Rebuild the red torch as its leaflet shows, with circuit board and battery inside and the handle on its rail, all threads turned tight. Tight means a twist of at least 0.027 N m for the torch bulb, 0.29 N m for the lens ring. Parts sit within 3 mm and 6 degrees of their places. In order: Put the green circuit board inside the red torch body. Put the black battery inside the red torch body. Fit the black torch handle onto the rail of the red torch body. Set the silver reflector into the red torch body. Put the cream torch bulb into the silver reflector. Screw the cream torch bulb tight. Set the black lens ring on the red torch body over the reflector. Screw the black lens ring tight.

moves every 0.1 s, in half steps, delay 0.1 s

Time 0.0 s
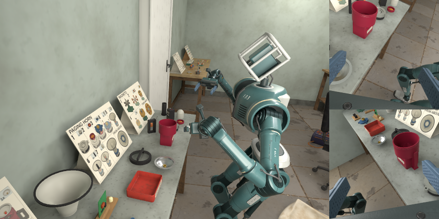C522 R569612621448542426419502558110e650643665 L543618490493549587599496510110e602638422

hold
R500496500 L500496500
R500486500e500484500 L500484500e500484500
R500470500e501470498 L500470500e500470500
R500456500e500458500 L500458500e500458500
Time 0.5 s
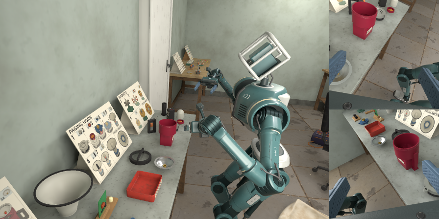C522 R569610621448542426419502558110e650642665 L543616490493549587599496510110e602636422

R500448500e497450505 L500448500e497452498
R500448500e497450505 L500448500e497450498
R500454500e499456502 L500454500e498456499
R500458500e500460500 L500460500e500458500
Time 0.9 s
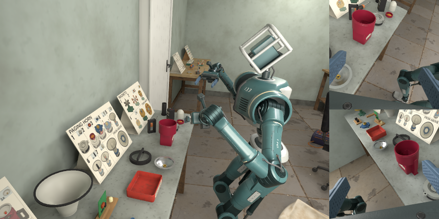C522 R569599621448542426419502558110e649632666 L543606490493549587599496510110e601627421

R500462500e501462498 L500460500e500460500
R500462500e501462498 L500460500e502460501
R500460500e501460498 L500460500e502460501
R500456500e500456500 L500458500e500458500
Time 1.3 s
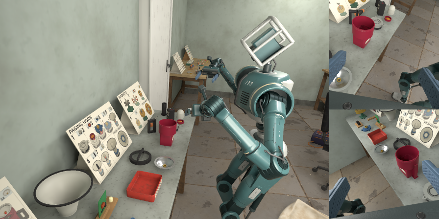C522 R569591621448542426419502558110e649623666 L543597490493549587599496510110e601618421

R500456500e500456500 L500458500e500458500
R500464500e502462497 L500464500e502462501
R500478500e505474491 L500478500e505472503
hold
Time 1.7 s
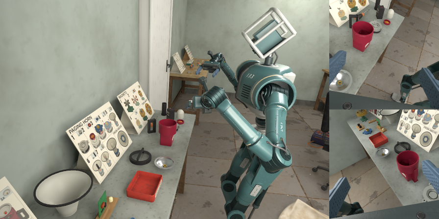C522 R569582621448542426419502558110e649614666 L543589490493549587599496510110e601609421

hold
hold
hold
L500498500
B501501499
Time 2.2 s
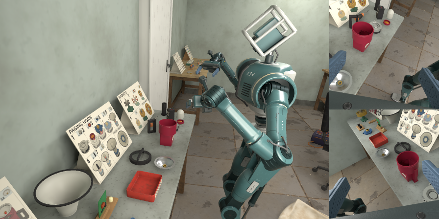C522 R569582621448542426419502558110e650613665 L543589490493549587599496510110e602608422

B504504495
B510510490
B516517483
B523523477
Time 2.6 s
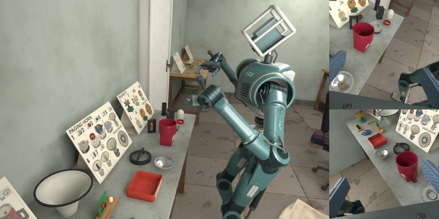C522 R568582620446542427420502560110e650613663 L539588490495550587600496508110e598608421

B527527472
B531530469
B534533466
B536535464
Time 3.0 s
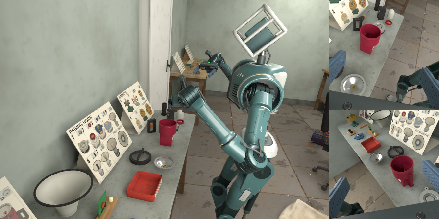C522 R561582616440542431425502566110e647613653 L522588489502550587600496500110e577608415

B536535463
B535534464
B533533465
B530530469
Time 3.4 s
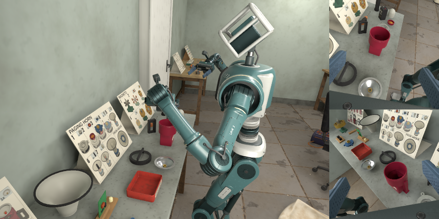C522 R552582612433542438433502574110e641613639 L499588489512549586599496489110e546608410

B526526472
B522521478
B516516483
B510511489
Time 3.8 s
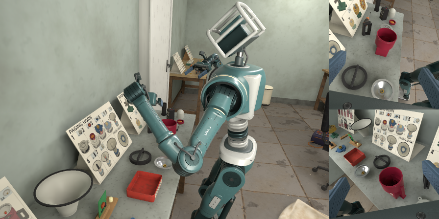C522 R546582609429542444439502579110e637613629 L484589491518549585598496481110e523608409

hold
hold
hold
hold
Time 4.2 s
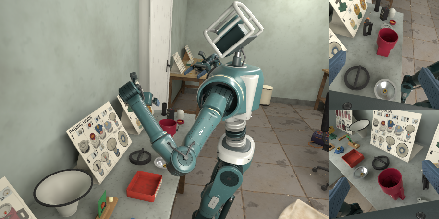C522 R545582609428542444440502580110e635613627 L481588492519549585598496480110e517608409

hold
hold
hold
hold
R497504496503512495500 L492504489493490492460
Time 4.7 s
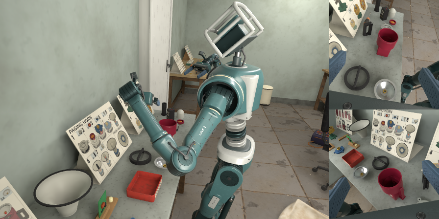C522 R545582609428542444440502580110e636613627 L481588492519549585598496480110e518608409

R491512495503526490500 L484510475487478481460
R472526505505536487500 L475518458479464468460
R451542518506542485500 L468524447473454457460
R428556526505542487500 L462528442469444453460
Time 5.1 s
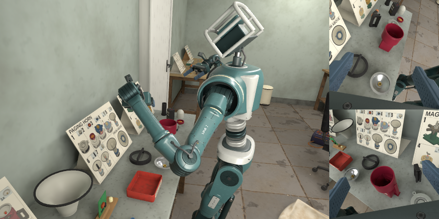C522 R541586610422549461457503590110e638612626 L478591485513556582597478500085e520605406

R415566528503540490500 L462530437468440450467
R415572521502534492500 L464532438468438450500
R420574508503530495500 L466532442471440454500
R434564499502526497500e473416547 L471530449475448463500
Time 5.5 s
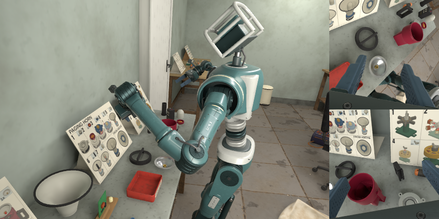C522 R524600614418555483482503598110e637603632 L470597472502571571574451547049e524597400

R453552494501520498500e468432537 L479524460482460471500
R464546494501516498500e461488520 L483520465484466475500
R464544494503514499500e451550502 L482520467485466478500
R450552499503516499500 L478528458482456471500
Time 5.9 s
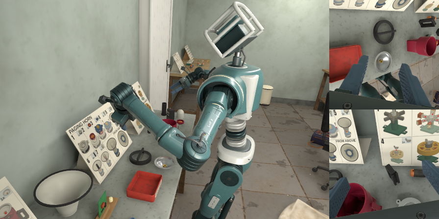C522 R514611613418557496496502600110e631591640 L465603464498580561544446572047e525593398

R430562506503518499500 L470540444477442464500
R425564511501518498500 L464550434474430460500
R435556509501516498500 L463556431473426462500
R452542507503512499500 L464560429473422466500
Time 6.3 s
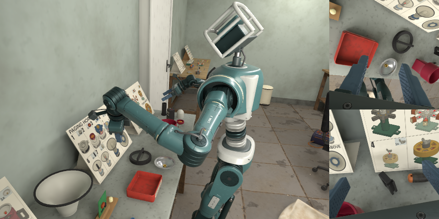C522 R500624615418557507509501600110e615612635 L459611452497589546495454589047e525588396

R467530506503508499500 L466564430472420473500
R483516506 L466570435473420478500
R494508503500502500500 L466574435474418481500
L466574437475420484500
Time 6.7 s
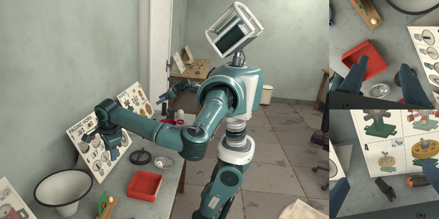C522 R494629616419558512514500599110e607620630 L452626437495597525438477575047e524582396

L470572439476426486500
L477562448479438488500
L481552457483450490500
L485550469488462493500
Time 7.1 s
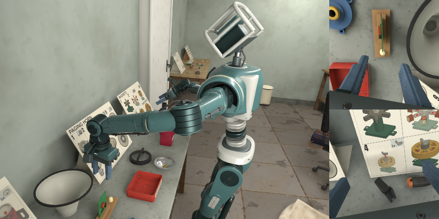C522 R494629616419557512514500599110e607620630 L446640425497600506408495538047e517564399

L487554474491470495500
L493550484495482497500
L497542494
L500528500
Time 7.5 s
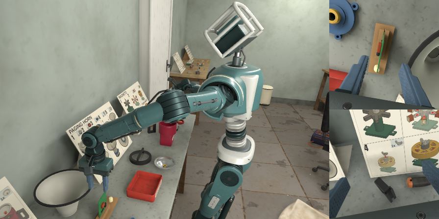C522 R494629616419557512514500599110e607620630 L444650420500600500402500520047e508559406

hold
hold
hold
hold
L507510508498496499478
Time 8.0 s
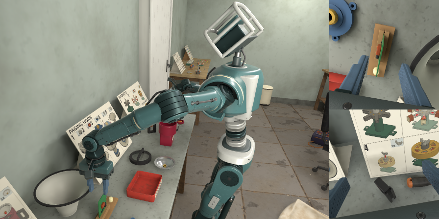C522 R494629616419557512514500599110e607620630 L444653421500600500402500521047e507559407

L512522516498494499500
L509534512
L504542505
L500540500
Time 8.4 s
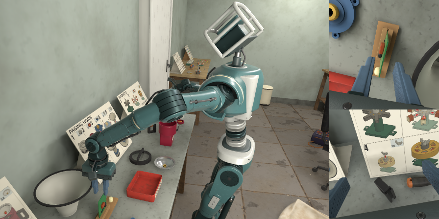C522 R494629616419557512514500599110e607620630 L445657423500600499402500518025e505559408

L500532500
L500518500500498500500
hold
hold
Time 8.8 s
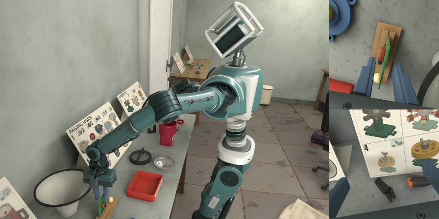C522 R494629616419557512514500599110e607620630 L445664423500600499402501518025e502561411

hold
L500500500500500500474
hold
hold
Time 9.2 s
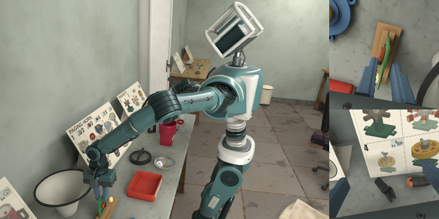C522 R494629616419557512514500599110e607620630 L445664423500600499402500517016e502561411

hold
hold
hold
hold
Le494494506
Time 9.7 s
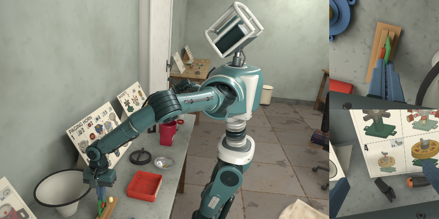C522 R494629616419557512514500599110e607620630 L445664423500600499402500517001e502561411

Le491488511
R503502504501496498478 L500494500
R508504511508488493500 L500478500503500502500e510482494
R513508521520476486500 L499456502506500506500e526480478
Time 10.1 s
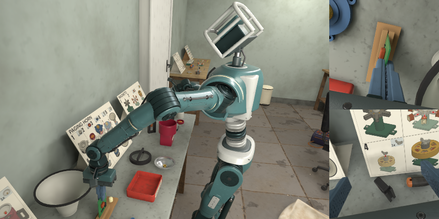C522 R495630616419558511512499599101e607620630 L445663423500600500402500517001e501559412

R518514533532462477500 L496432503509500508500
R524520543537454471500 L498420503513502510500
R526518544538452469500 L498418508512504511500
R527518543537452471500 L500422512512506511500
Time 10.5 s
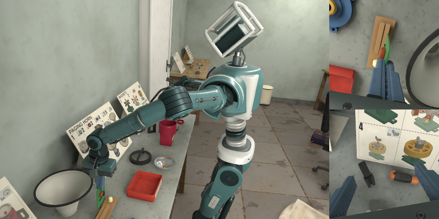C522 R499633624429570504483477596088e609608638 L445648423494600507402493518001e510556405

R525518546540450470500 L501420519511510513500
R526520551542446466500 L504416525512516516500
R529520555542442466500 L508414539511528522500
R532520557538434466500 L518418558508542530500
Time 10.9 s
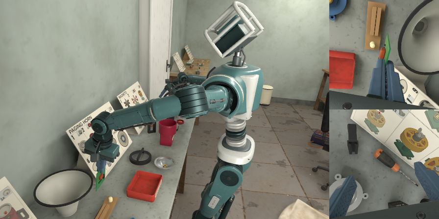C522 R504637634446584503443461572088e608600642 L445631428484597516405480526001e520552399

R534520558532428468500 L527432578505558535500
R534520558525424468500 L532456589502570538500
R533522555519422467500 L534480598497576537500
R531520552516422468500 L536492599494576538500
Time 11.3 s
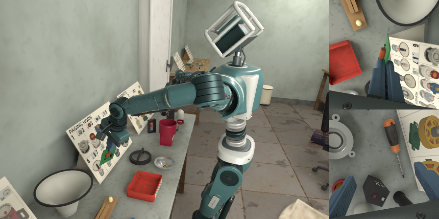C522 R512641646467595499408469524088e605596643 L451619444470591529433458562001e530543398

R528518548514430471500 L539496602492576539500
R523516541511442476500 L540496603490574542500
R518514533509454480500 L540496603486572545500
R516514529507460483500 L539498602483568550500
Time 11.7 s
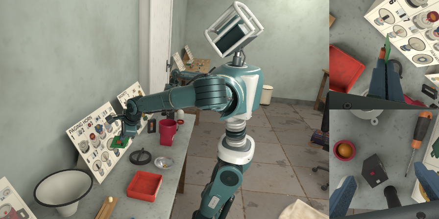C522 R517645655489599496403488477088e598595644 L459619466463584541490453588001e532545397

R515518527508466486500 L535498600482564552500
R514526524507472488500 L534496599481564554500
R509532517505480491500 L525496594479560553500
R502532508502490497500 L509498586482552547500
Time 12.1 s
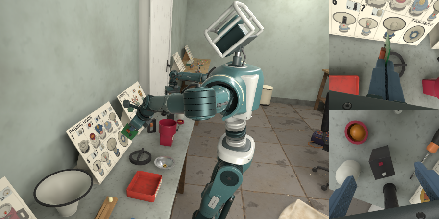C522 R520649661499600499411499455088e594595643 L467618487455575549547473584001e526552397

R501528503 L497500579484548544500e461684520
R500520500 L505502585481552542500e458676545
L520500603475558544500e444652579
L536502612466562543500e431622601
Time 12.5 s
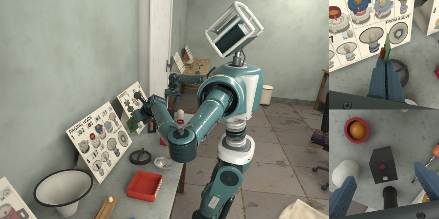C522 R521654661500600500412500453088e593596642 L468618505452567557579504561001e517587401

L548500610459562541500e422584617
L562498602455562539500
L571496590453562538500
L570498583452562537500
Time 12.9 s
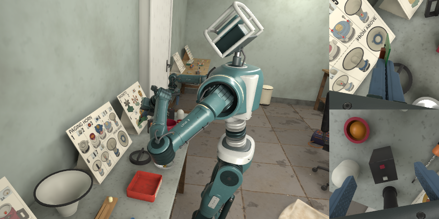C522 R521654661500600500412500453088e593596642 L479618528458571556590541514001e501607424

L565500580453562535500
L558502585455564534500
L551502593456566533500
L547502596458570529500
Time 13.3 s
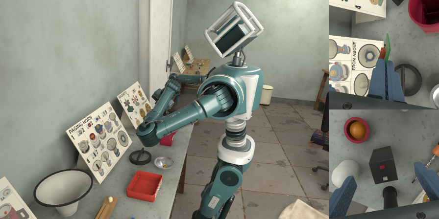C522 R521654661500600500412500453088e593596642 L492618546462579548570558458001e489606452

L544502596460572526500
L544504594462574522500
L545506592461574520500
L544508589457574515500
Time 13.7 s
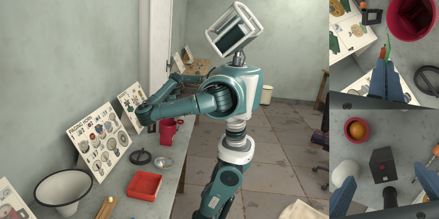C522 R521654661500600500412500453088e593596642 L502619566471586541525548416001e484596478

L542512584454572508500e529456615
L539518566453560494500
L530526540452540480500
L518524517456522475500
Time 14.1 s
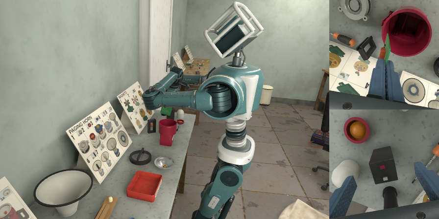C522 R521654661500600500412500453088e593597642 L510623582486597520481517403001e489587501

L509520500467510477500e521478537
L503510495481502485500e507480516
hold
hold
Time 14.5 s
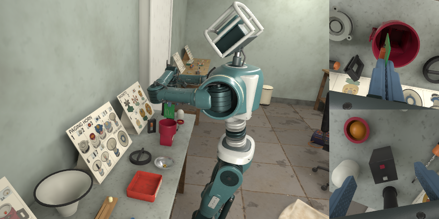C522 R521654661500600500412500453088e593596642 L512626582501600500475500403001e494583510

hold
L499498502503500499500
L500486504512500500500
L499472506526498499500
L500464509543498497500
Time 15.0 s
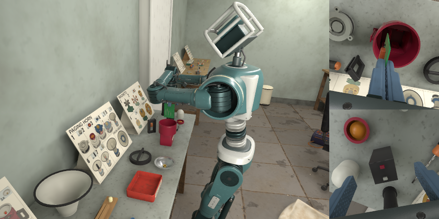C522 R521654661500600500412500453088e593597642 L512625583501600503476503403001e494583509

L500468512553498496500
L501484507534496496500
L500502500505496498500
L500520496481496501500
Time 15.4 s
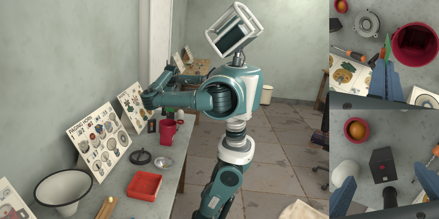C522 R520654661500600500412500453088e593597642 L512619584502595532478532408001e488586498

L499530493469498501500
L499538490464500503500
L499544490464500503500
L499552493473500503500
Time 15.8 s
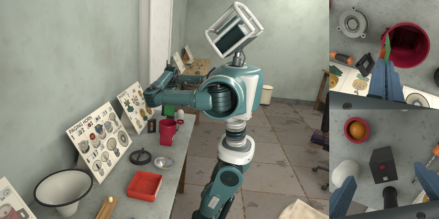C522 R521654661500600500412500453088e593597642 L512625583501599514479514403001e491584504

L500556496483500502500
L499560497
L500560500
L500552500
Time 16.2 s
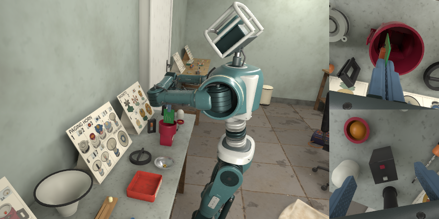C522 R521654661500600500412500453088e593597642 L512636582500600500479500402001e495587509

L500536500
L500518500
L500506500
hold
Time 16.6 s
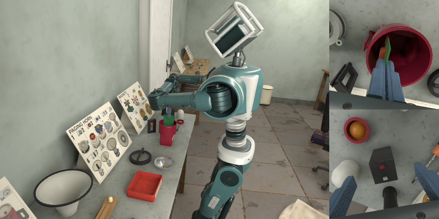C522 R521654661500600500412500453088e593597642 L512645582500600500479500402001e495591509

hold
L500508500
L500518500
L500524500
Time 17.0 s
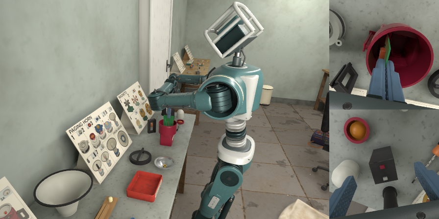C522 R521654661500600500412500453088e593597642 L512646582500600500479500402001e495591509

L500522500
L500520500
L500518500
L500512500
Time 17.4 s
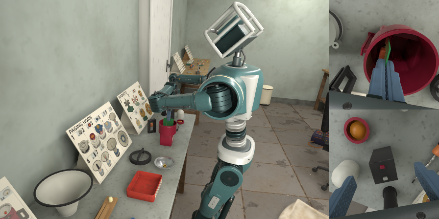C522 R521654661500600500412500453088e593597642 L512651582500600500479500402001e496593508

hold
hold
hold
L500516500
L500532500e509522500
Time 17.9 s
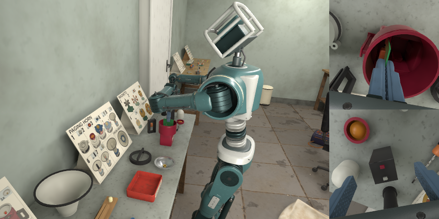C522 R521654661500600500412500453088e593597642 L512652582500600500479500402001e496594508

L500548500
L500552500
L500546500
L500534500
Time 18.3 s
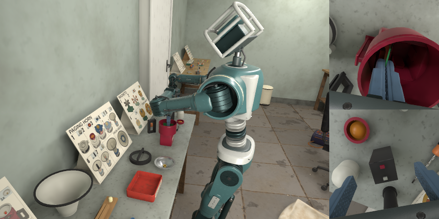C522 R521654661500600500412500453088e593597642 L512660582500600500479500402001e498599508

L500526500
L500520500
hold
hold
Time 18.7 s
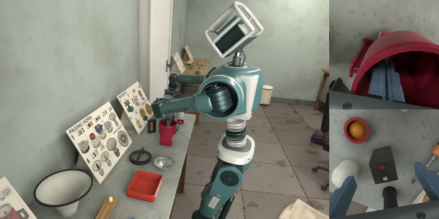C522 R521654661500600500412500453088e593597642 L512666582500600500479500402001e499601508

hold
L500508500498500499512
hold
L500504500
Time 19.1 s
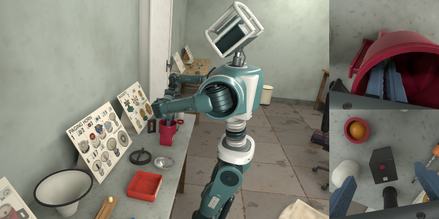C522 R521654661500600500412500453088e593597642 L512667582500600499479499402009e500601509

hold
R499504506500500500478 L500488500
R496516519 L500470500
R494532522 L499446502
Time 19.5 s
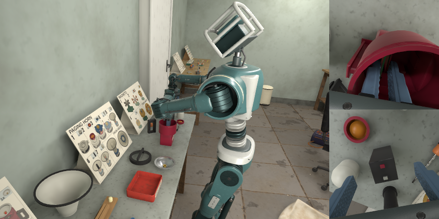C522 R520655662500600500412500453083e593597642 L512666582500600500479500402013e500601509

R495544513 L498424499
R498548503 L494410494503494499500
R500542500502500501500 L487408486506484501500
R500528500 L471422470514464503500e461478451
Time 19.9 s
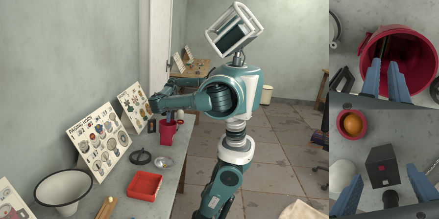C522 R520664665500600500412500453066e590599641 L511649581500600501482501402013e496595508

R500512500 L451446449522440506500e454502414
L436468434529424505500
L432482429531418506500
L432488429531416506500
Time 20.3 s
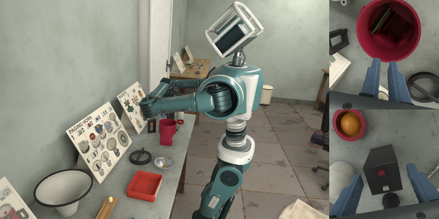C522 R520666665500600501412500453066e590601640 L500638570492598517526519405013e487593492

L432490429531414506500
L430490428534416505500
L426488424534416505500
L427490422538420498500
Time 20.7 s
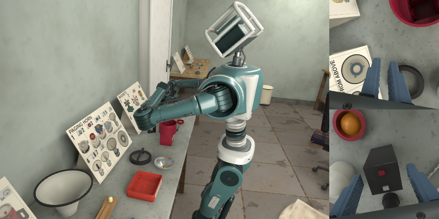C522 R520666665500600500412500453066e590601640 L486636555473592530572540444013e484597469

L430488424547426490500
L431488427557432484500
L432488429560434483500
L434488430560434483500
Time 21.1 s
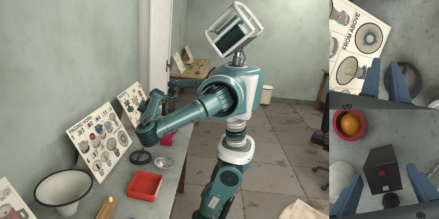C522 R520666665500600500412500453066e590601640 L471633539460581543591542504013e488602445

L434486430560436483500
L434486430557438484500
L439486433554442487500
L449490444544452488500
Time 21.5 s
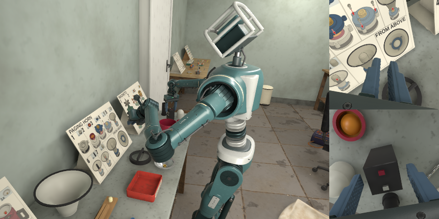C522 R520666665500600501412500453066e590601640 L457630524446565553579518558013e500604423

L462494458533466491500
L475496475519480495500
L490498490508490498500
hold
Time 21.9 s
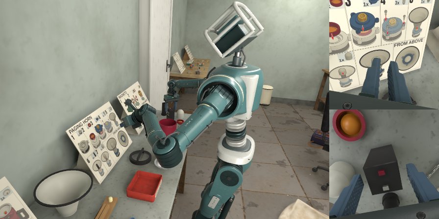C522 R520666665500600501412500453066e590601640 L450629516438558553565500576013e507603415

hold
L500500500
R500500500500500500460
R500500500500500500460
R500500500500500500460
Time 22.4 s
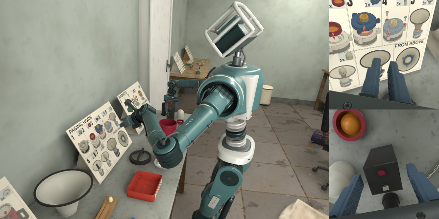C522 R520666665500600501412500453063e590601640 L450629516437557553564500577013e507604415

R500500500500500500460
R500500500500500500460
R500500500500500500490
R500492500500500500490
R499474497500502500490
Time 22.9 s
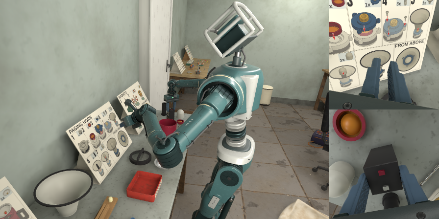C522 R520666665500600501412500453045e590600640 L450629516437557553564500577013e507604415

R498450487
R497432473500506500500
R497418457500510500500
R494410441500512500500
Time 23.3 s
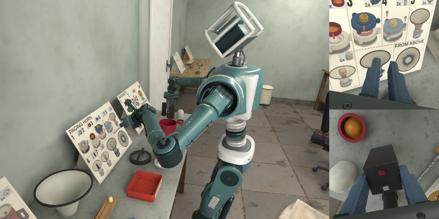C522 R519658662500600501411500455045e591598642 L450629516437558553564500577013e507604415

R494406430500514500500
R492406420500518500500
R492408417500518500500
R490410412498520499500
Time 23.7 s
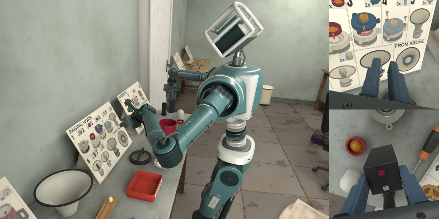C522 R518639648500600501406501465045e592593643 L450629516437557553564500577013e507604415

R489420402498520499500e469466503
R488432392500522500500e469450506
R488448387500524500500e464446503
R489464381500526500500e455456495
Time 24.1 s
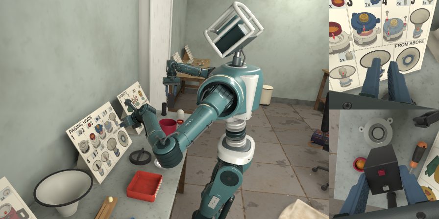C522 R516623628500600501402500479045e586587644 L450629516437558553564500577013e507604415

R486480378498528499500e443474486
R486494375498528499500e434478479
R486506378500526500500e431488472
R487516380499526502500e431496468
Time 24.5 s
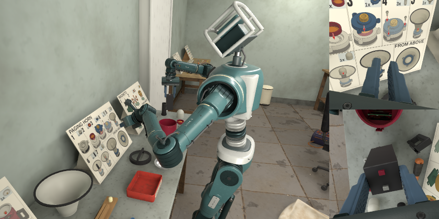C522 R513619603501600500400501498045e574580641 L450629516437558553564500577013e507603415

R490522391499524502500e434510463
R490522407500520500500
R494518430498516499500
R495514449498512499500
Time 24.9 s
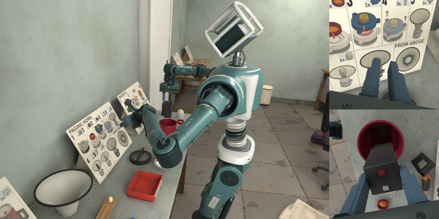C522 R510623580500600501401500515045e560581634 L450629516437557553564500577013e507603415

R496506470
R498502487500502500500
hold
hold
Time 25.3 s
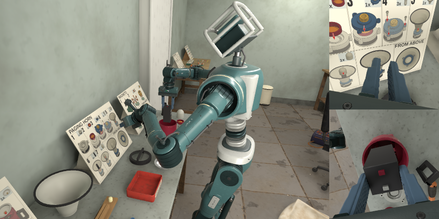C522 R509626572500600500402500521045e556583630 L450629516437558553564500577013e507603415

hold
R498482499496500511500
R495466497491500525500
R492460498482502540500
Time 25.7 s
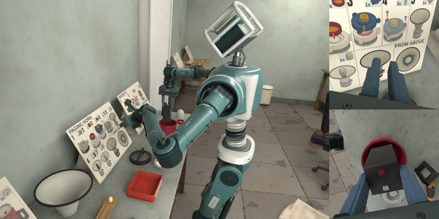C522 R509624572495600498402495521045e556583631 L450629516437558553564500577013e507603415

R492466498478502547500
R498484503487502532500
R503502506497502505500
R505518507507502483500
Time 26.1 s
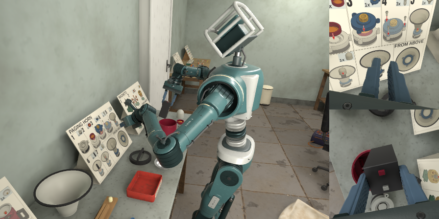C522 R508619573470595488407474524045e568584637 L450629516437557553564500576013e507603415

R508526507512502470500
R509532505514502467500
R510536503513500468500
R508544502510500478500
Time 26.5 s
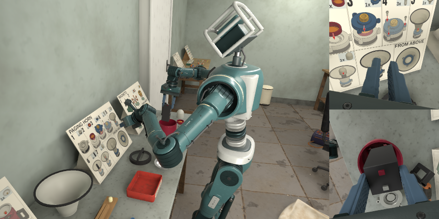C522 R509625574491599496403492524045e562584634 L450629516437558553564500577013e507603415

R504548500507500488500
R502556501503500495500
R500558500
R500550500
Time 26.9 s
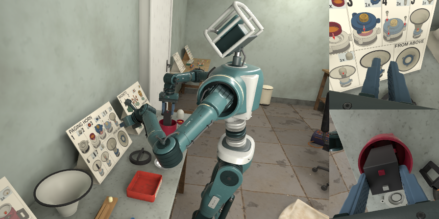C522 R510637574500600500403499523045e558588631 L450629516437558553564500577013e507603415

R500536500
R501532498
R501536498
R500544500
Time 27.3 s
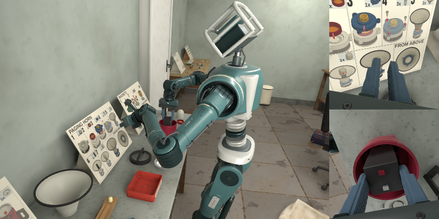C522 R510646574499600500403499523045e560592630 L450629516437557553564500577013e507603415

R500552500
R500554500
R500552500
R500544500
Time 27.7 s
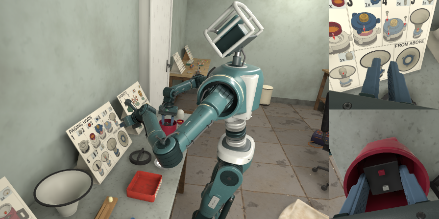C522 R510658574499600500403499523045e561597629 L450629516437558553564500577013e507603415

R501536498
R500526500
R501518498
R500508500
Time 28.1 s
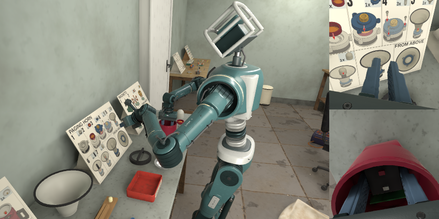C522 R510665574499600500403499523045e561601628 L450629516437558553564500577013e507603415

hold
hold
R500506500498500499510
R500506500498500499507
hold
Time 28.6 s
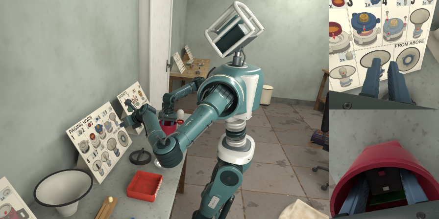C522 R510666574499600500403499523049e561601628 L450629516437557553564500577013e507603415

hold
R502498501
R502484501
R500462500
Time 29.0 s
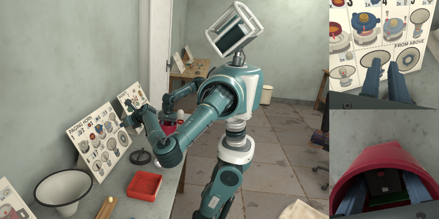C522 R510666574500600500403500523052e562601628 L450629516437557553564500577013e507603415

R500434500
R499416502
R491408511500508500500
R480414523501518498520
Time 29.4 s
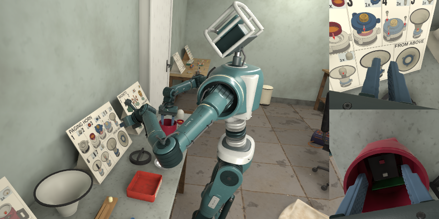C522 R510654574499600500403499523052e561596630 L450629516437557553564500577013e507603415

R456442549501536498500
R434474573500554500500
R419498590500568500500
R416508592500572500500
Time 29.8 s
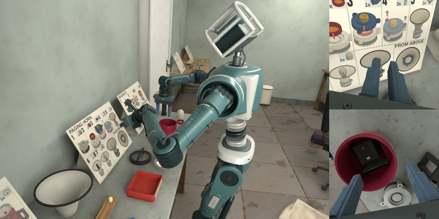C522 R502641584500600500412500547071e560590631 L450629516437557553564500577013e507603415

R420512586500566500500
R430516575502556501500
R445528561502544501500
R459536544502532501500
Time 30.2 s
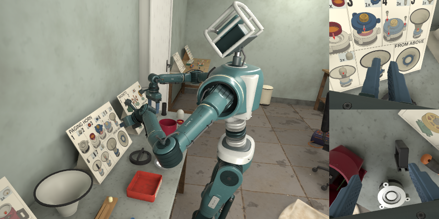C522 R486643602501600500443501582072e555589628 L450629516437558553564500577013e507603415

R478542522500518500500
R492538507
R500524500
hold
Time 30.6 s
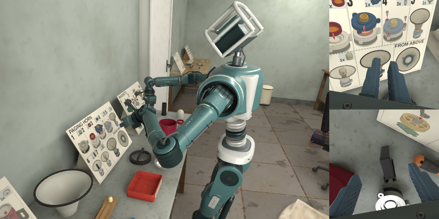C522 R480651608501600499456501590072e553592625 L450629516437558553564500577013e507603415

R500502500
hold
R502504501502500501478
R507516504
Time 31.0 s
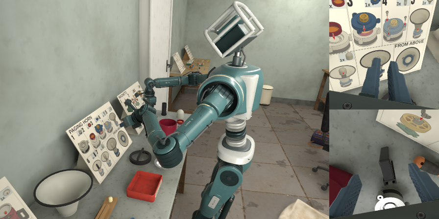C522 R480652608500600500456500590072e553592625 L450629516437557553564500577013e507603415

R511530509
R508544509
R503550506499502502500
R502550501
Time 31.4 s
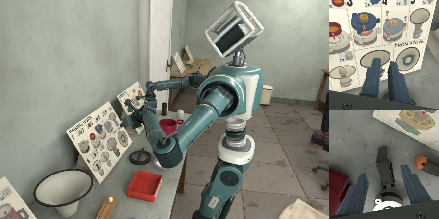C522 R482659610500600500456500590050e554595625 L450629516437557553564500577013e507603415

R500546500
R498540499
R498534499
R500520500
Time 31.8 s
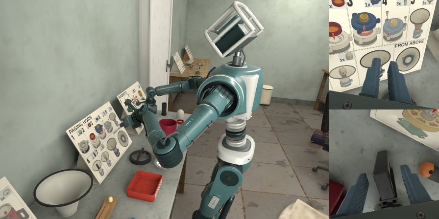C522 R482668610500600500457500590050e554599623 L450629516437557553564500577013e507603415

hold
hold
hold
R500500500500500500460
R500500500500500500460
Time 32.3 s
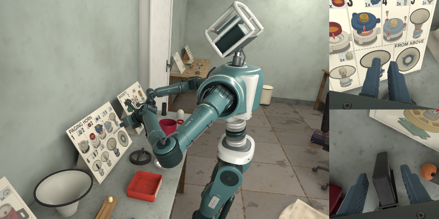C522 R482670610500600500457500590049e554600623 L450629516437557553564500577013e507603415

R500500500500500500460
R500500500500500500464
hold
hold
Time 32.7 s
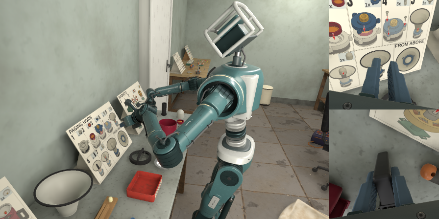C522 R482670610500600500457500590022e554600623 L450629516437557553564500577013e507603415

R500490500
R501472498500502500500
R505454498500518500500
R513440498500546500500
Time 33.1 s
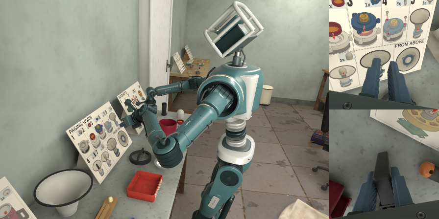C522 R482666609499600500458500591021e555599623 L450629516437558553564500577013e507603415

R520442497501568498500
R521450496499580497500
R524462495498586499500
R524468495500588500500
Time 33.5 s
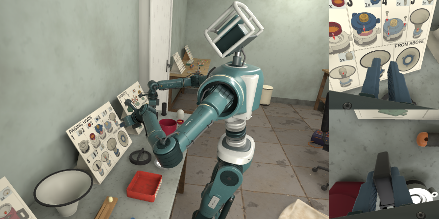C522 R486655609500600500507500600021e558596627 L450629516437557553564500577013e507603415

R525470496501590498500
R524470495501588498500
R524470495500588500500
R524468495500588500500
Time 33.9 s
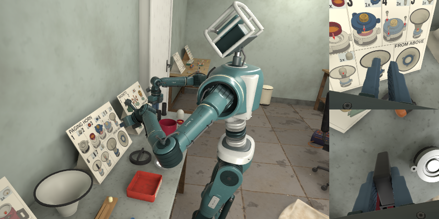C522 R491649608500600501566499575021e562595631 L450629516437557553564500577013e507603415

R524468495498590499500
R525470493498590499500
R524472495500586500500
R521474496501576498500
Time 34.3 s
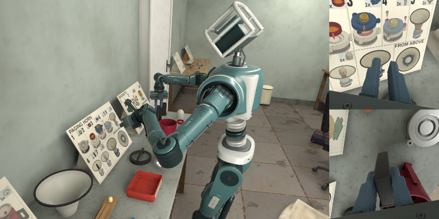C522 R496642606500600500598500521021e565595633 L450629516437557553564500577013e507603415

R515478497501564498500
R513484498500546500500
R507490499500528500500
R503496499
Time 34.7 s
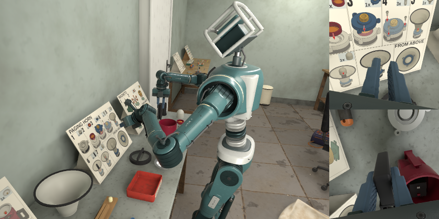C522 R499638606500600501598500480021e567596634 L450629516437557553564500577013e507603415

hold
hold
R500500500500500500500
R507498499
R521494496
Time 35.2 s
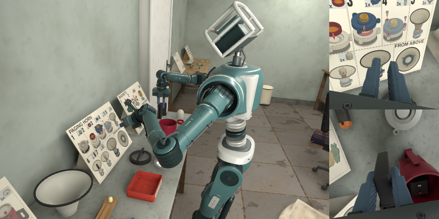C522 R500638606500600501597500477021e567596634 L450629516437557553564500577013e507603415

R539492492
R559490490498502499500
R567494487
R564500488
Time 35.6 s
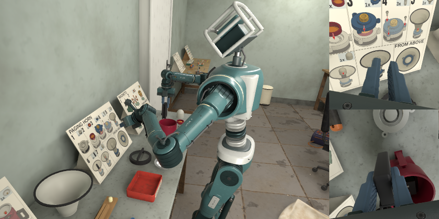C522 R509636604500600500597500476021e573596637 L450629516437557553564500576013e507603415

R547512490
R522522494
R505526498
R500522500
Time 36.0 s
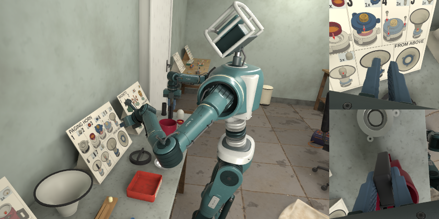C522 R517639602500600500597500476021e580597639 L450629516437557553564500577013e507603415

R500518500
R500516500
R500512500
hold
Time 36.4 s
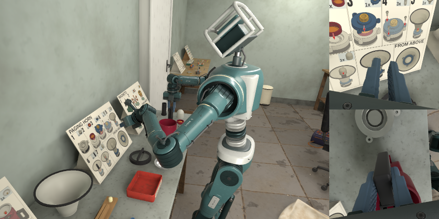C522 R517643602500600500597500476021e581598639 L450629516437557553564500577013e507603415

hold
hold
R499514502
R500532500
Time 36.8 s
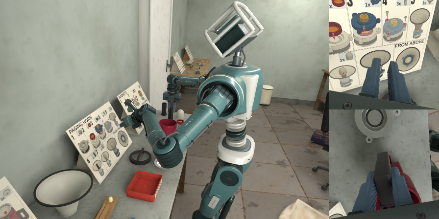C522 R517643602500600500597500476021e581599639 L450629516437557553564500577013e507603415

R500552500
R500564500
R500570500
R500566500
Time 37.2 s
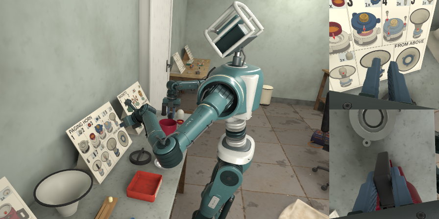C522 R517655602501600500597499476021e582602638 L450629516437557553564500577013e507603415

R500552500
R500538500
R500526500
R500520500
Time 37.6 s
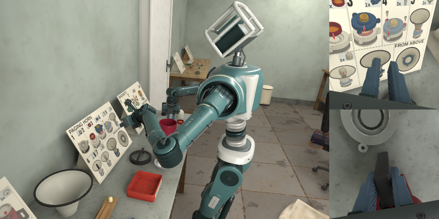C522 R517665602501600500597500476021e583606636 L450629516437557553564500577013e507603415

R499512502
hold
hold
R500502500499500502517
hold
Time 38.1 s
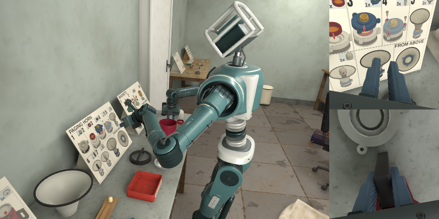C522 R517667602501600500597500477021e583607635 L450629516437557553564500577013e507603415

hold
hold
hold
R500500500
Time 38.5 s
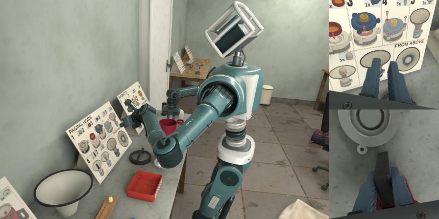C522 R517667602500600500597500477024e583607635 L450629516437557553564500577013e507603415

hold
hold
R500490500e497490505 L507506499497500498523
R500474500 L522516498492500493500
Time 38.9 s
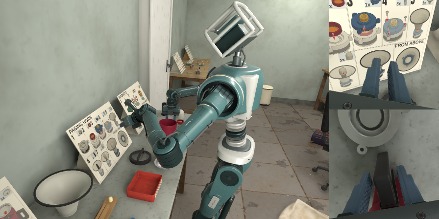C522 R517667602500600500597500477038e584607635 L450629516437557553564500577013e507603415

R499452502 L540528498486502485500
R501432503 L559540497481502478500
R493424508509484505500 L576554495476502470500
R479430518523460516500 L592564492470502464500
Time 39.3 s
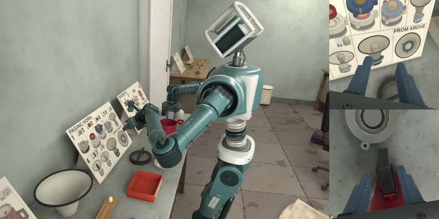C522 R517658602500600500597500477038e583603637 L458635515444568547565501576036e506604417

R469442526535442524500 L603570492463504461500
R465454529540434527500 L607572489461504460500
R465462526540430527500 L604568490464504461500
R464466523540430527500 L594560491468502463500
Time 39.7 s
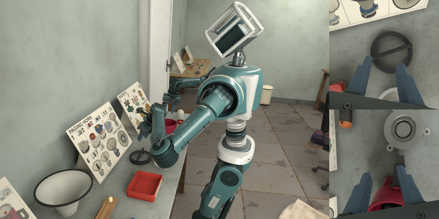C522 R511645607482597518598516515038e582597640 L478649514466590529567501574036e503610424

R465468522540432527500 L583554492470502467500
R466468520539432529500 L576550492473502471500
R464468519539432529500e548474516 L566552493477502476500
R465470517540432527500e551472515 L551554495483500481500
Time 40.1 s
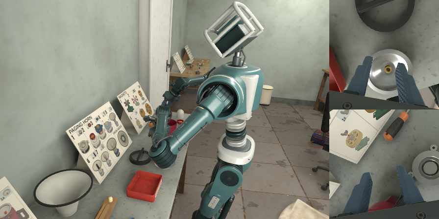C522 R504638612451583528573521565038e589593643 L497661512490599508568501573036e503617433

R467470514538436526500 L532550495491500488500
R471472511533442523500 L514542499497500494500
R476478510526452519500 L504528500
R482484508519466515500 L500512500
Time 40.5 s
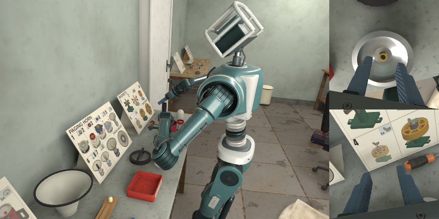C522 R497632615426565519531508595038e599588645 L505671511500600500569500573036e505621436

R488490505513480510500
R496494503504492505500
R500498500
hold
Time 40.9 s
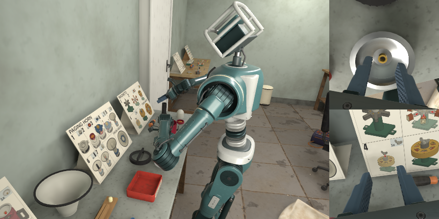C522 R494629616419557512514500599038e603587646 L505673511500600500569500573036e506622436

R498500499500500500500
L504508497500500500488
R500500500 L510522490
L514536487
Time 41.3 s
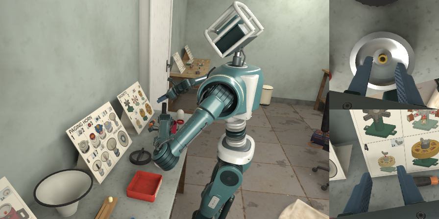C522 R494629616419557512514500599038e603587646 L505673511500600500569500573030e506622436

L509548492
L505550496
L501542498
L500528500
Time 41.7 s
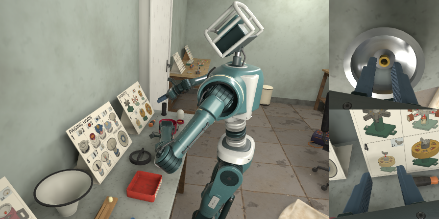C522 R494629616419557512514500599038e603587646 L507682509500600500569500573024e509624434

hold
hold
L500502500
hold
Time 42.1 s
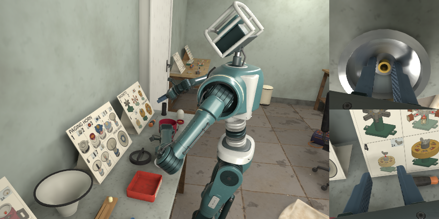C522 R494629616419557512514500599038e603587646 L507686509500600500569500573024e509624434

L500502500500500500476
hold
hold
hold
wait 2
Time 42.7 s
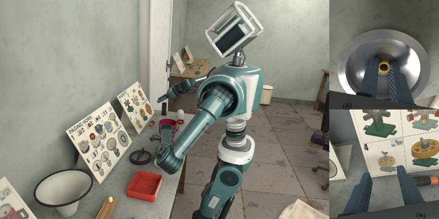C522 R494629616419557512514500599038e603587646 L507686509500600500569500573016e510624434

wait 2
L500492500
L501476503
L500452509
L500432521
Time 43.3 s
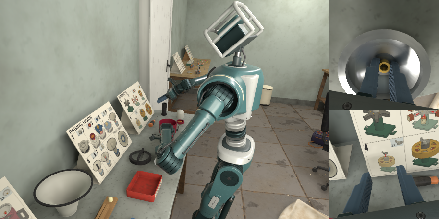C522 R494629616419557512514500599038e603587646 L507684509500600500569500573016e509624434

L499418534
L498406545e459488557
L499400555e439466571
L500396562e423436580
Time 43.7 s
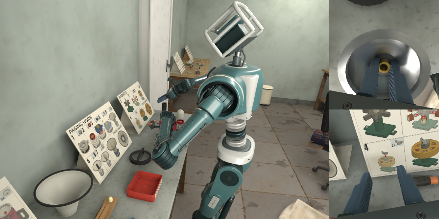C522 R494629616419557512514500599038e603587646 L507667516500600500569500573016e503622441

L497400570e420414588
L497406579e428400595
L497422590498502499500e443396601
L498442605e462404607
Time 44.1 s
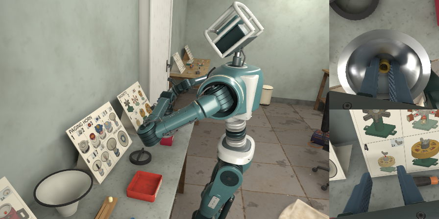C522 R494629616419557512514500599038e603587646 L506646530500600500569500573016e487606459

L497470615e490444611
L495496619
L496516608
L498526593
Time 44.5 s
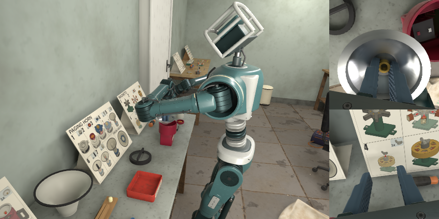C522 R494629616419557512514500599038e603587646 L506639554500600499569501572016e484593483

L496528571
L498524549
L498516529
L499508511
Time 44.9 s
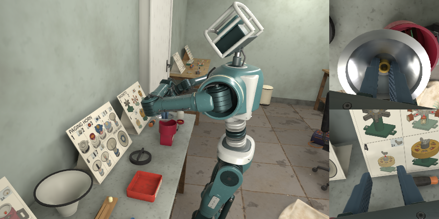C522 R494629616419557512514500599038e603587646 L505644569500600499569501572016e489593497

hold
hold
hold
L510498510500498500500
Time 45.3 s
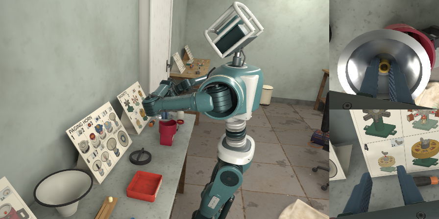C522 R494629616419557512514500599038e603587646 L505645571500600500569500572016e490594498

L520496521501496498500
L528504527503496499500
L526516526502496501500
L516526516
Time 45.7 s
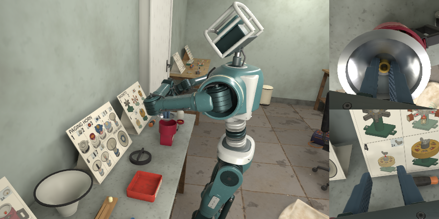C522 R494629616419557512514500599038e603587646 L509645574500600500568500574016e492594501

L506528506
L500530500
L500530500
L500530500
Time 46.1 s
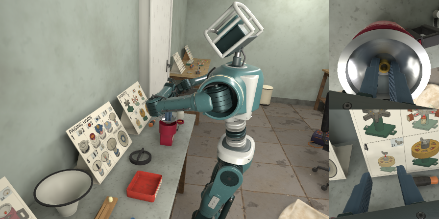C522 R494629616419557512514500599038e603587646 L511650576500600500567500574016e494597503

L500528500
L500524500
L500520500
hold
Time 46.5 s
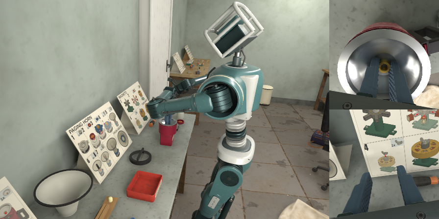C522 R494629616419557512514500599038e603587646 L511656576500600500567500574016e495599503

L500508500
hold
hold
L500508500501500498510
L500508500501500498507
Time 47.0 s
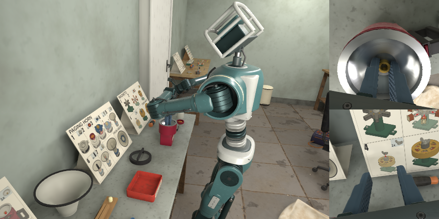C522 R494629616419557512514500599038e603587646 L511657576500600500567500574016e495599503

L500506500500500500500
hold
R499500511 L498496499
R497500526 L498478499
R499500547 L496456495500502500500
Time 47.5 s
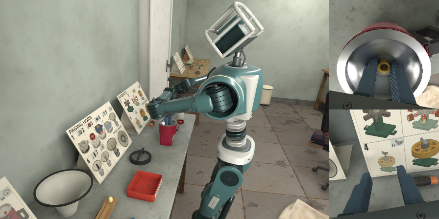C522 R494629616419557512514500599038e603587646 L511657576500600501567499574023e495600503

R498500568 L493434487500506500500
R497500579 L483434465500516500533
R496500580e517476503 L472450436500528500500
R496500569 L459468410498540499500
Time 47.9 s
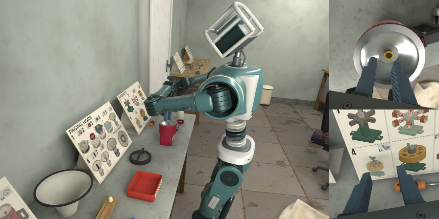C522 R494629629419557512514500599038e608584646 L509645573500600501571499570023e491594500

R497500551 L453478396498548499500
R499500530 L451484387500552500500
L450490382500554500500
R501500503 L448494381497554501500
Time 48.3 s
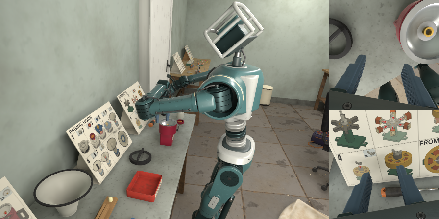C522 R493629641419557511514500599038e610581647 L500640552500600501590499544056e483591479

L447498383497554501500
L448504385500554500500
L449508384500554500500
L449512384498554499500
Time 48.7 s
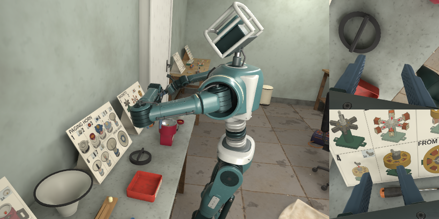C522 R493629641419557512514500599038e610581647 L489639528500600501600500506056e482587453

L448516385498552499500
L449522386500552500500
L451526387500552500500
L450530389499552502500
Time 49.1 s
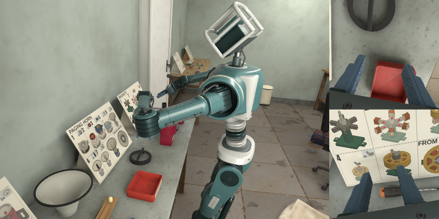C522 R493629641419557512514500599038e610581647 L478642503500600501595500469056e490585428

L448534388499552502500
L450538389500552500500
L452540390498552499500
L451542392499552502500
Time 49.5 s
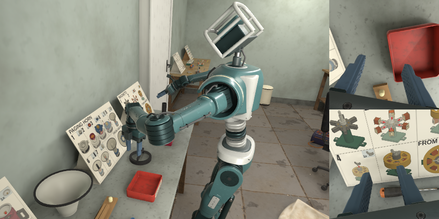C522 R493629641419557512514500599038e610581647 L468649479500600501577500436056e501582413

L451544392499552502500
L454544398500550500500
L459542410500544500500
L465544423500536500500
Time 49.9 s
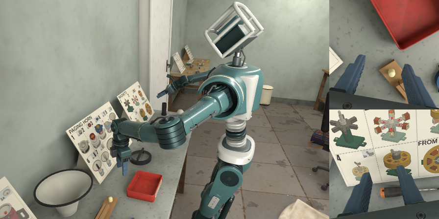C522 R493629641419557512514500599038e610581647 L458658457500600500549500413056e508580406

L472548440499528502500
L482548462499518502500
L491542483e491504508
L497528496500502500500
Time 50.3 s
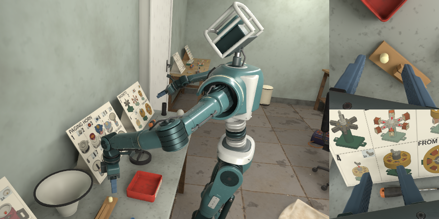C522 R493629641419557512514500599038e610581647 L452668443500600500530500405056e508582405

L500512500
L502504501
hold
hold
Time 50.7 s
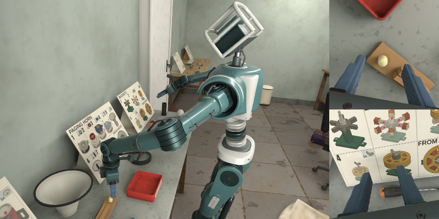C522 R493629641419557512514500599038e610581647 L452672443500600500529500404056e507582406

L488510498500500500494
L479522493
L482536495500500500494
L492544498
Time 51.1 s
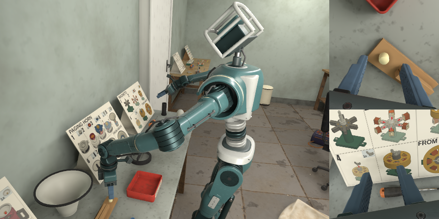C522 R493629641419557512514500599038e610581647 L449675442500600500529500404046e506584408

L500542500499502502494
L500532500
L500518500500500500496
L500506500
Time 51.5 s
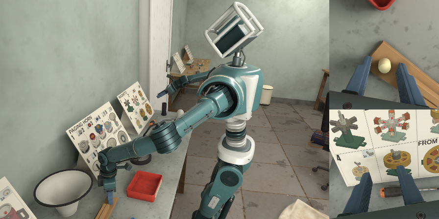C522 R493629641419557512514500599038e610581647 L448683442499600500528500404034e504587411

hold
hold
L500500500500500500494
hold
L500500500500500500494
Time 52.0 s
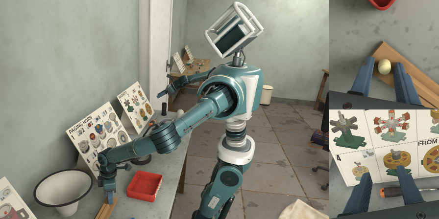C522 R493629641419557512514500599038e610581647 L448683442500600500528500404028e503588411

hold
L500500500500500500494
hold
L500500500500500500494
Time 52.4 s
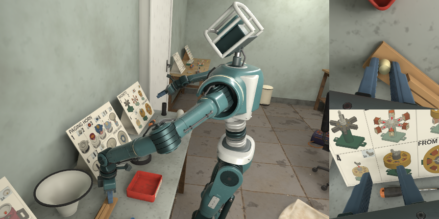C522 R493629641419557512514500599038e610581647 L448683442500600500528500404017e503588411

hold
L500500500500500500494
hold
L500490500
L500474500
L504454509500492500500
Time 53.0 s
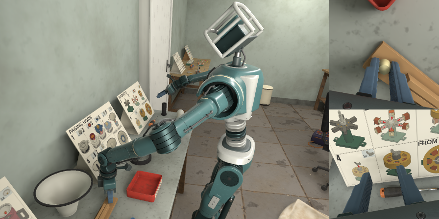C522 R493629641419557512514500599038e610581647 L448683442500600500528500404017e504587411

L511438525500480500500
L522430547500466500500
L532426566500450500500
L540428584500436500500
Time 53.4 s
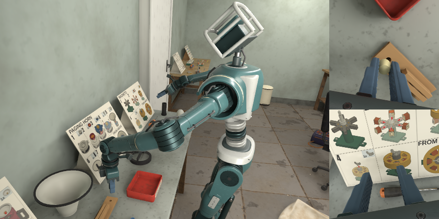C522 R493629641419557512514500599038e610581647 L451671447499600500541500409017e506583408

L543430591501428498500
L545434595501426498500
L545434595501424498500
L544436596500424500500
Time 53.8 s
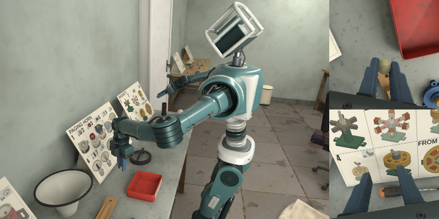C522 R493629641419557512514500599038e610581647 L459656465499600500579500439017e504581409

L546436597500424500500
L546438597501424498500e457500552
L545442599501422498500e452496560
L548446603500420500500
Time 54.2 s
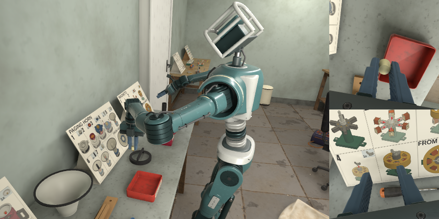C522 R493629641419557512514500599038e610581647 L469642486499600500599501489017e497582416

L549454604500418500500
L550460606500414500500
L550472606501414498500
L551488609501414498500
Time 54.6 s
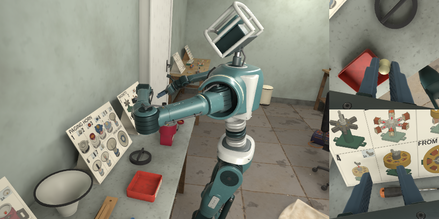C522 R493629641419557512514500599038e610581647 L479632508499600500589501546017e486582434

L550506611500412500500
L551520609500414500500e483518615
L551528609502414501500
L553530610502414501500
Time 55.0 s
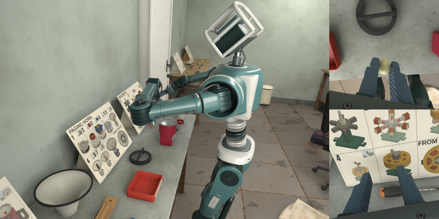C522 R493629641419557512514500599038e610581647 L490632531500600499545501589017e481585458

L553530610502414501500
L551530609502414501500
L549530608500416500500
L545528599500422500500
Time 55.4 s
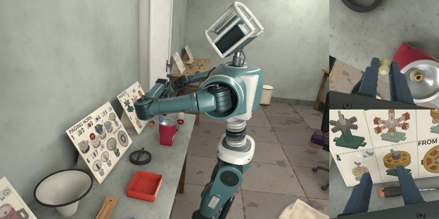C522 R493629641419557512514500599038e610581647 L501639555500600499485500599017e483591482

L540524584502432501500
L530518565502448501500
L522512547503462499500
L512506527503478499500
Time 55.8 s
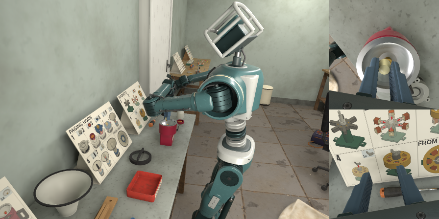C522 R493629641419557512514500599038e610581647 L509644573500600499440501580017e492595501

L505502512
L501500503500498500500
hold
hold
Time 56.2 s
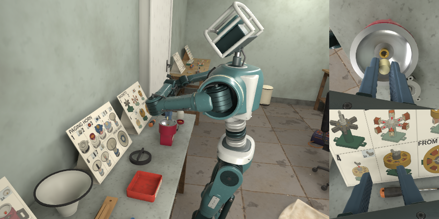C522 R493629641419557512514500599038e610581647 L511645576500600500432500574017e494595504

L498514499
L498526499
L498532499
L500528500
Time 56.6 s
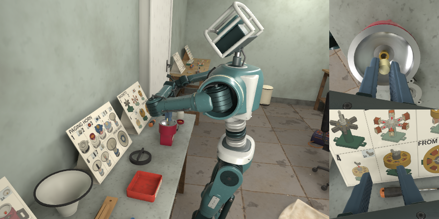C522 R493629641419557512514500599038e610581647 L511648576500600500432500574017e494596503

L500522500
L500516500
L500514500
L500514500
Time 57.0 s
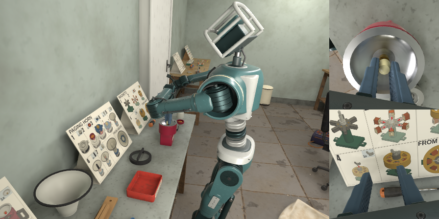C522 R493629641419557512514500599038e610581647 L511652576500600500432500574017e495599503

L500510500
hold
hold
L500506500500532500500
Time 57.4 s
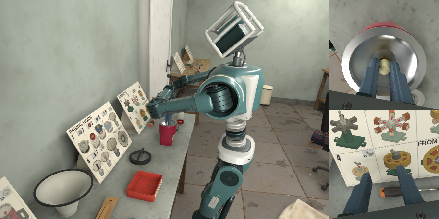C522 R493629641419557512514500599038e610581647 L511653576500600500433500574017e495599503

L500504500500566500500
L500504500500596500500
L500506500500614500500
L500506500500622500500
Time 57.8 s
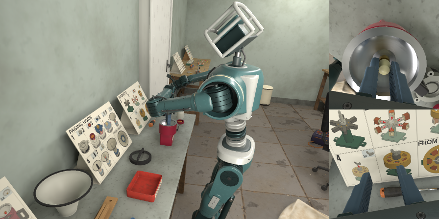C522 R493629641419557512514500599038e610581647 L511653576500600500477500597017e494597503

L500506500500624500500
L500506500501624498500
L500506500501624498500
L500506500500624500500
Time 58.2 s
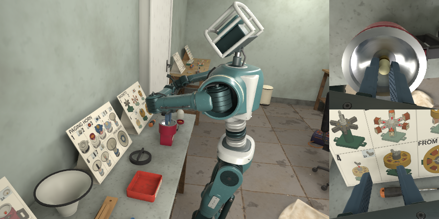C522 R493629641419557512514500599038e610581647 L511653576500600500561500579017e493593504

L500506500500624500500
L500506500500624500500
L500506500500624500500
L500506500500622500500
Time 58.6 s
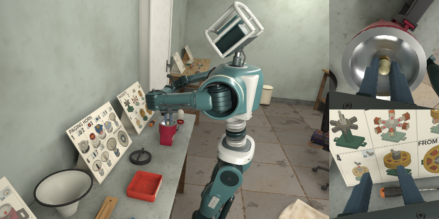C522 R493629641419557512514500599038e610581647 L511653576500600500600500502017e492589504

L500506500498624499500
L501506498498624499500
L501506498500624500500
L501506498500624500500
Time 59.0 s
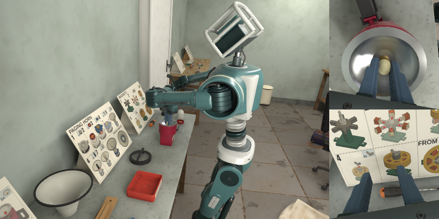C522 R493629641419557512514500599038e610581647 L511653576500600500565500424017e492587505

L501506498498624499500
L501506498498624499500
L501506498500626500500
L501506498500626500500
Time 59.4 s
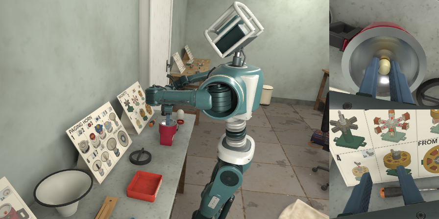C522 R493629641419557512514500599038e610581647 L510654576500600500482500402017e491584505

L501506498498624499500
L501506498498622499500
L501506498500622500500
L501504498500608500500
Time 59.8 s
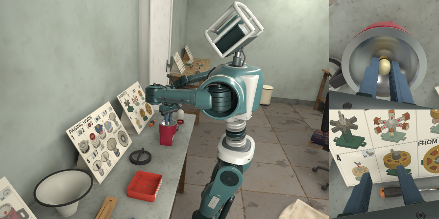C522 R493629641419557512514500599038e610581647 L511654577500600500413500451017e491583506

L501504498500586500510
L499502497500550500509
L498498499500514500500
L500498500500472500500
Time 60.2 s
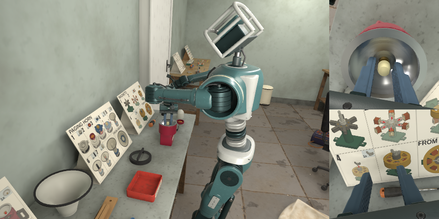C522 R493629641419557512514500599038e610581647 L510654576500600500400500501026e491582506

L502500501500440500500
L502500501500412500500
L500500500500392500500
L500500500500384500500
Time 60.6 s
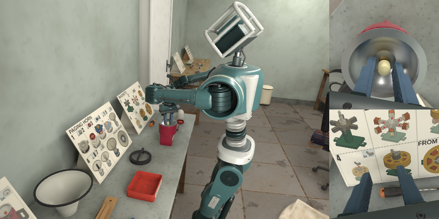C522 R493629641419557512514500599038e610581647 L511654576500600500411500454026e491582506

L498500499500384500500
L500500500500384500500
L500500500498384499500
L500500500498382499500
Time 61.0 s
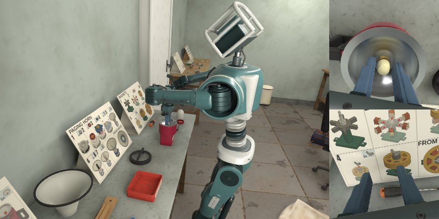C522 R493629641419557512514500599038e610581647 L511654576500600500476500403026e491583505

L500500500500384500500e500514496
L500500500502384501500
L500500500500384500500
L500500500500382500500
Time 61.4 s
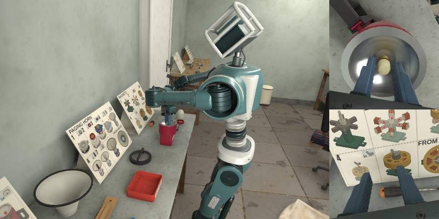C522 R493629641419557512514500599038e610581647 L510654576500600500556500417026e491586505

L500500500499382502500
L500500500499384502500
L500500500500384500500
L500500500500384500500
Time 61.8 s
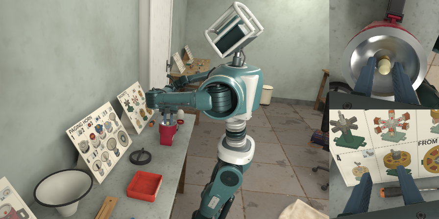C522 R493629641419557512514500599038e610581647 L511654576500600499599500487026e492588505

L500500500500382500500
L500500500500382500500
L500500500500384500500e505522496
L500500500500384500500
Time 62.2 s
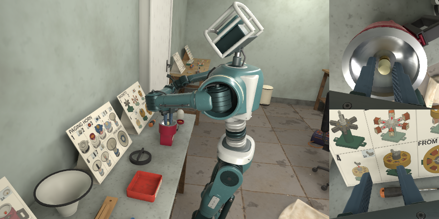C522 R493629641419557512514500599038e610581647 L511654576500600500575500566026e492590504

L500500500500384500500
L500500500500384500500
L499500502500384500500
L500502500499382502500
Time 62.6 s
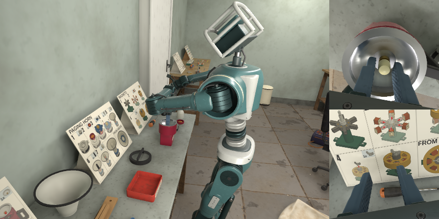C522 R493629641419557512514500599038e610581647 L511654576500600500500500600026e493595503

L500500500499386502500
L500500500500400500500
L500500500500420500500
L500500500500452500500
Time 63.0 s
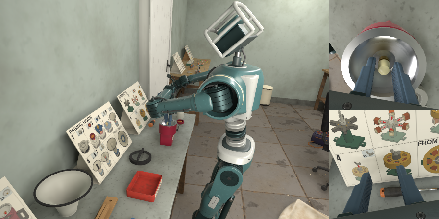C522 R493629641419557512514500599038e610581647 L510654576500600500431500572026e494598503

hold
hold
hold
L500500500500500500496
hold
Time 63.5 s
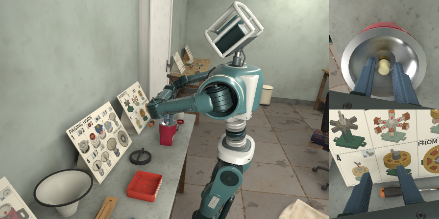C522 R493629641419557512514500599038e610581647 L511654576500600500422500562026e495599503

hold
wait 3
L502500501500500500494
hold
hold
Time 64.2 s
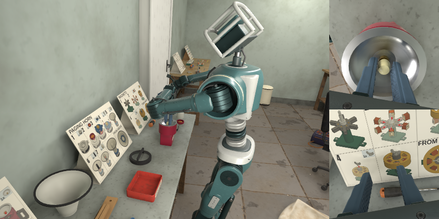C522 R493629641419557512514500599038e610581647 L511654576500600500421500562018e495599503

L500500500500500500494
hold
L500500500500500500494
L500502500500516500500
L501504498500546500500
L501506498500576500500
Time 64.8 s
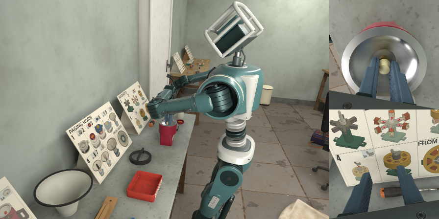C522 R493629641419557512514500599038e610581647 L511654576500600500424500565016e495599503

L500506500500598500500
L500506500498610499500
L498506499500614500500
L500506500500616500500
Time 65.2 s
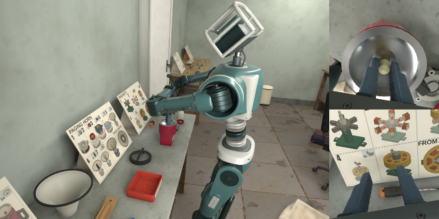C522 R493629641419557512514500599038e610581647 L511654576500600500479500598016e494596503

L500506500500614500500
L500506500500616500500
L500506500500616500500
L500506500500616500500
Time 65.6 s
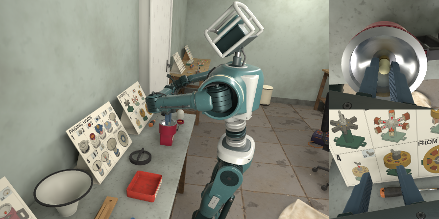C522 R493629641419557512514500599038e610581647 L511654576500600500558500581017e493592504

L500506500500616500500
L500506500500616500500
L500506500500614500500
L500506500498616499500
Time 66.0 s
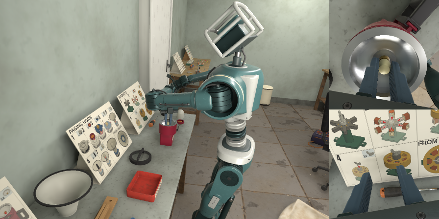C522 R493629641419557512514500599038e610581647 L511654576500600500599500512017e492589504

L501506498498616499500
L501506498500616500500
L501506498500616500500
L501506498498616499500
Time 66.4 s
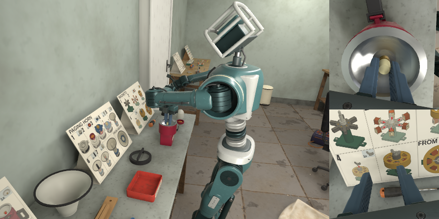C522 R493629641419557512514500599038e610581647 L511654576499600500576500435017e492586505

L501506498498616499500
L501506498498618499500
L501506498500616500500
L501506498500614500500
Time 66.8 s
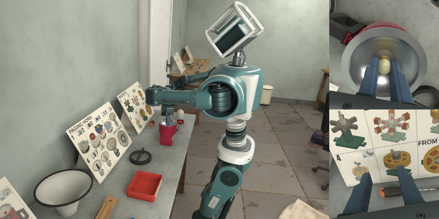C522 R493629641419557512514500599038e610581647 L511654576500600500502500400017e491584505

L501506498498616499500
L501506498498616499500
L501506498500616500500
L501506498500608500500
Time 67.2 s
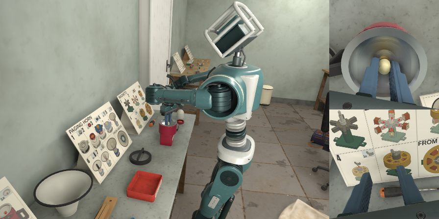C522 R493629641419557512514500599038e610581647 L511654576500600500428500431017e491583506

L501504498498592499500
L501504498498564499510
L501502498500532500509
hold
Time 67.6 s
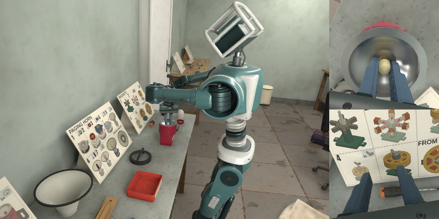C522 R493629641419557512514500599038e610581647 L511654576500600500401500488018e491582506

hold
L500500500500484500500
L500500500500454500500
L500500500500424500500
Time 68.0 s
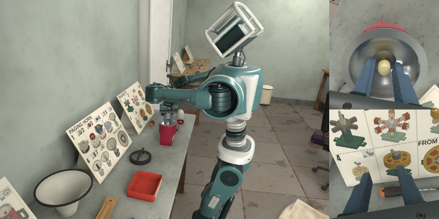C522 R493629641419557512514500599038e610581647 L511654576500600500401500489026e491582506

L500500500500402500500
L500500500500390500500
L500500500500386500500
L500500500500386500500
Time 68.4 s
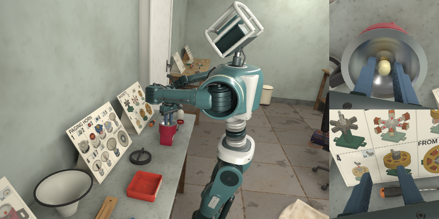C522 R493629641419557512514500599038e610581647 L511654576500600500428500430026e491583506

L500500500500386500500
L500500500500384500500
L500500500500384500500e500514496
L500500500500384500500
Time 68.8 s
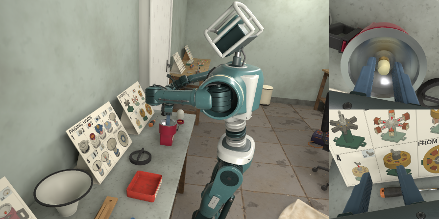C522 R493629641419557512514500599038e610581647 L511654576500600500503500400026e491584505

L500500500500386500500
L500500500500386500500
L500500500500386500500
L500500500500386500500
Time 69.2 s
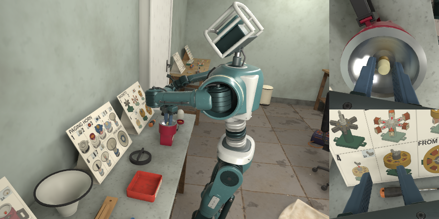C522 R493629641419557512514500599038e610581647 L511654576500600500576500435026e492587505

L500500500500384500500
L500500500500384500500
L500500500500386500500
L500500500500386500500
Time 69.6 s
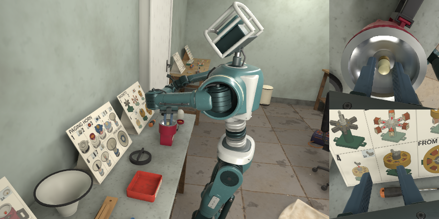C522 R493629641419557512514500599038e610581647 L511654576500600500599500512026e492589504

L500500500500384500500
L500500500500386500500
L500500500500386500500
L500500500500384500500
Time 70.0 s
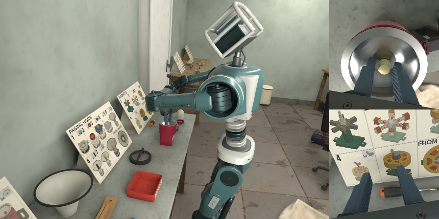C522 R493629641419557512514500599038e610581647 L511654576500600500558500581026e492591504

L500500500500386500500e507522499
L500502500498386499500
L499500502500386500500
L500500500499394502500
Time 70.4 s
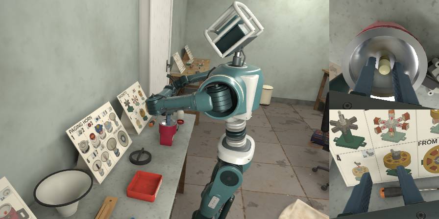C522 R493629641419557512514500599038e610581647 L511654576500600500479500598026e493596503

L500500500500410500500
L500500500500436500500
L500500500500470500500
hold
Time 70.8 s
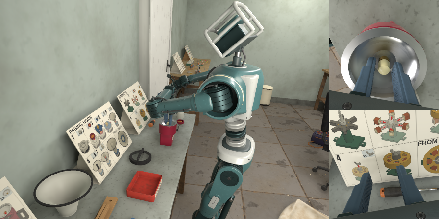C522 R493629641419557512514500599038e610581647 L511654576500600500424500565026e494598503

L500500500
hold
L500500500500500500494
hold
L500500500500500500494
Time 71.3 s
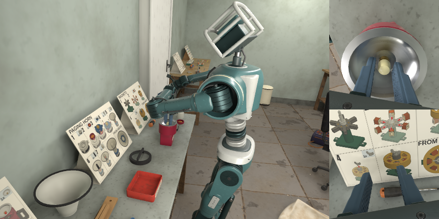C522 R493629641419557512514500599038e610581647 L511654576500600500422500562023e494599503

L500500500500500500494
hold
L500500500500500500494
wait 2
L500502500500516500500
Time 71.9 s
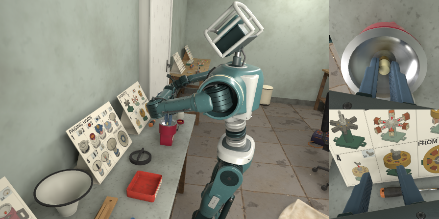C522 R493629641419557512514500599038e610581647 L511654576500600500422500562017e494599503

L500504500500546500500
L500504500500576500500
L500504500500598500500
L500504500500610500500
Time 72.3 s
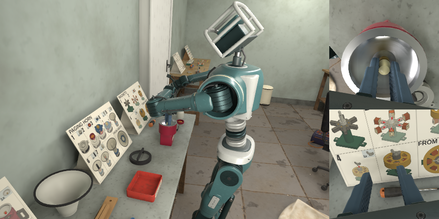C522 R493629641419557512514500599038e610581647 L511654576500600500451500587017e494597503

L500504500500614500500
L500504500500614500500
L500504500500616500500
L500504500500616500500
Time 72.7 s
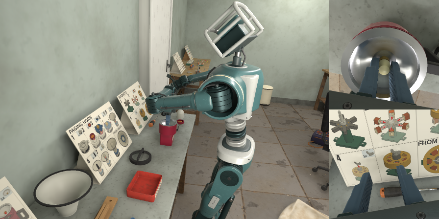C522 R493629641419557512514500599038e610581647 L511654576500600500531500595016e493593504

L501504498500616500500
L501504498500616500500
L501506498500616500500
L501506498500616500500
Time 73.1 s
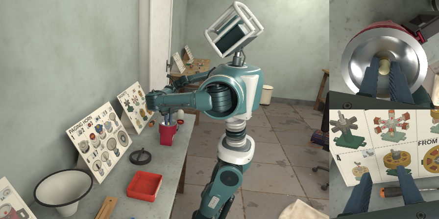C522 R493629641419557512514500599038e610581647 L511654576500600500591500541016e492590504

L501506498500616500500
L501506498498616499500
L501506498498616499500
L501506498500616500500
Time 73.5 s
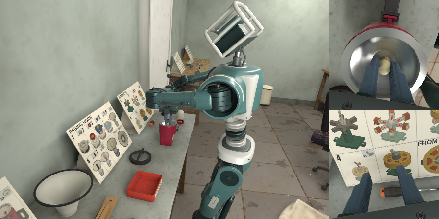C522 R493629641419557512514500599038e610581647 L511654576500600500592500461017e492587505

L501506498500618500500
L501506498498616499500
L501506498498616499500
L501506498500616500500
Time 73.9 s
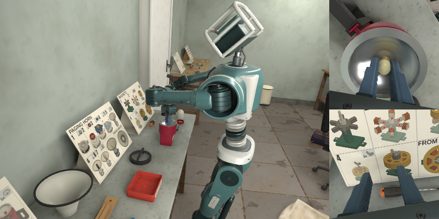C522 R493629641419557512514500599038e610581647 L511654576500600500533500405017e492585505

L501506498500616500500
L501506498498616499500
L501506498498616499500
L501506498500616500500
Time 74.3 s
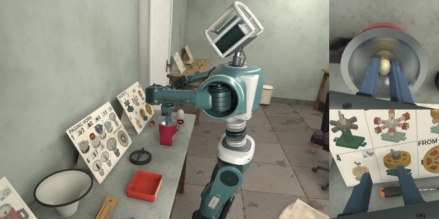C522 R493629641419557512514500599038e610581647 L511654576500600500452500412017e491583506

L501506498500616500500
L501504498500608500500
L501504498500592500500
L501502498500564500510
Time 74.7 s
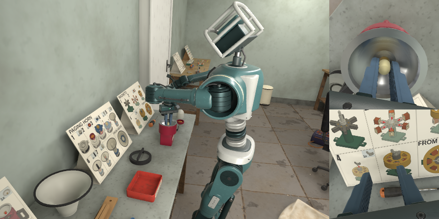C522 R493629641419557512514500599038e610581647 L511654576500600500404500472017e491582506

L501502498498530499509
L500500500500492500500
L500500500500456500500
L500500500500426500500
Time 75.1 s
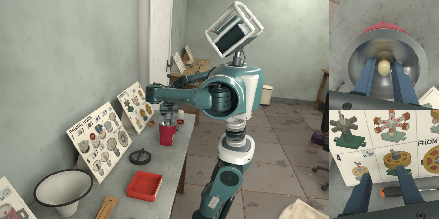C522 R493629641419557512514500599038e610581647 L511654576500600500401500485026e491582506

L500500500500402500500
L500500500499390502500
L500500500499386502500
L499500502500384500500
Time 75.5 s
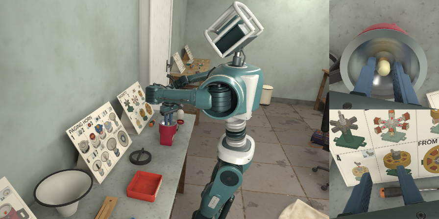C522 R493629641419557512514500599038e610581647 L511655576499600500435499424026e491582506

L499500502500386500500
L498500499500386500500
L501500498500386500500
L501500498500386500500e500516496
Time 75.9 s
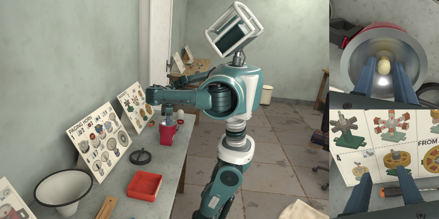C522 R493629641419557512514500599038e610581647 L511654576500600499513499401026e492584506

L500500500500386500500
L499500502500384500500
L500500500500386500500
L502500501499386502500
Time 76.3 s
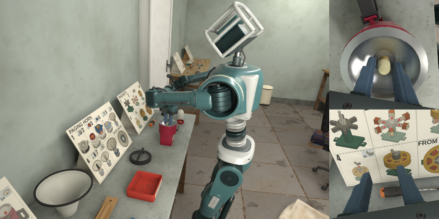C522 R493629641419557512514500599038e610581647 L511655576501600499582499443026e492587505

L500500500499384502500
L500500500500384500500
L500500500500386500500
L500500500500386500500
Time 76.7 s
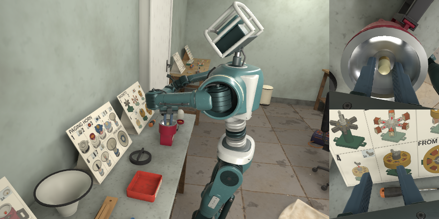C522 R493629641419557512514500599038e610581647 L511654576501600500598499522026e492589504

L500500500499386502500
L500500500500386500500
L502500501500386500500
L500500500500384500500
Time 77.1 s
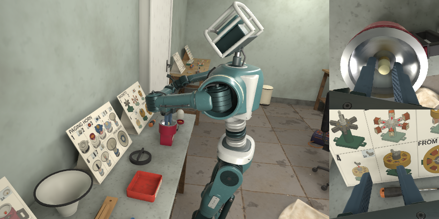C522 R493629641419557512514500599038e610581647 L511654576501600500550500587026e492591504

L500500500499384502500
L498500499499386502500
L500500500500386500500
L499500502500394500500
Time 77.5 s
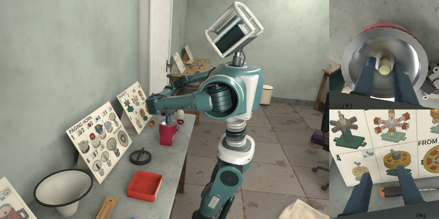C522 R493629641419557512514500599038e610581647 L511654576500600500469500595026e493594503

L500500500500410500500
L500500500500438500500
L500500500500470500500
hold
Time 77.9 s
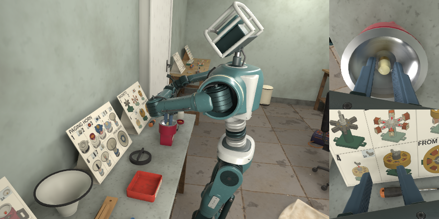C522 R493629641419557512514500599038e610581647 L511654576500600500423500564026e494597503

L500500500
hold
L500502500500500500496
hold
L500502500500500500494
L500502500500500500494
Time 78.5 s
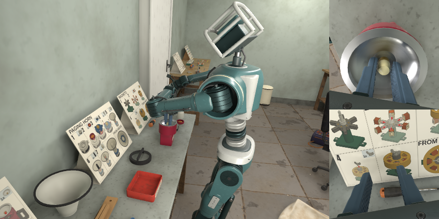C522 R493629641419557512514500599038e610581647 L511655576500600500422500563022e494597503

L500500500500500500494
hold
L500500500500500500494
hold
L500502500500516500500
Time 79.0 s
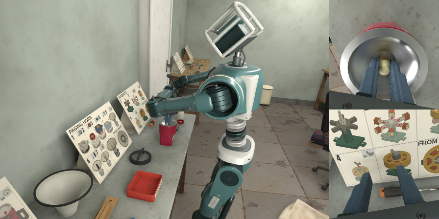C522 R493629641419557512514500599038e610581647 L511655576500600500422500563017e494597503

L500504500500546500500
L500504500500576500500
L500504500500598500500
L500504500500610500500
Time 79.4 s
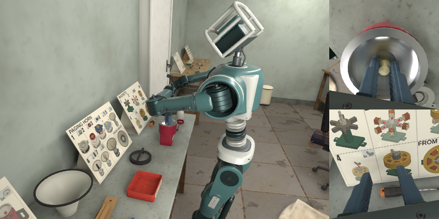C522 R493629641419557512514500599038e610581647 L511655576500600500452500588017e494596503

L500506500500614500500
L500506500500616500500
L501506498500616500500
L501506498500616500500
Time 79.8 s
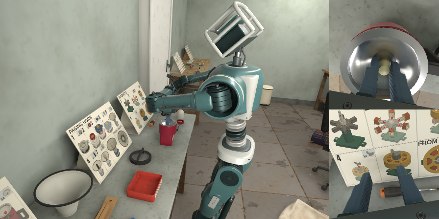C522 R493629641419557512514500599038e610581647 L511655576500600500531500595017e493592504

L501506498500616500500
L501506498498616499500
L501506498498616499500
L501506498500618500500
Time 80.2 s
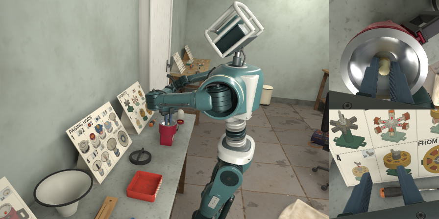C522 R493629641419557512514500599038e610581647 L511655576500600500591500541017e492589504

L501506498500618500500
L501506498500614500500
L501506498498616499500
L501506498498618499500
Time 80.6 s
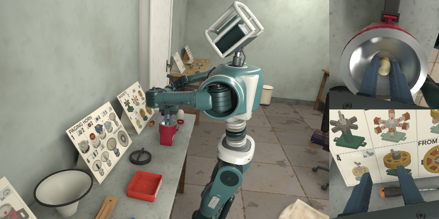C522 R493629641419557512514500599038e610581647 L511655576500600500592500460017e492587505

L501506498500616500500
L501508498500616500500
L501508498498616499500
L500508500498618499500
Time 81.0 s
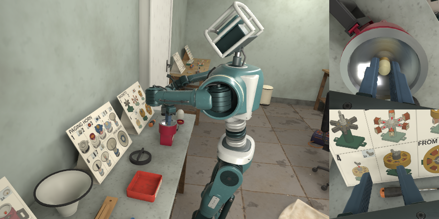C522 R493629641419557512514500599038e610581647 L511655576500600500533500405017e491585505

L501508498500618500500
L501508498500616500500
L499510497498616499500
L501510498498618499500
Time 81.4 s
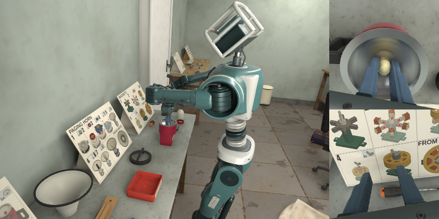C522 R493629641419557512514500599038e610581647 L511655576500600500452500412017e491583506

L501510498500616500500
L501510498500608500500
L499510497500592500500
L501508498498564499500
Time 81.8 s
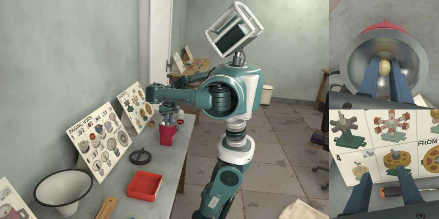C522 R493629641419557512514500599038e610581647 L511655576500600500404500473017e491582506

L501508498498532499500
hold
hold
L501508498500502500510
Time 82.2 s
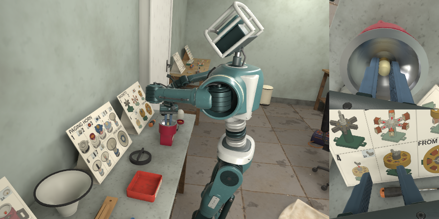C522 R493629641419557512514500599038e610581647 L511655576500600500400500493017e491582506

L501508498500500500509
hold
L500502500500500500500
L500496500
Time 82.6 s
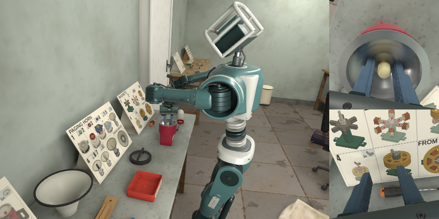C522 R493629641419557512514500599038e610581647 L511656576500600500400500493027e491582506

L500482500
L498462499500498500500
L492444491500484500500
L483434481500466500534
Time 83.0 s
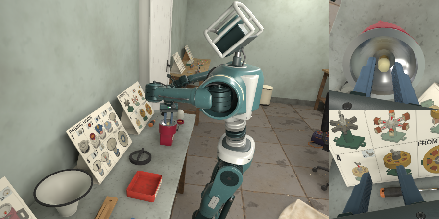C522 R493629641419557512514500599038e610581647 L511651576500600500400500492026e491580506

L473444466500442500500
L465462457500422500500
L462476453498414499500
L461484455498412499500
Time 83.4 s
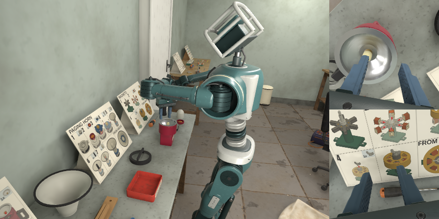C522 R493629641419557512514500599038e610581647 L504640569500600501414500449051e486574498

L461492455500412500500
L462498453500412500500
L460504452500412500500
L460510452500412500500
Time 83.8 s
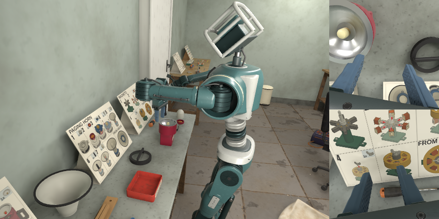C522 R493629641419557512514500599038e610581647 L496639559500600500462500408060e482572487

L460520452500412500500
L460526452498414499500
L460532452498412499500
L462538453500412500500
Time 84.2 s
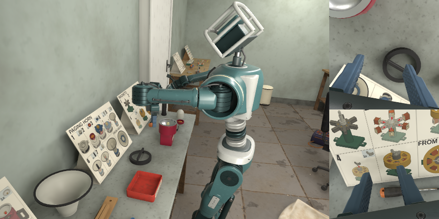C522 R493629641419557512514500599038e610581647 L488643549500600500525500403060e480574477

L464542454500412500500
L463546456500414500500
L463548456500416500500
L465548460499422502500
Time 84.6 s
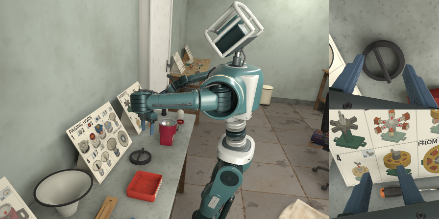C522 R493629641419557512514500599038e610581647 L480652539500600500577500437060e479578467

L472540468499438502500
L480536475500452500500
L484540479500462500500
L487546483500472500500
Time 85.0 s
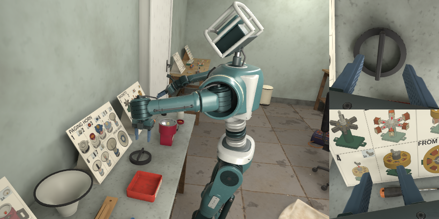C522 R493629641419557512514500599038e610581647 L474661532500600500597500475060e480583461

L492544491500486500500
L497536498
L502522501
hold
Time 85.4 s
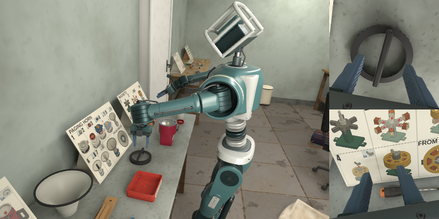C522 R493629641419557512514500599038e610581647 L473669530500600500599500485060e481588461

hold
hold
L495510488500500500478
L492522477502502501500
L495536481
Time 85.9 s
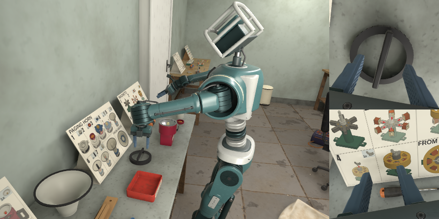C522 R493629641419557512514500599038e610581647 L473670530500600500599500484056e481589460

L498544492500502500500
L500544500
L500536500
L500520500
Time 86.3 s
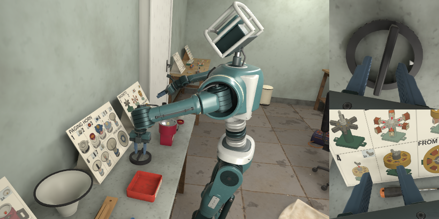C522 R493629641419557512514500599038e610581647 L472679527500600500599500483038e482593460

hold
hold
hold
L500498500500500500462
hold
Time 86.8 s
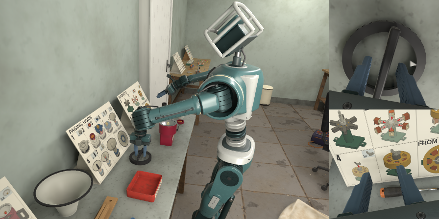C522 R493629641419557512514500599038e610581647 L472681527500600500599500483038e483594460

L500500500
hold
hold
hold
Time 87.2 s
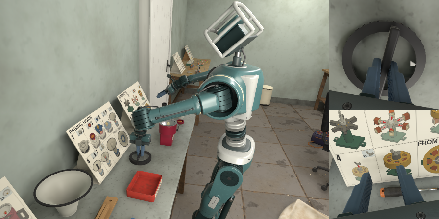C522 R493629641419557512514500599038e610581647 L472681527500600500599500483012e483594460

hold
hold
R505504496500492500526 L500490500
R511510488500480500500 L500474500
R517512482500470500500 L499460502
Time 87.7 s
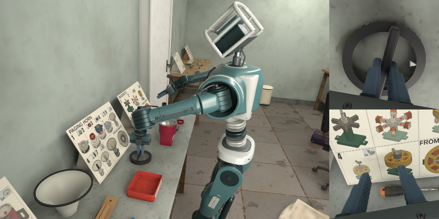C522 R494630640419558508510500599046e610581647 L472680527500600500599500483011e482594460

R516512479500468500500 L503458504
R516512484500468500500 L503458506502500501500
R516512484500468500500 L503460506e494474499
R516512484500468500500 L502458508
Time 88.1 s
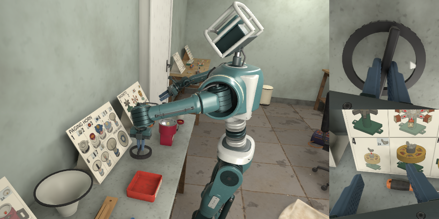C522 R497633637419558490488500599064e613578647 L473671528499600501599501483011e482590458

R519512479500466500500 L505458512501498498500
R520514477499462502500e509526496 L507456516503498499500
R523514476499460502500e505530496 L508454518
R525516475499456502500e497530496 L511450522503500499500
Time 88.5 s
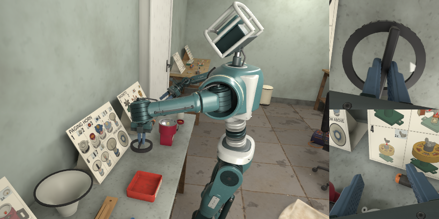C522 R501636632424558470463500593064e614580646 L474662531499600502599501484011e480585458

R531518469502444501500e486530497 L518436542505498498500
R540526461502430501500e471530498 L527416566510496499500
R543524465499430502500 L537416585514496499500
R537522471499440502500 L543430598517494498500
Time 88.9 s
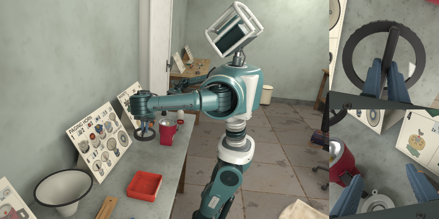C522 R509640626443558441428500569064e612586646 L478647541500600508599501486011e479579462

R533520475500450500500 L547452607518494496500
R529518477500458500500 L548470610518494496500
R527518481500462500500 L544486601517494498500
R525518480500464500500 L539496586515494497500
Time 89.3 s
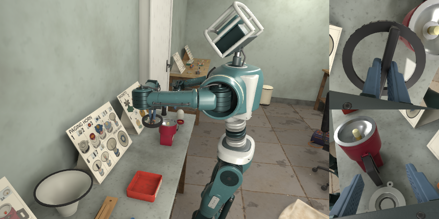C522 R515644620467557425409500541064e604591645 L488638564501598520600501490011e480577476

R518522471502470501500 L528502564511496497500
R511526465502478501500 L519504543507498499500
R504526465500488500500 L510502524
R498522471
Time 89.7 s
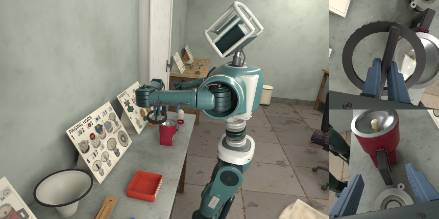C522 R519649614482557420402500522064e599594644 L493639576502596526600500493011e482580487

R496514482 L500500500503500499500
hold
L499500497500500500500
L500500500
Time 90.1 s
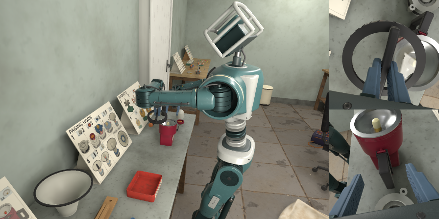C522 R518651611483557420402500521064e598596643 L493639576502596528600500493011e483580487

R500500500500500500482
R500514496 L513498501493500501500
R500534491501502498500 L528498500486502501500
R502552485501506498500 L547498501477502503500
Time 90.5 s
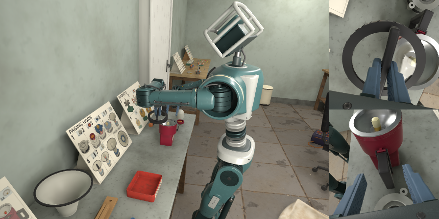C522 R518653610483557420402500521051e597596643 L495639576502597524600500493011e483580488

R502562480500506500500 L562498500470502504500
R498556471500504500500 L566506501470502504500
R495544465 L557516500474502501500
R491532463502502501500 L534524501484500500500
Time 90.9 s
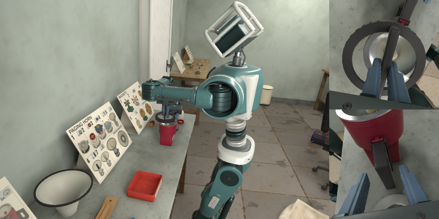C522 R518665606480557420403501524046e596601641 L508639577500600505600501491011e488577500

R493524468 L512526500
R495514481 L501518498
hold
hold
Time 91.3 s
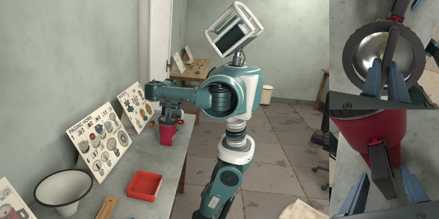C522 R517669600480558421403500525046e595604640 L511644577500600500600500491011e490579505

R502500501500500500460
R500500500500500500460
R500500500500500500460
hold
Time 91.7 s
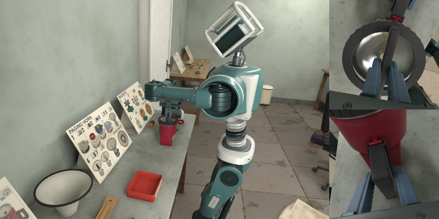C522 R517669600480558421403500525027e595604640 L511644577500600500600500491011e490579505

hold
hold
hold
L499506502
L500512500
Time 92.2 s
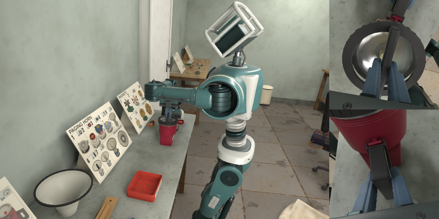C522 R517669600480558421403500525021e595604640 L510644577500600500600500491011e490579505

L502516501
L502516501
L500510500
hold
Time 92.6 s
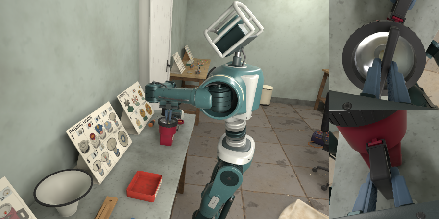C522 R517669600480558421403500525021e595604640 L511647577500600500600500491011e491580505

hold
L500504500500524500500
L500504500500548500500
L498506499500568500500
L498506499500582500500
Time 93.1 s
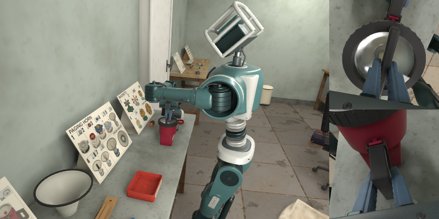C522 R517669600480558421403500525021e595604640 L511647577500600500597500475011e491580505

L498506499500588500500
L498506499500586500500
L497506501500576500500
L497504501500562500513
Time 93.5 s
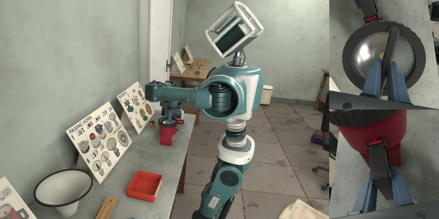C522 R517669600480558421403500525021e595604640 L511647577500600500566500425011e491579505

L497504501500536500500
L500502500
hold
L502496501500496500514
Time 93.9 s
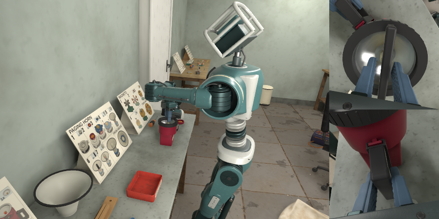C522 R517669600480558421403500525021e595604640 L510647577500600500542500409024e491579506

L500480500500470500500
L500464500500438500500
L500462500500408500500
L500470500500390500500
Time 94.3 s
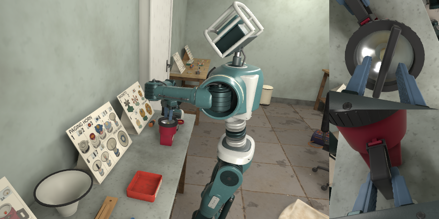C522 R517669600480558421403500525021e595604640 L510643577500600500561500421038e490577505

L500484500499382502500
L500496500499382502500
L500500500500382500500
L500500500500382500500
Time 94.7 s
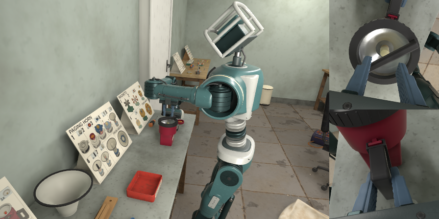C522 R517669600480558421403500525021e595604640 L510639577499600499600501490038e490576505

L500500500500380500500
L500500500500382500500
L500500500500382500500
L500502500500382500500
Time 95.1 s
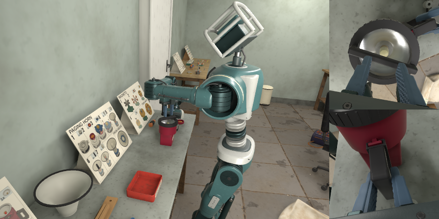C522 R517669600480558421403500525021e595604640 L510639577500600500572500569038e490576505

L500512500499380502500e503500504
L500522500499384502500
L500532500500398500500
L500536500501418498462
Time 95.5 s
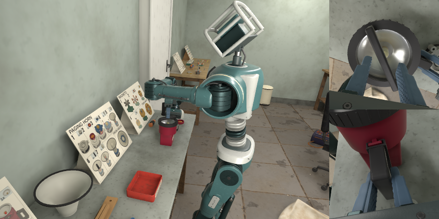C522 R517669600480558421403500525021e595604639 L510642577500600499496501600038e490577505

L500526500500452500500
hold
L502500501500498500500
hold
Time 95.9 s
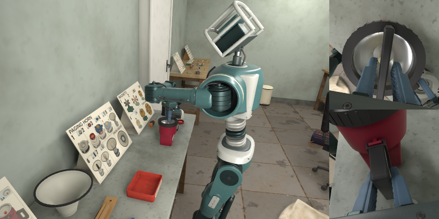C522 R517669600480558421403500525021e595604639 L510647577500600500458500591018e491580505

hold
L500500500500506500500
L500502500500532500500
L500502500500562500500
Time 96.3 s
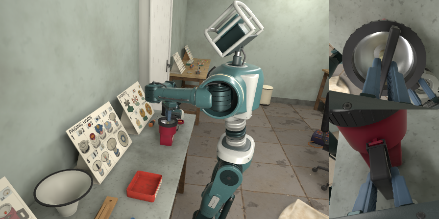C522 R517669600480558421403500525021e595604639 L510647577500600500459500591011e491580505

L500504500500590500500
L500504500500606500500
L500504500500616500500
L500504500500618500500
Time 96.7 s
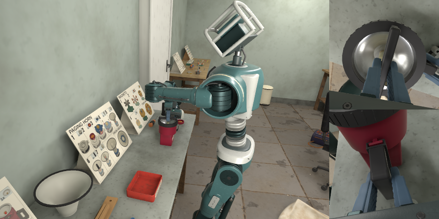C522 R517669600479558421403500525021e595604639 L510647577500600500517500599011e491580505

L500504500500618500500
L500504500500618500500
L500504500500618500500
L500504500500618500500
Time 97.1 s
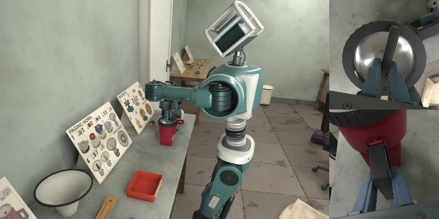C522 R517669600480558421403500525021e595604639 L510647577500600500586500552011e491579506

L500504500500618500500
L500504500500618500500
L500504500500618500500
L500504500500618500500
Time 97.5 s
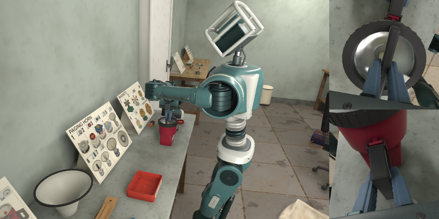C522 R517669600480558421403500525021e595604639 L510647577499600500595501470011e491578506

L500506500500618500500
L500506500500618500500
L500506500500618500500
L500506500500618500500
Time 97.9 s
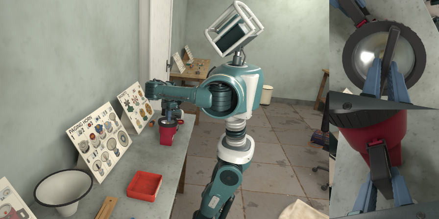C522 R517669600480558421403500525021e595604639 L510647577499600500539500408011e491577506

L500506500500618500500
L500506500500618500500
L500506500500618500500
L500506500500618500500
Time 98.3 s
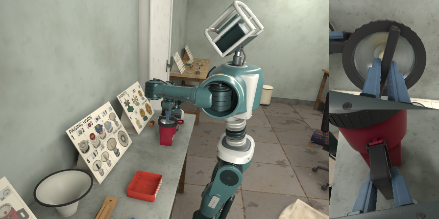C522 R517669600480558421403500525021e595604639 L510647577500600501456500410011e491577506

L500506500500618500500
L500506500500614500500
L500506500500602500500
L500506500500582500500
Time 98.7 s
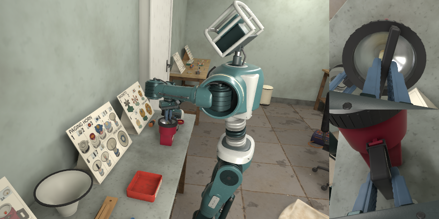C522 R517669600479558421403500525021e595604639 L510647577500600500404500473011e491576506

L500506500500548500500
hold
hold
hold
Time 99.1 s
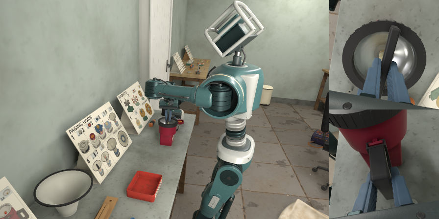C522 R517669600480558421403500525021e595604639 L510647577500600500401500512011e491576506

L500504500500500500513
L500500500500494500527
L500484500500468500500
L500464500500436500500
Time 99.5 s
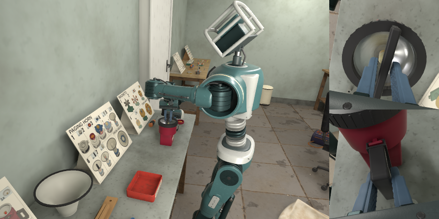C522 R517669600480558421403500525021e595604639 L510647577500600500400500508025e491576506

L500460500500408500500
L500470500500392500500
L498484499500384500500
L500496500500382500500
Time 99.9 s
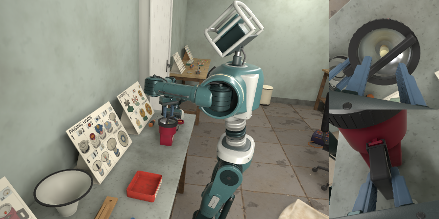C522 R517669600480558421403500525021e595604639 L510640577500600501418500443038e490573505

L500500500500380500500
L500500500500382500500
L500500500500382500500
L500500500500382500500
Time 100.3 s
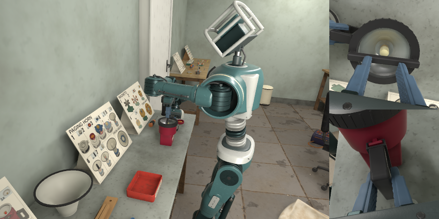C522 R517669600480558421403500525021e595604639 L510640577500600500489500401038e490572505

L500500500500380500500
L500502500500380500500
L500512500500382500500
L500522500500384500500
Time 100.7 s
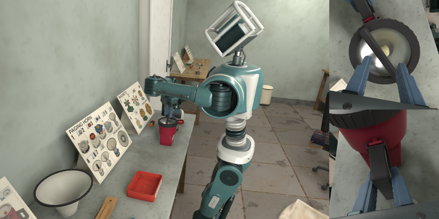C522 R517669600480558421403500525021e595604639 L510640577500600500569500427038e490572506

L500532500500398500500
L500536500500418500462
L500526500500454500500e503506506
L501510498500482500500e501498503
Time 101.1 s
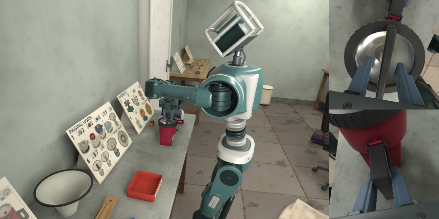C522 R517669600480558421403500525021e595604639 L510647577500600500599500486030e491576506

hold
hold
L500500500
L500500500500506500500
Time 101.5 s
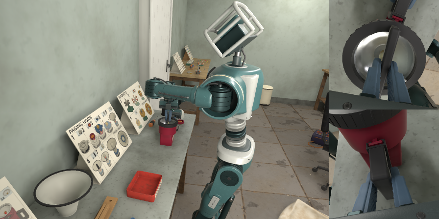C522 R517669600480558421403500525021e595604640 L510647577500600500599500489011e491576506

L500502500500532500500
L500504500500562500500
L500504500500592500500
L500504500500610500500
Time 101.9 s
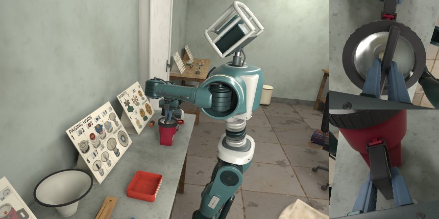C522 R517669600480558421403500525021e595604640 L510647577500600500592500460011e491576506

L500504500500618500500
L500504500500618500500
L500504500500618500500
L500504500500618500500
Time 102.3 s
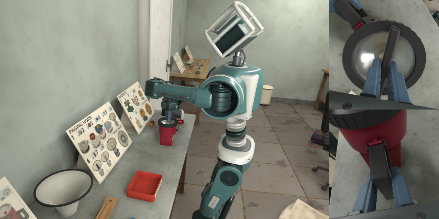C522 R517669600480558421403500525021e595604640 L510647577499600500531500405011e491576506

L500504500500620500500
L500504500500620500500
L500504500500620500500
L500504500498620499500
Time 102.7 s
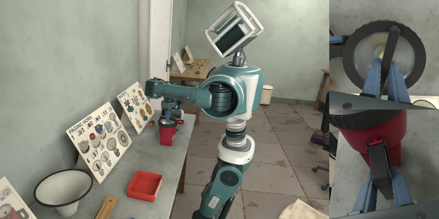C522 R517669600480558421403500525021e595604640 L510647577499600500448500414011e491576506

L500504500498618499500
L500504500498616499500
L500504500498602499500
L500504500498582499500
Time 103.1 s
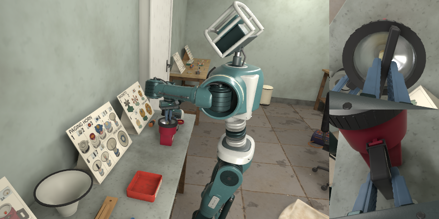C522 R517669600480558421403500525021e595604640 L510648577500600501402500481011e491576506

L500504500498548499500
L500504500498518499500
hold
hold
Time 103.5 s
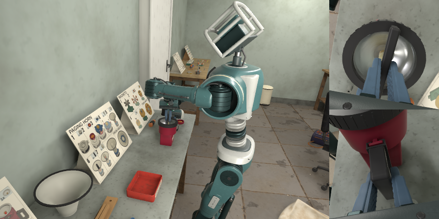C522 R517669600480558421403500525021e595604640 L510648577500600501401500510011e491576506

L500504500498500499513
hold
hold
L501500498500500500500
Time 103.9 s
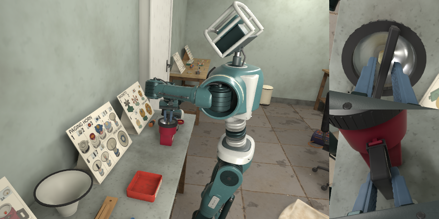C522 R517669600480558421403500525021e595604640 L510648577500600500401500511024e491576506

L500496500500496500514
L500480500500470500500
L500464500500438500500
L500462500500408500500
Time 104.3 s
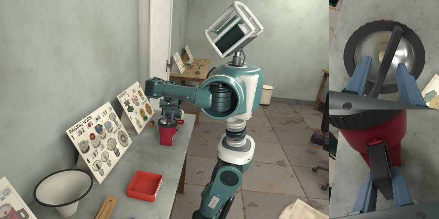C522 R517669600480558421403500525021e595604640 L510645577500600500400500496038e491575506

L500472500500392500500
L500484500500384500500
L500494500499382502500
L500500500500382500500
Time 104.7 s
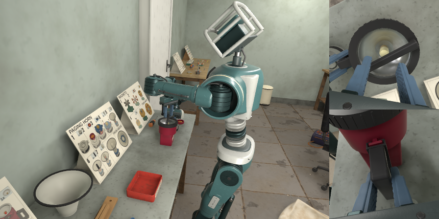C522 R517669600480558421403500525021e595604640 L510640577500600500432500427038e490572505

L500502500500380500500e499494502
L500500500500380500500
L500500500500380500500
L500500500500382500500
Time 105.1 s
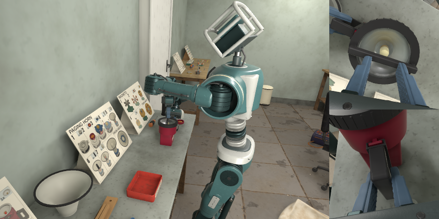C522 R517669600480558421403500525021e595604639 L510640577500600500512500401038e490571506

L500502500500382500500
L500510500500382500500
L500522500500384500500
L500534500500398500500
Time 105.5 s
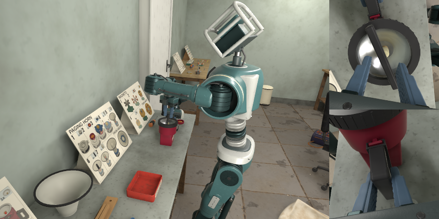C522 R517669600480558421403500525021e595604639 L510642577500600500583500444038e491571506

L500536500500418500462
L500524500499452502500
hold
L500502500500498500500
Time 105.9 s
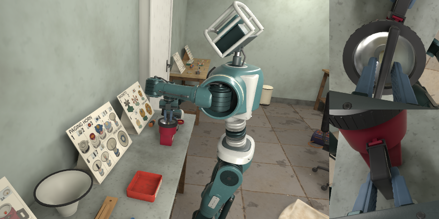C522 R517669600480558421403500525021e595604639 L510648577500600499599500489018e491574507

hold
hold
L500500500500506500500
L500502500500532500500
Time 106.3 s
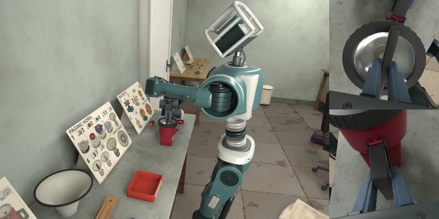C522 R517669600480558421403500525021e595604639 L510648577500600499599500489011e491574507

L500504500500564500500
L500504500501592498500
L500504500501610498500
L500504500501618498500
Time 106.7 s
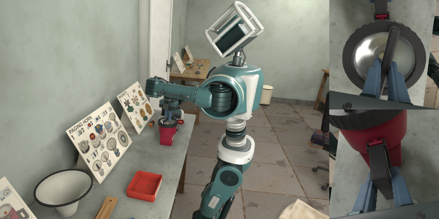C522 R517669600479558421403500525021e595604639 L510648577499600500582500442011e491574507

L500504500501620498500
L500504500501620498500
L500504500501620498500
L500504500501620498500
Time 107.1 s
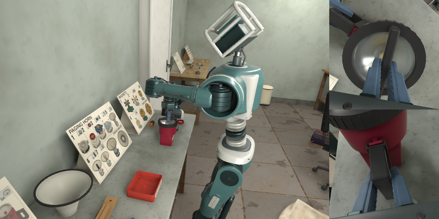C522 R517669600479558421403500525021e595604639 L510648577499600500510500400011e491575507

L500504500499622497500
L500504500498620499500
L500504500498616499500
L500504500498604499500
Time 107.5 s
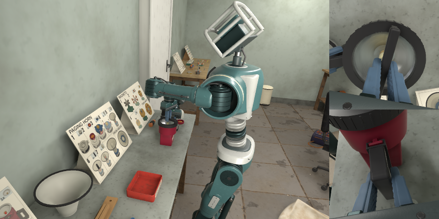C522 R517669600480558421403500525021e595604639 L510648577499600500430500428011e491575506

L500504500498586499500
L500504500498566499500
L500504500498548499500
L500504500498540499500
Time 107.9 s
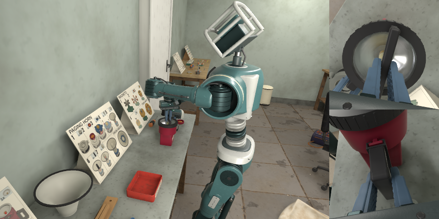C522 R517669600480558421403500525021e595604639 L510648577499600501403500477011e491575506

L500504500498538499500
L500504500498540499500
L500504500498536499500
L500504500498524499500
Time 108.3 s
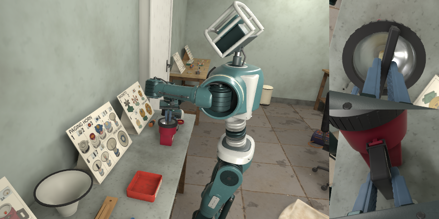C522 R517669600480558421403500525021e595604639 L510648577500600501400500505011e491575506

hold
hold
L500504500498500499513
hold
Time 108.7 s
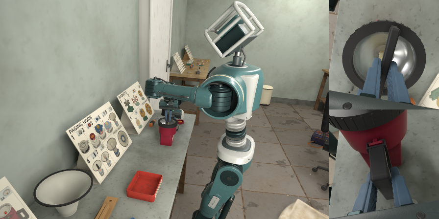C522 R517669600480558421403500525021e595604639 L510648577500600501401500512012e491575506

hold
hold
L500496500500494500514
L500480500500468500500
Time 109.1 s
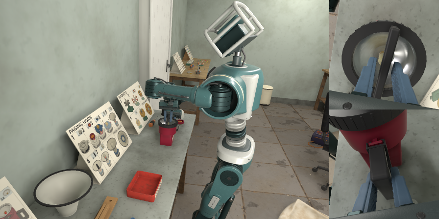C522 R517669600480558421403500525021e595604639 L510648577500600500401500512028e491576506

L500464500500438500500e497472498
Re498494503 L500462500500410500500
L500470500500392500500
L500482500500382500500
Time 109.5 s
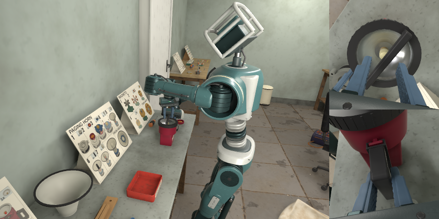C522 R517669600480558421403500525021e595604640 L510642577500600500407500463038e491571506

L500496500500380500500
L500500500500382500500
L500502500500380500500
L500500500500382500500
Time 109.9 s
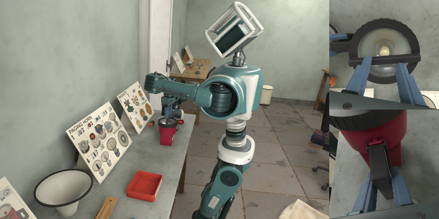C522 R517669600480558421403500525021e594603640 L510640577500600501468500405038e491569506

L500500500500382500500
L500500500500382500500
L500502500500380500500
L500510500500382500500
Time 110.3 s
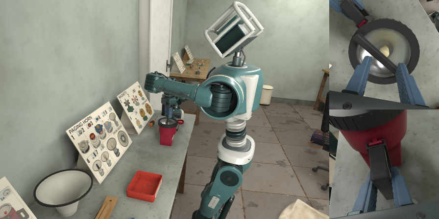C522 R517669600480558421403500525021e594603640 L510641577500600500550500414038e491569506

L500522500500384500500
L500534500500396500500
L500536500500418500462
L500524500500452500500
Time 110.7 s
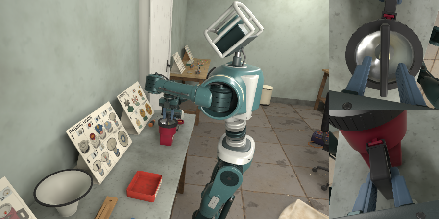C522 R517669600480558421403500525021e594603640 L510646577500600500597500475038e491570507

hold
hold
hold
hold
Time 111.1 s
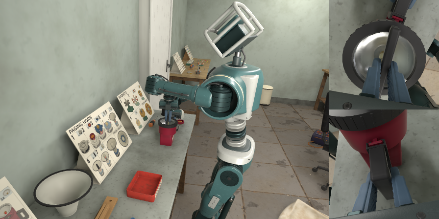C522 R517669600480558421403500525021e594603640 L510648577500600500599500489012e491572507

L500500500500502500500
L500502500500514500500
L500504500500528500500
L500504500500534500500
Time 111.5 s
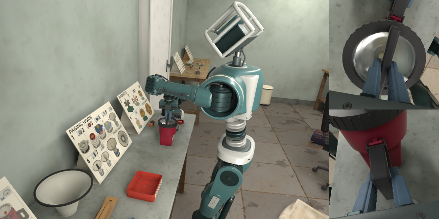C522 R517669600480558421403500525021e594603640 L510648577500600500598500482011e491572507

L500504500500534500500
L503504499500524500500
hold
hold
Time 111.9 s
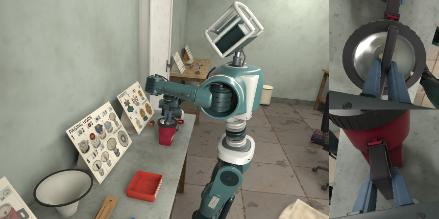C522 R517669600480558421403500525022e595603640 L510648577499600500594501467011e491572507

R496500500497500501525 L505504498498506499519
hold
hold
R500500500
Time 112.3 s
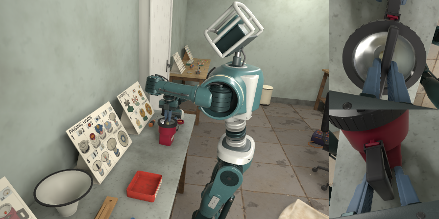C522 R517669600480558421403500525036e594603640 L510648577499600500594500466011e491572508

hold
hold
hold
hold
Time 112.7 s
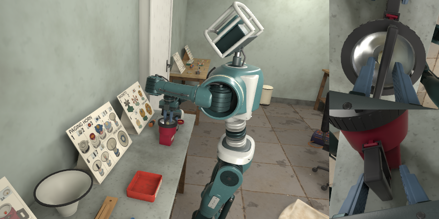C522 R517669600480557421403500525046e594604640 L510648577500600499593500465030e492572508

R501498503 L500498500
R502492513 L500484500
R506482526 L500466500
R511470541 L499446497503500502500
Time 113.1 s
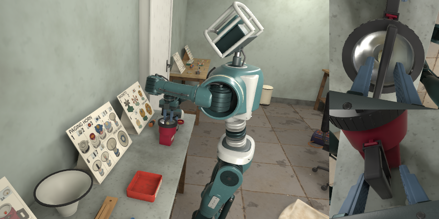C522 R517668602480557421403500525046e595603640 L510646577500600499593500464030e491572508

R514460552 L500432496508500502529
R514448556 L504424489517500507500
R512442555 L508424482528500511500e479438444
R512432555 L510430474540500515500e475438426
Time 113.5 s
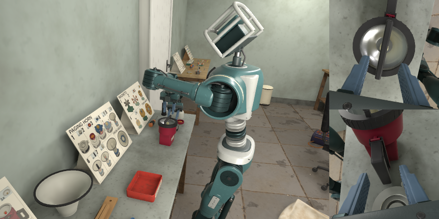C522 R520659613480557421403500525046e598598642 L511632575496600508593507464049e489564503

R513424551 L511438472543500517500e475456422
R512426544 L512454475536500513500e485472441
R510438535 L510470483526500510500
R508456527 L505486491513500505500
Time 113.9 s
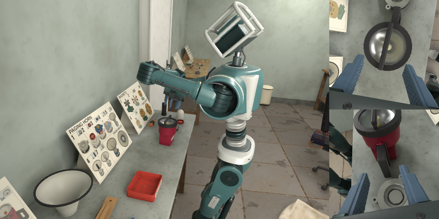C522 R523644623480557421403500525046e602592645 L513620570485592535591527469059e485553488

R504470518 L501496498
R501484510
hold
hold
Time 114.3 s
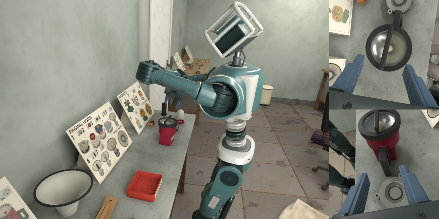C522 R523638626480557421403500525046e603589645 L514619569484591539591529470059e484552486

hold
hold
hold
hold
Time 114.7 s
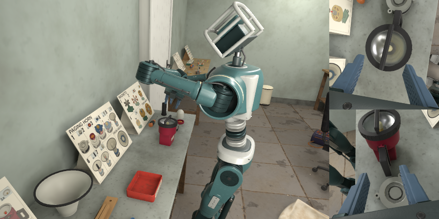C522 R523638626480557421403500525046e603589645 L514619569484591539591529470059e484552486

hold
hold
hold
hold
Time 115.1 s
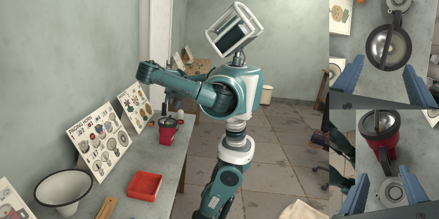C522 R523638626480557421403500525046e603589645 L514619569484591539591529470059e484552486

done
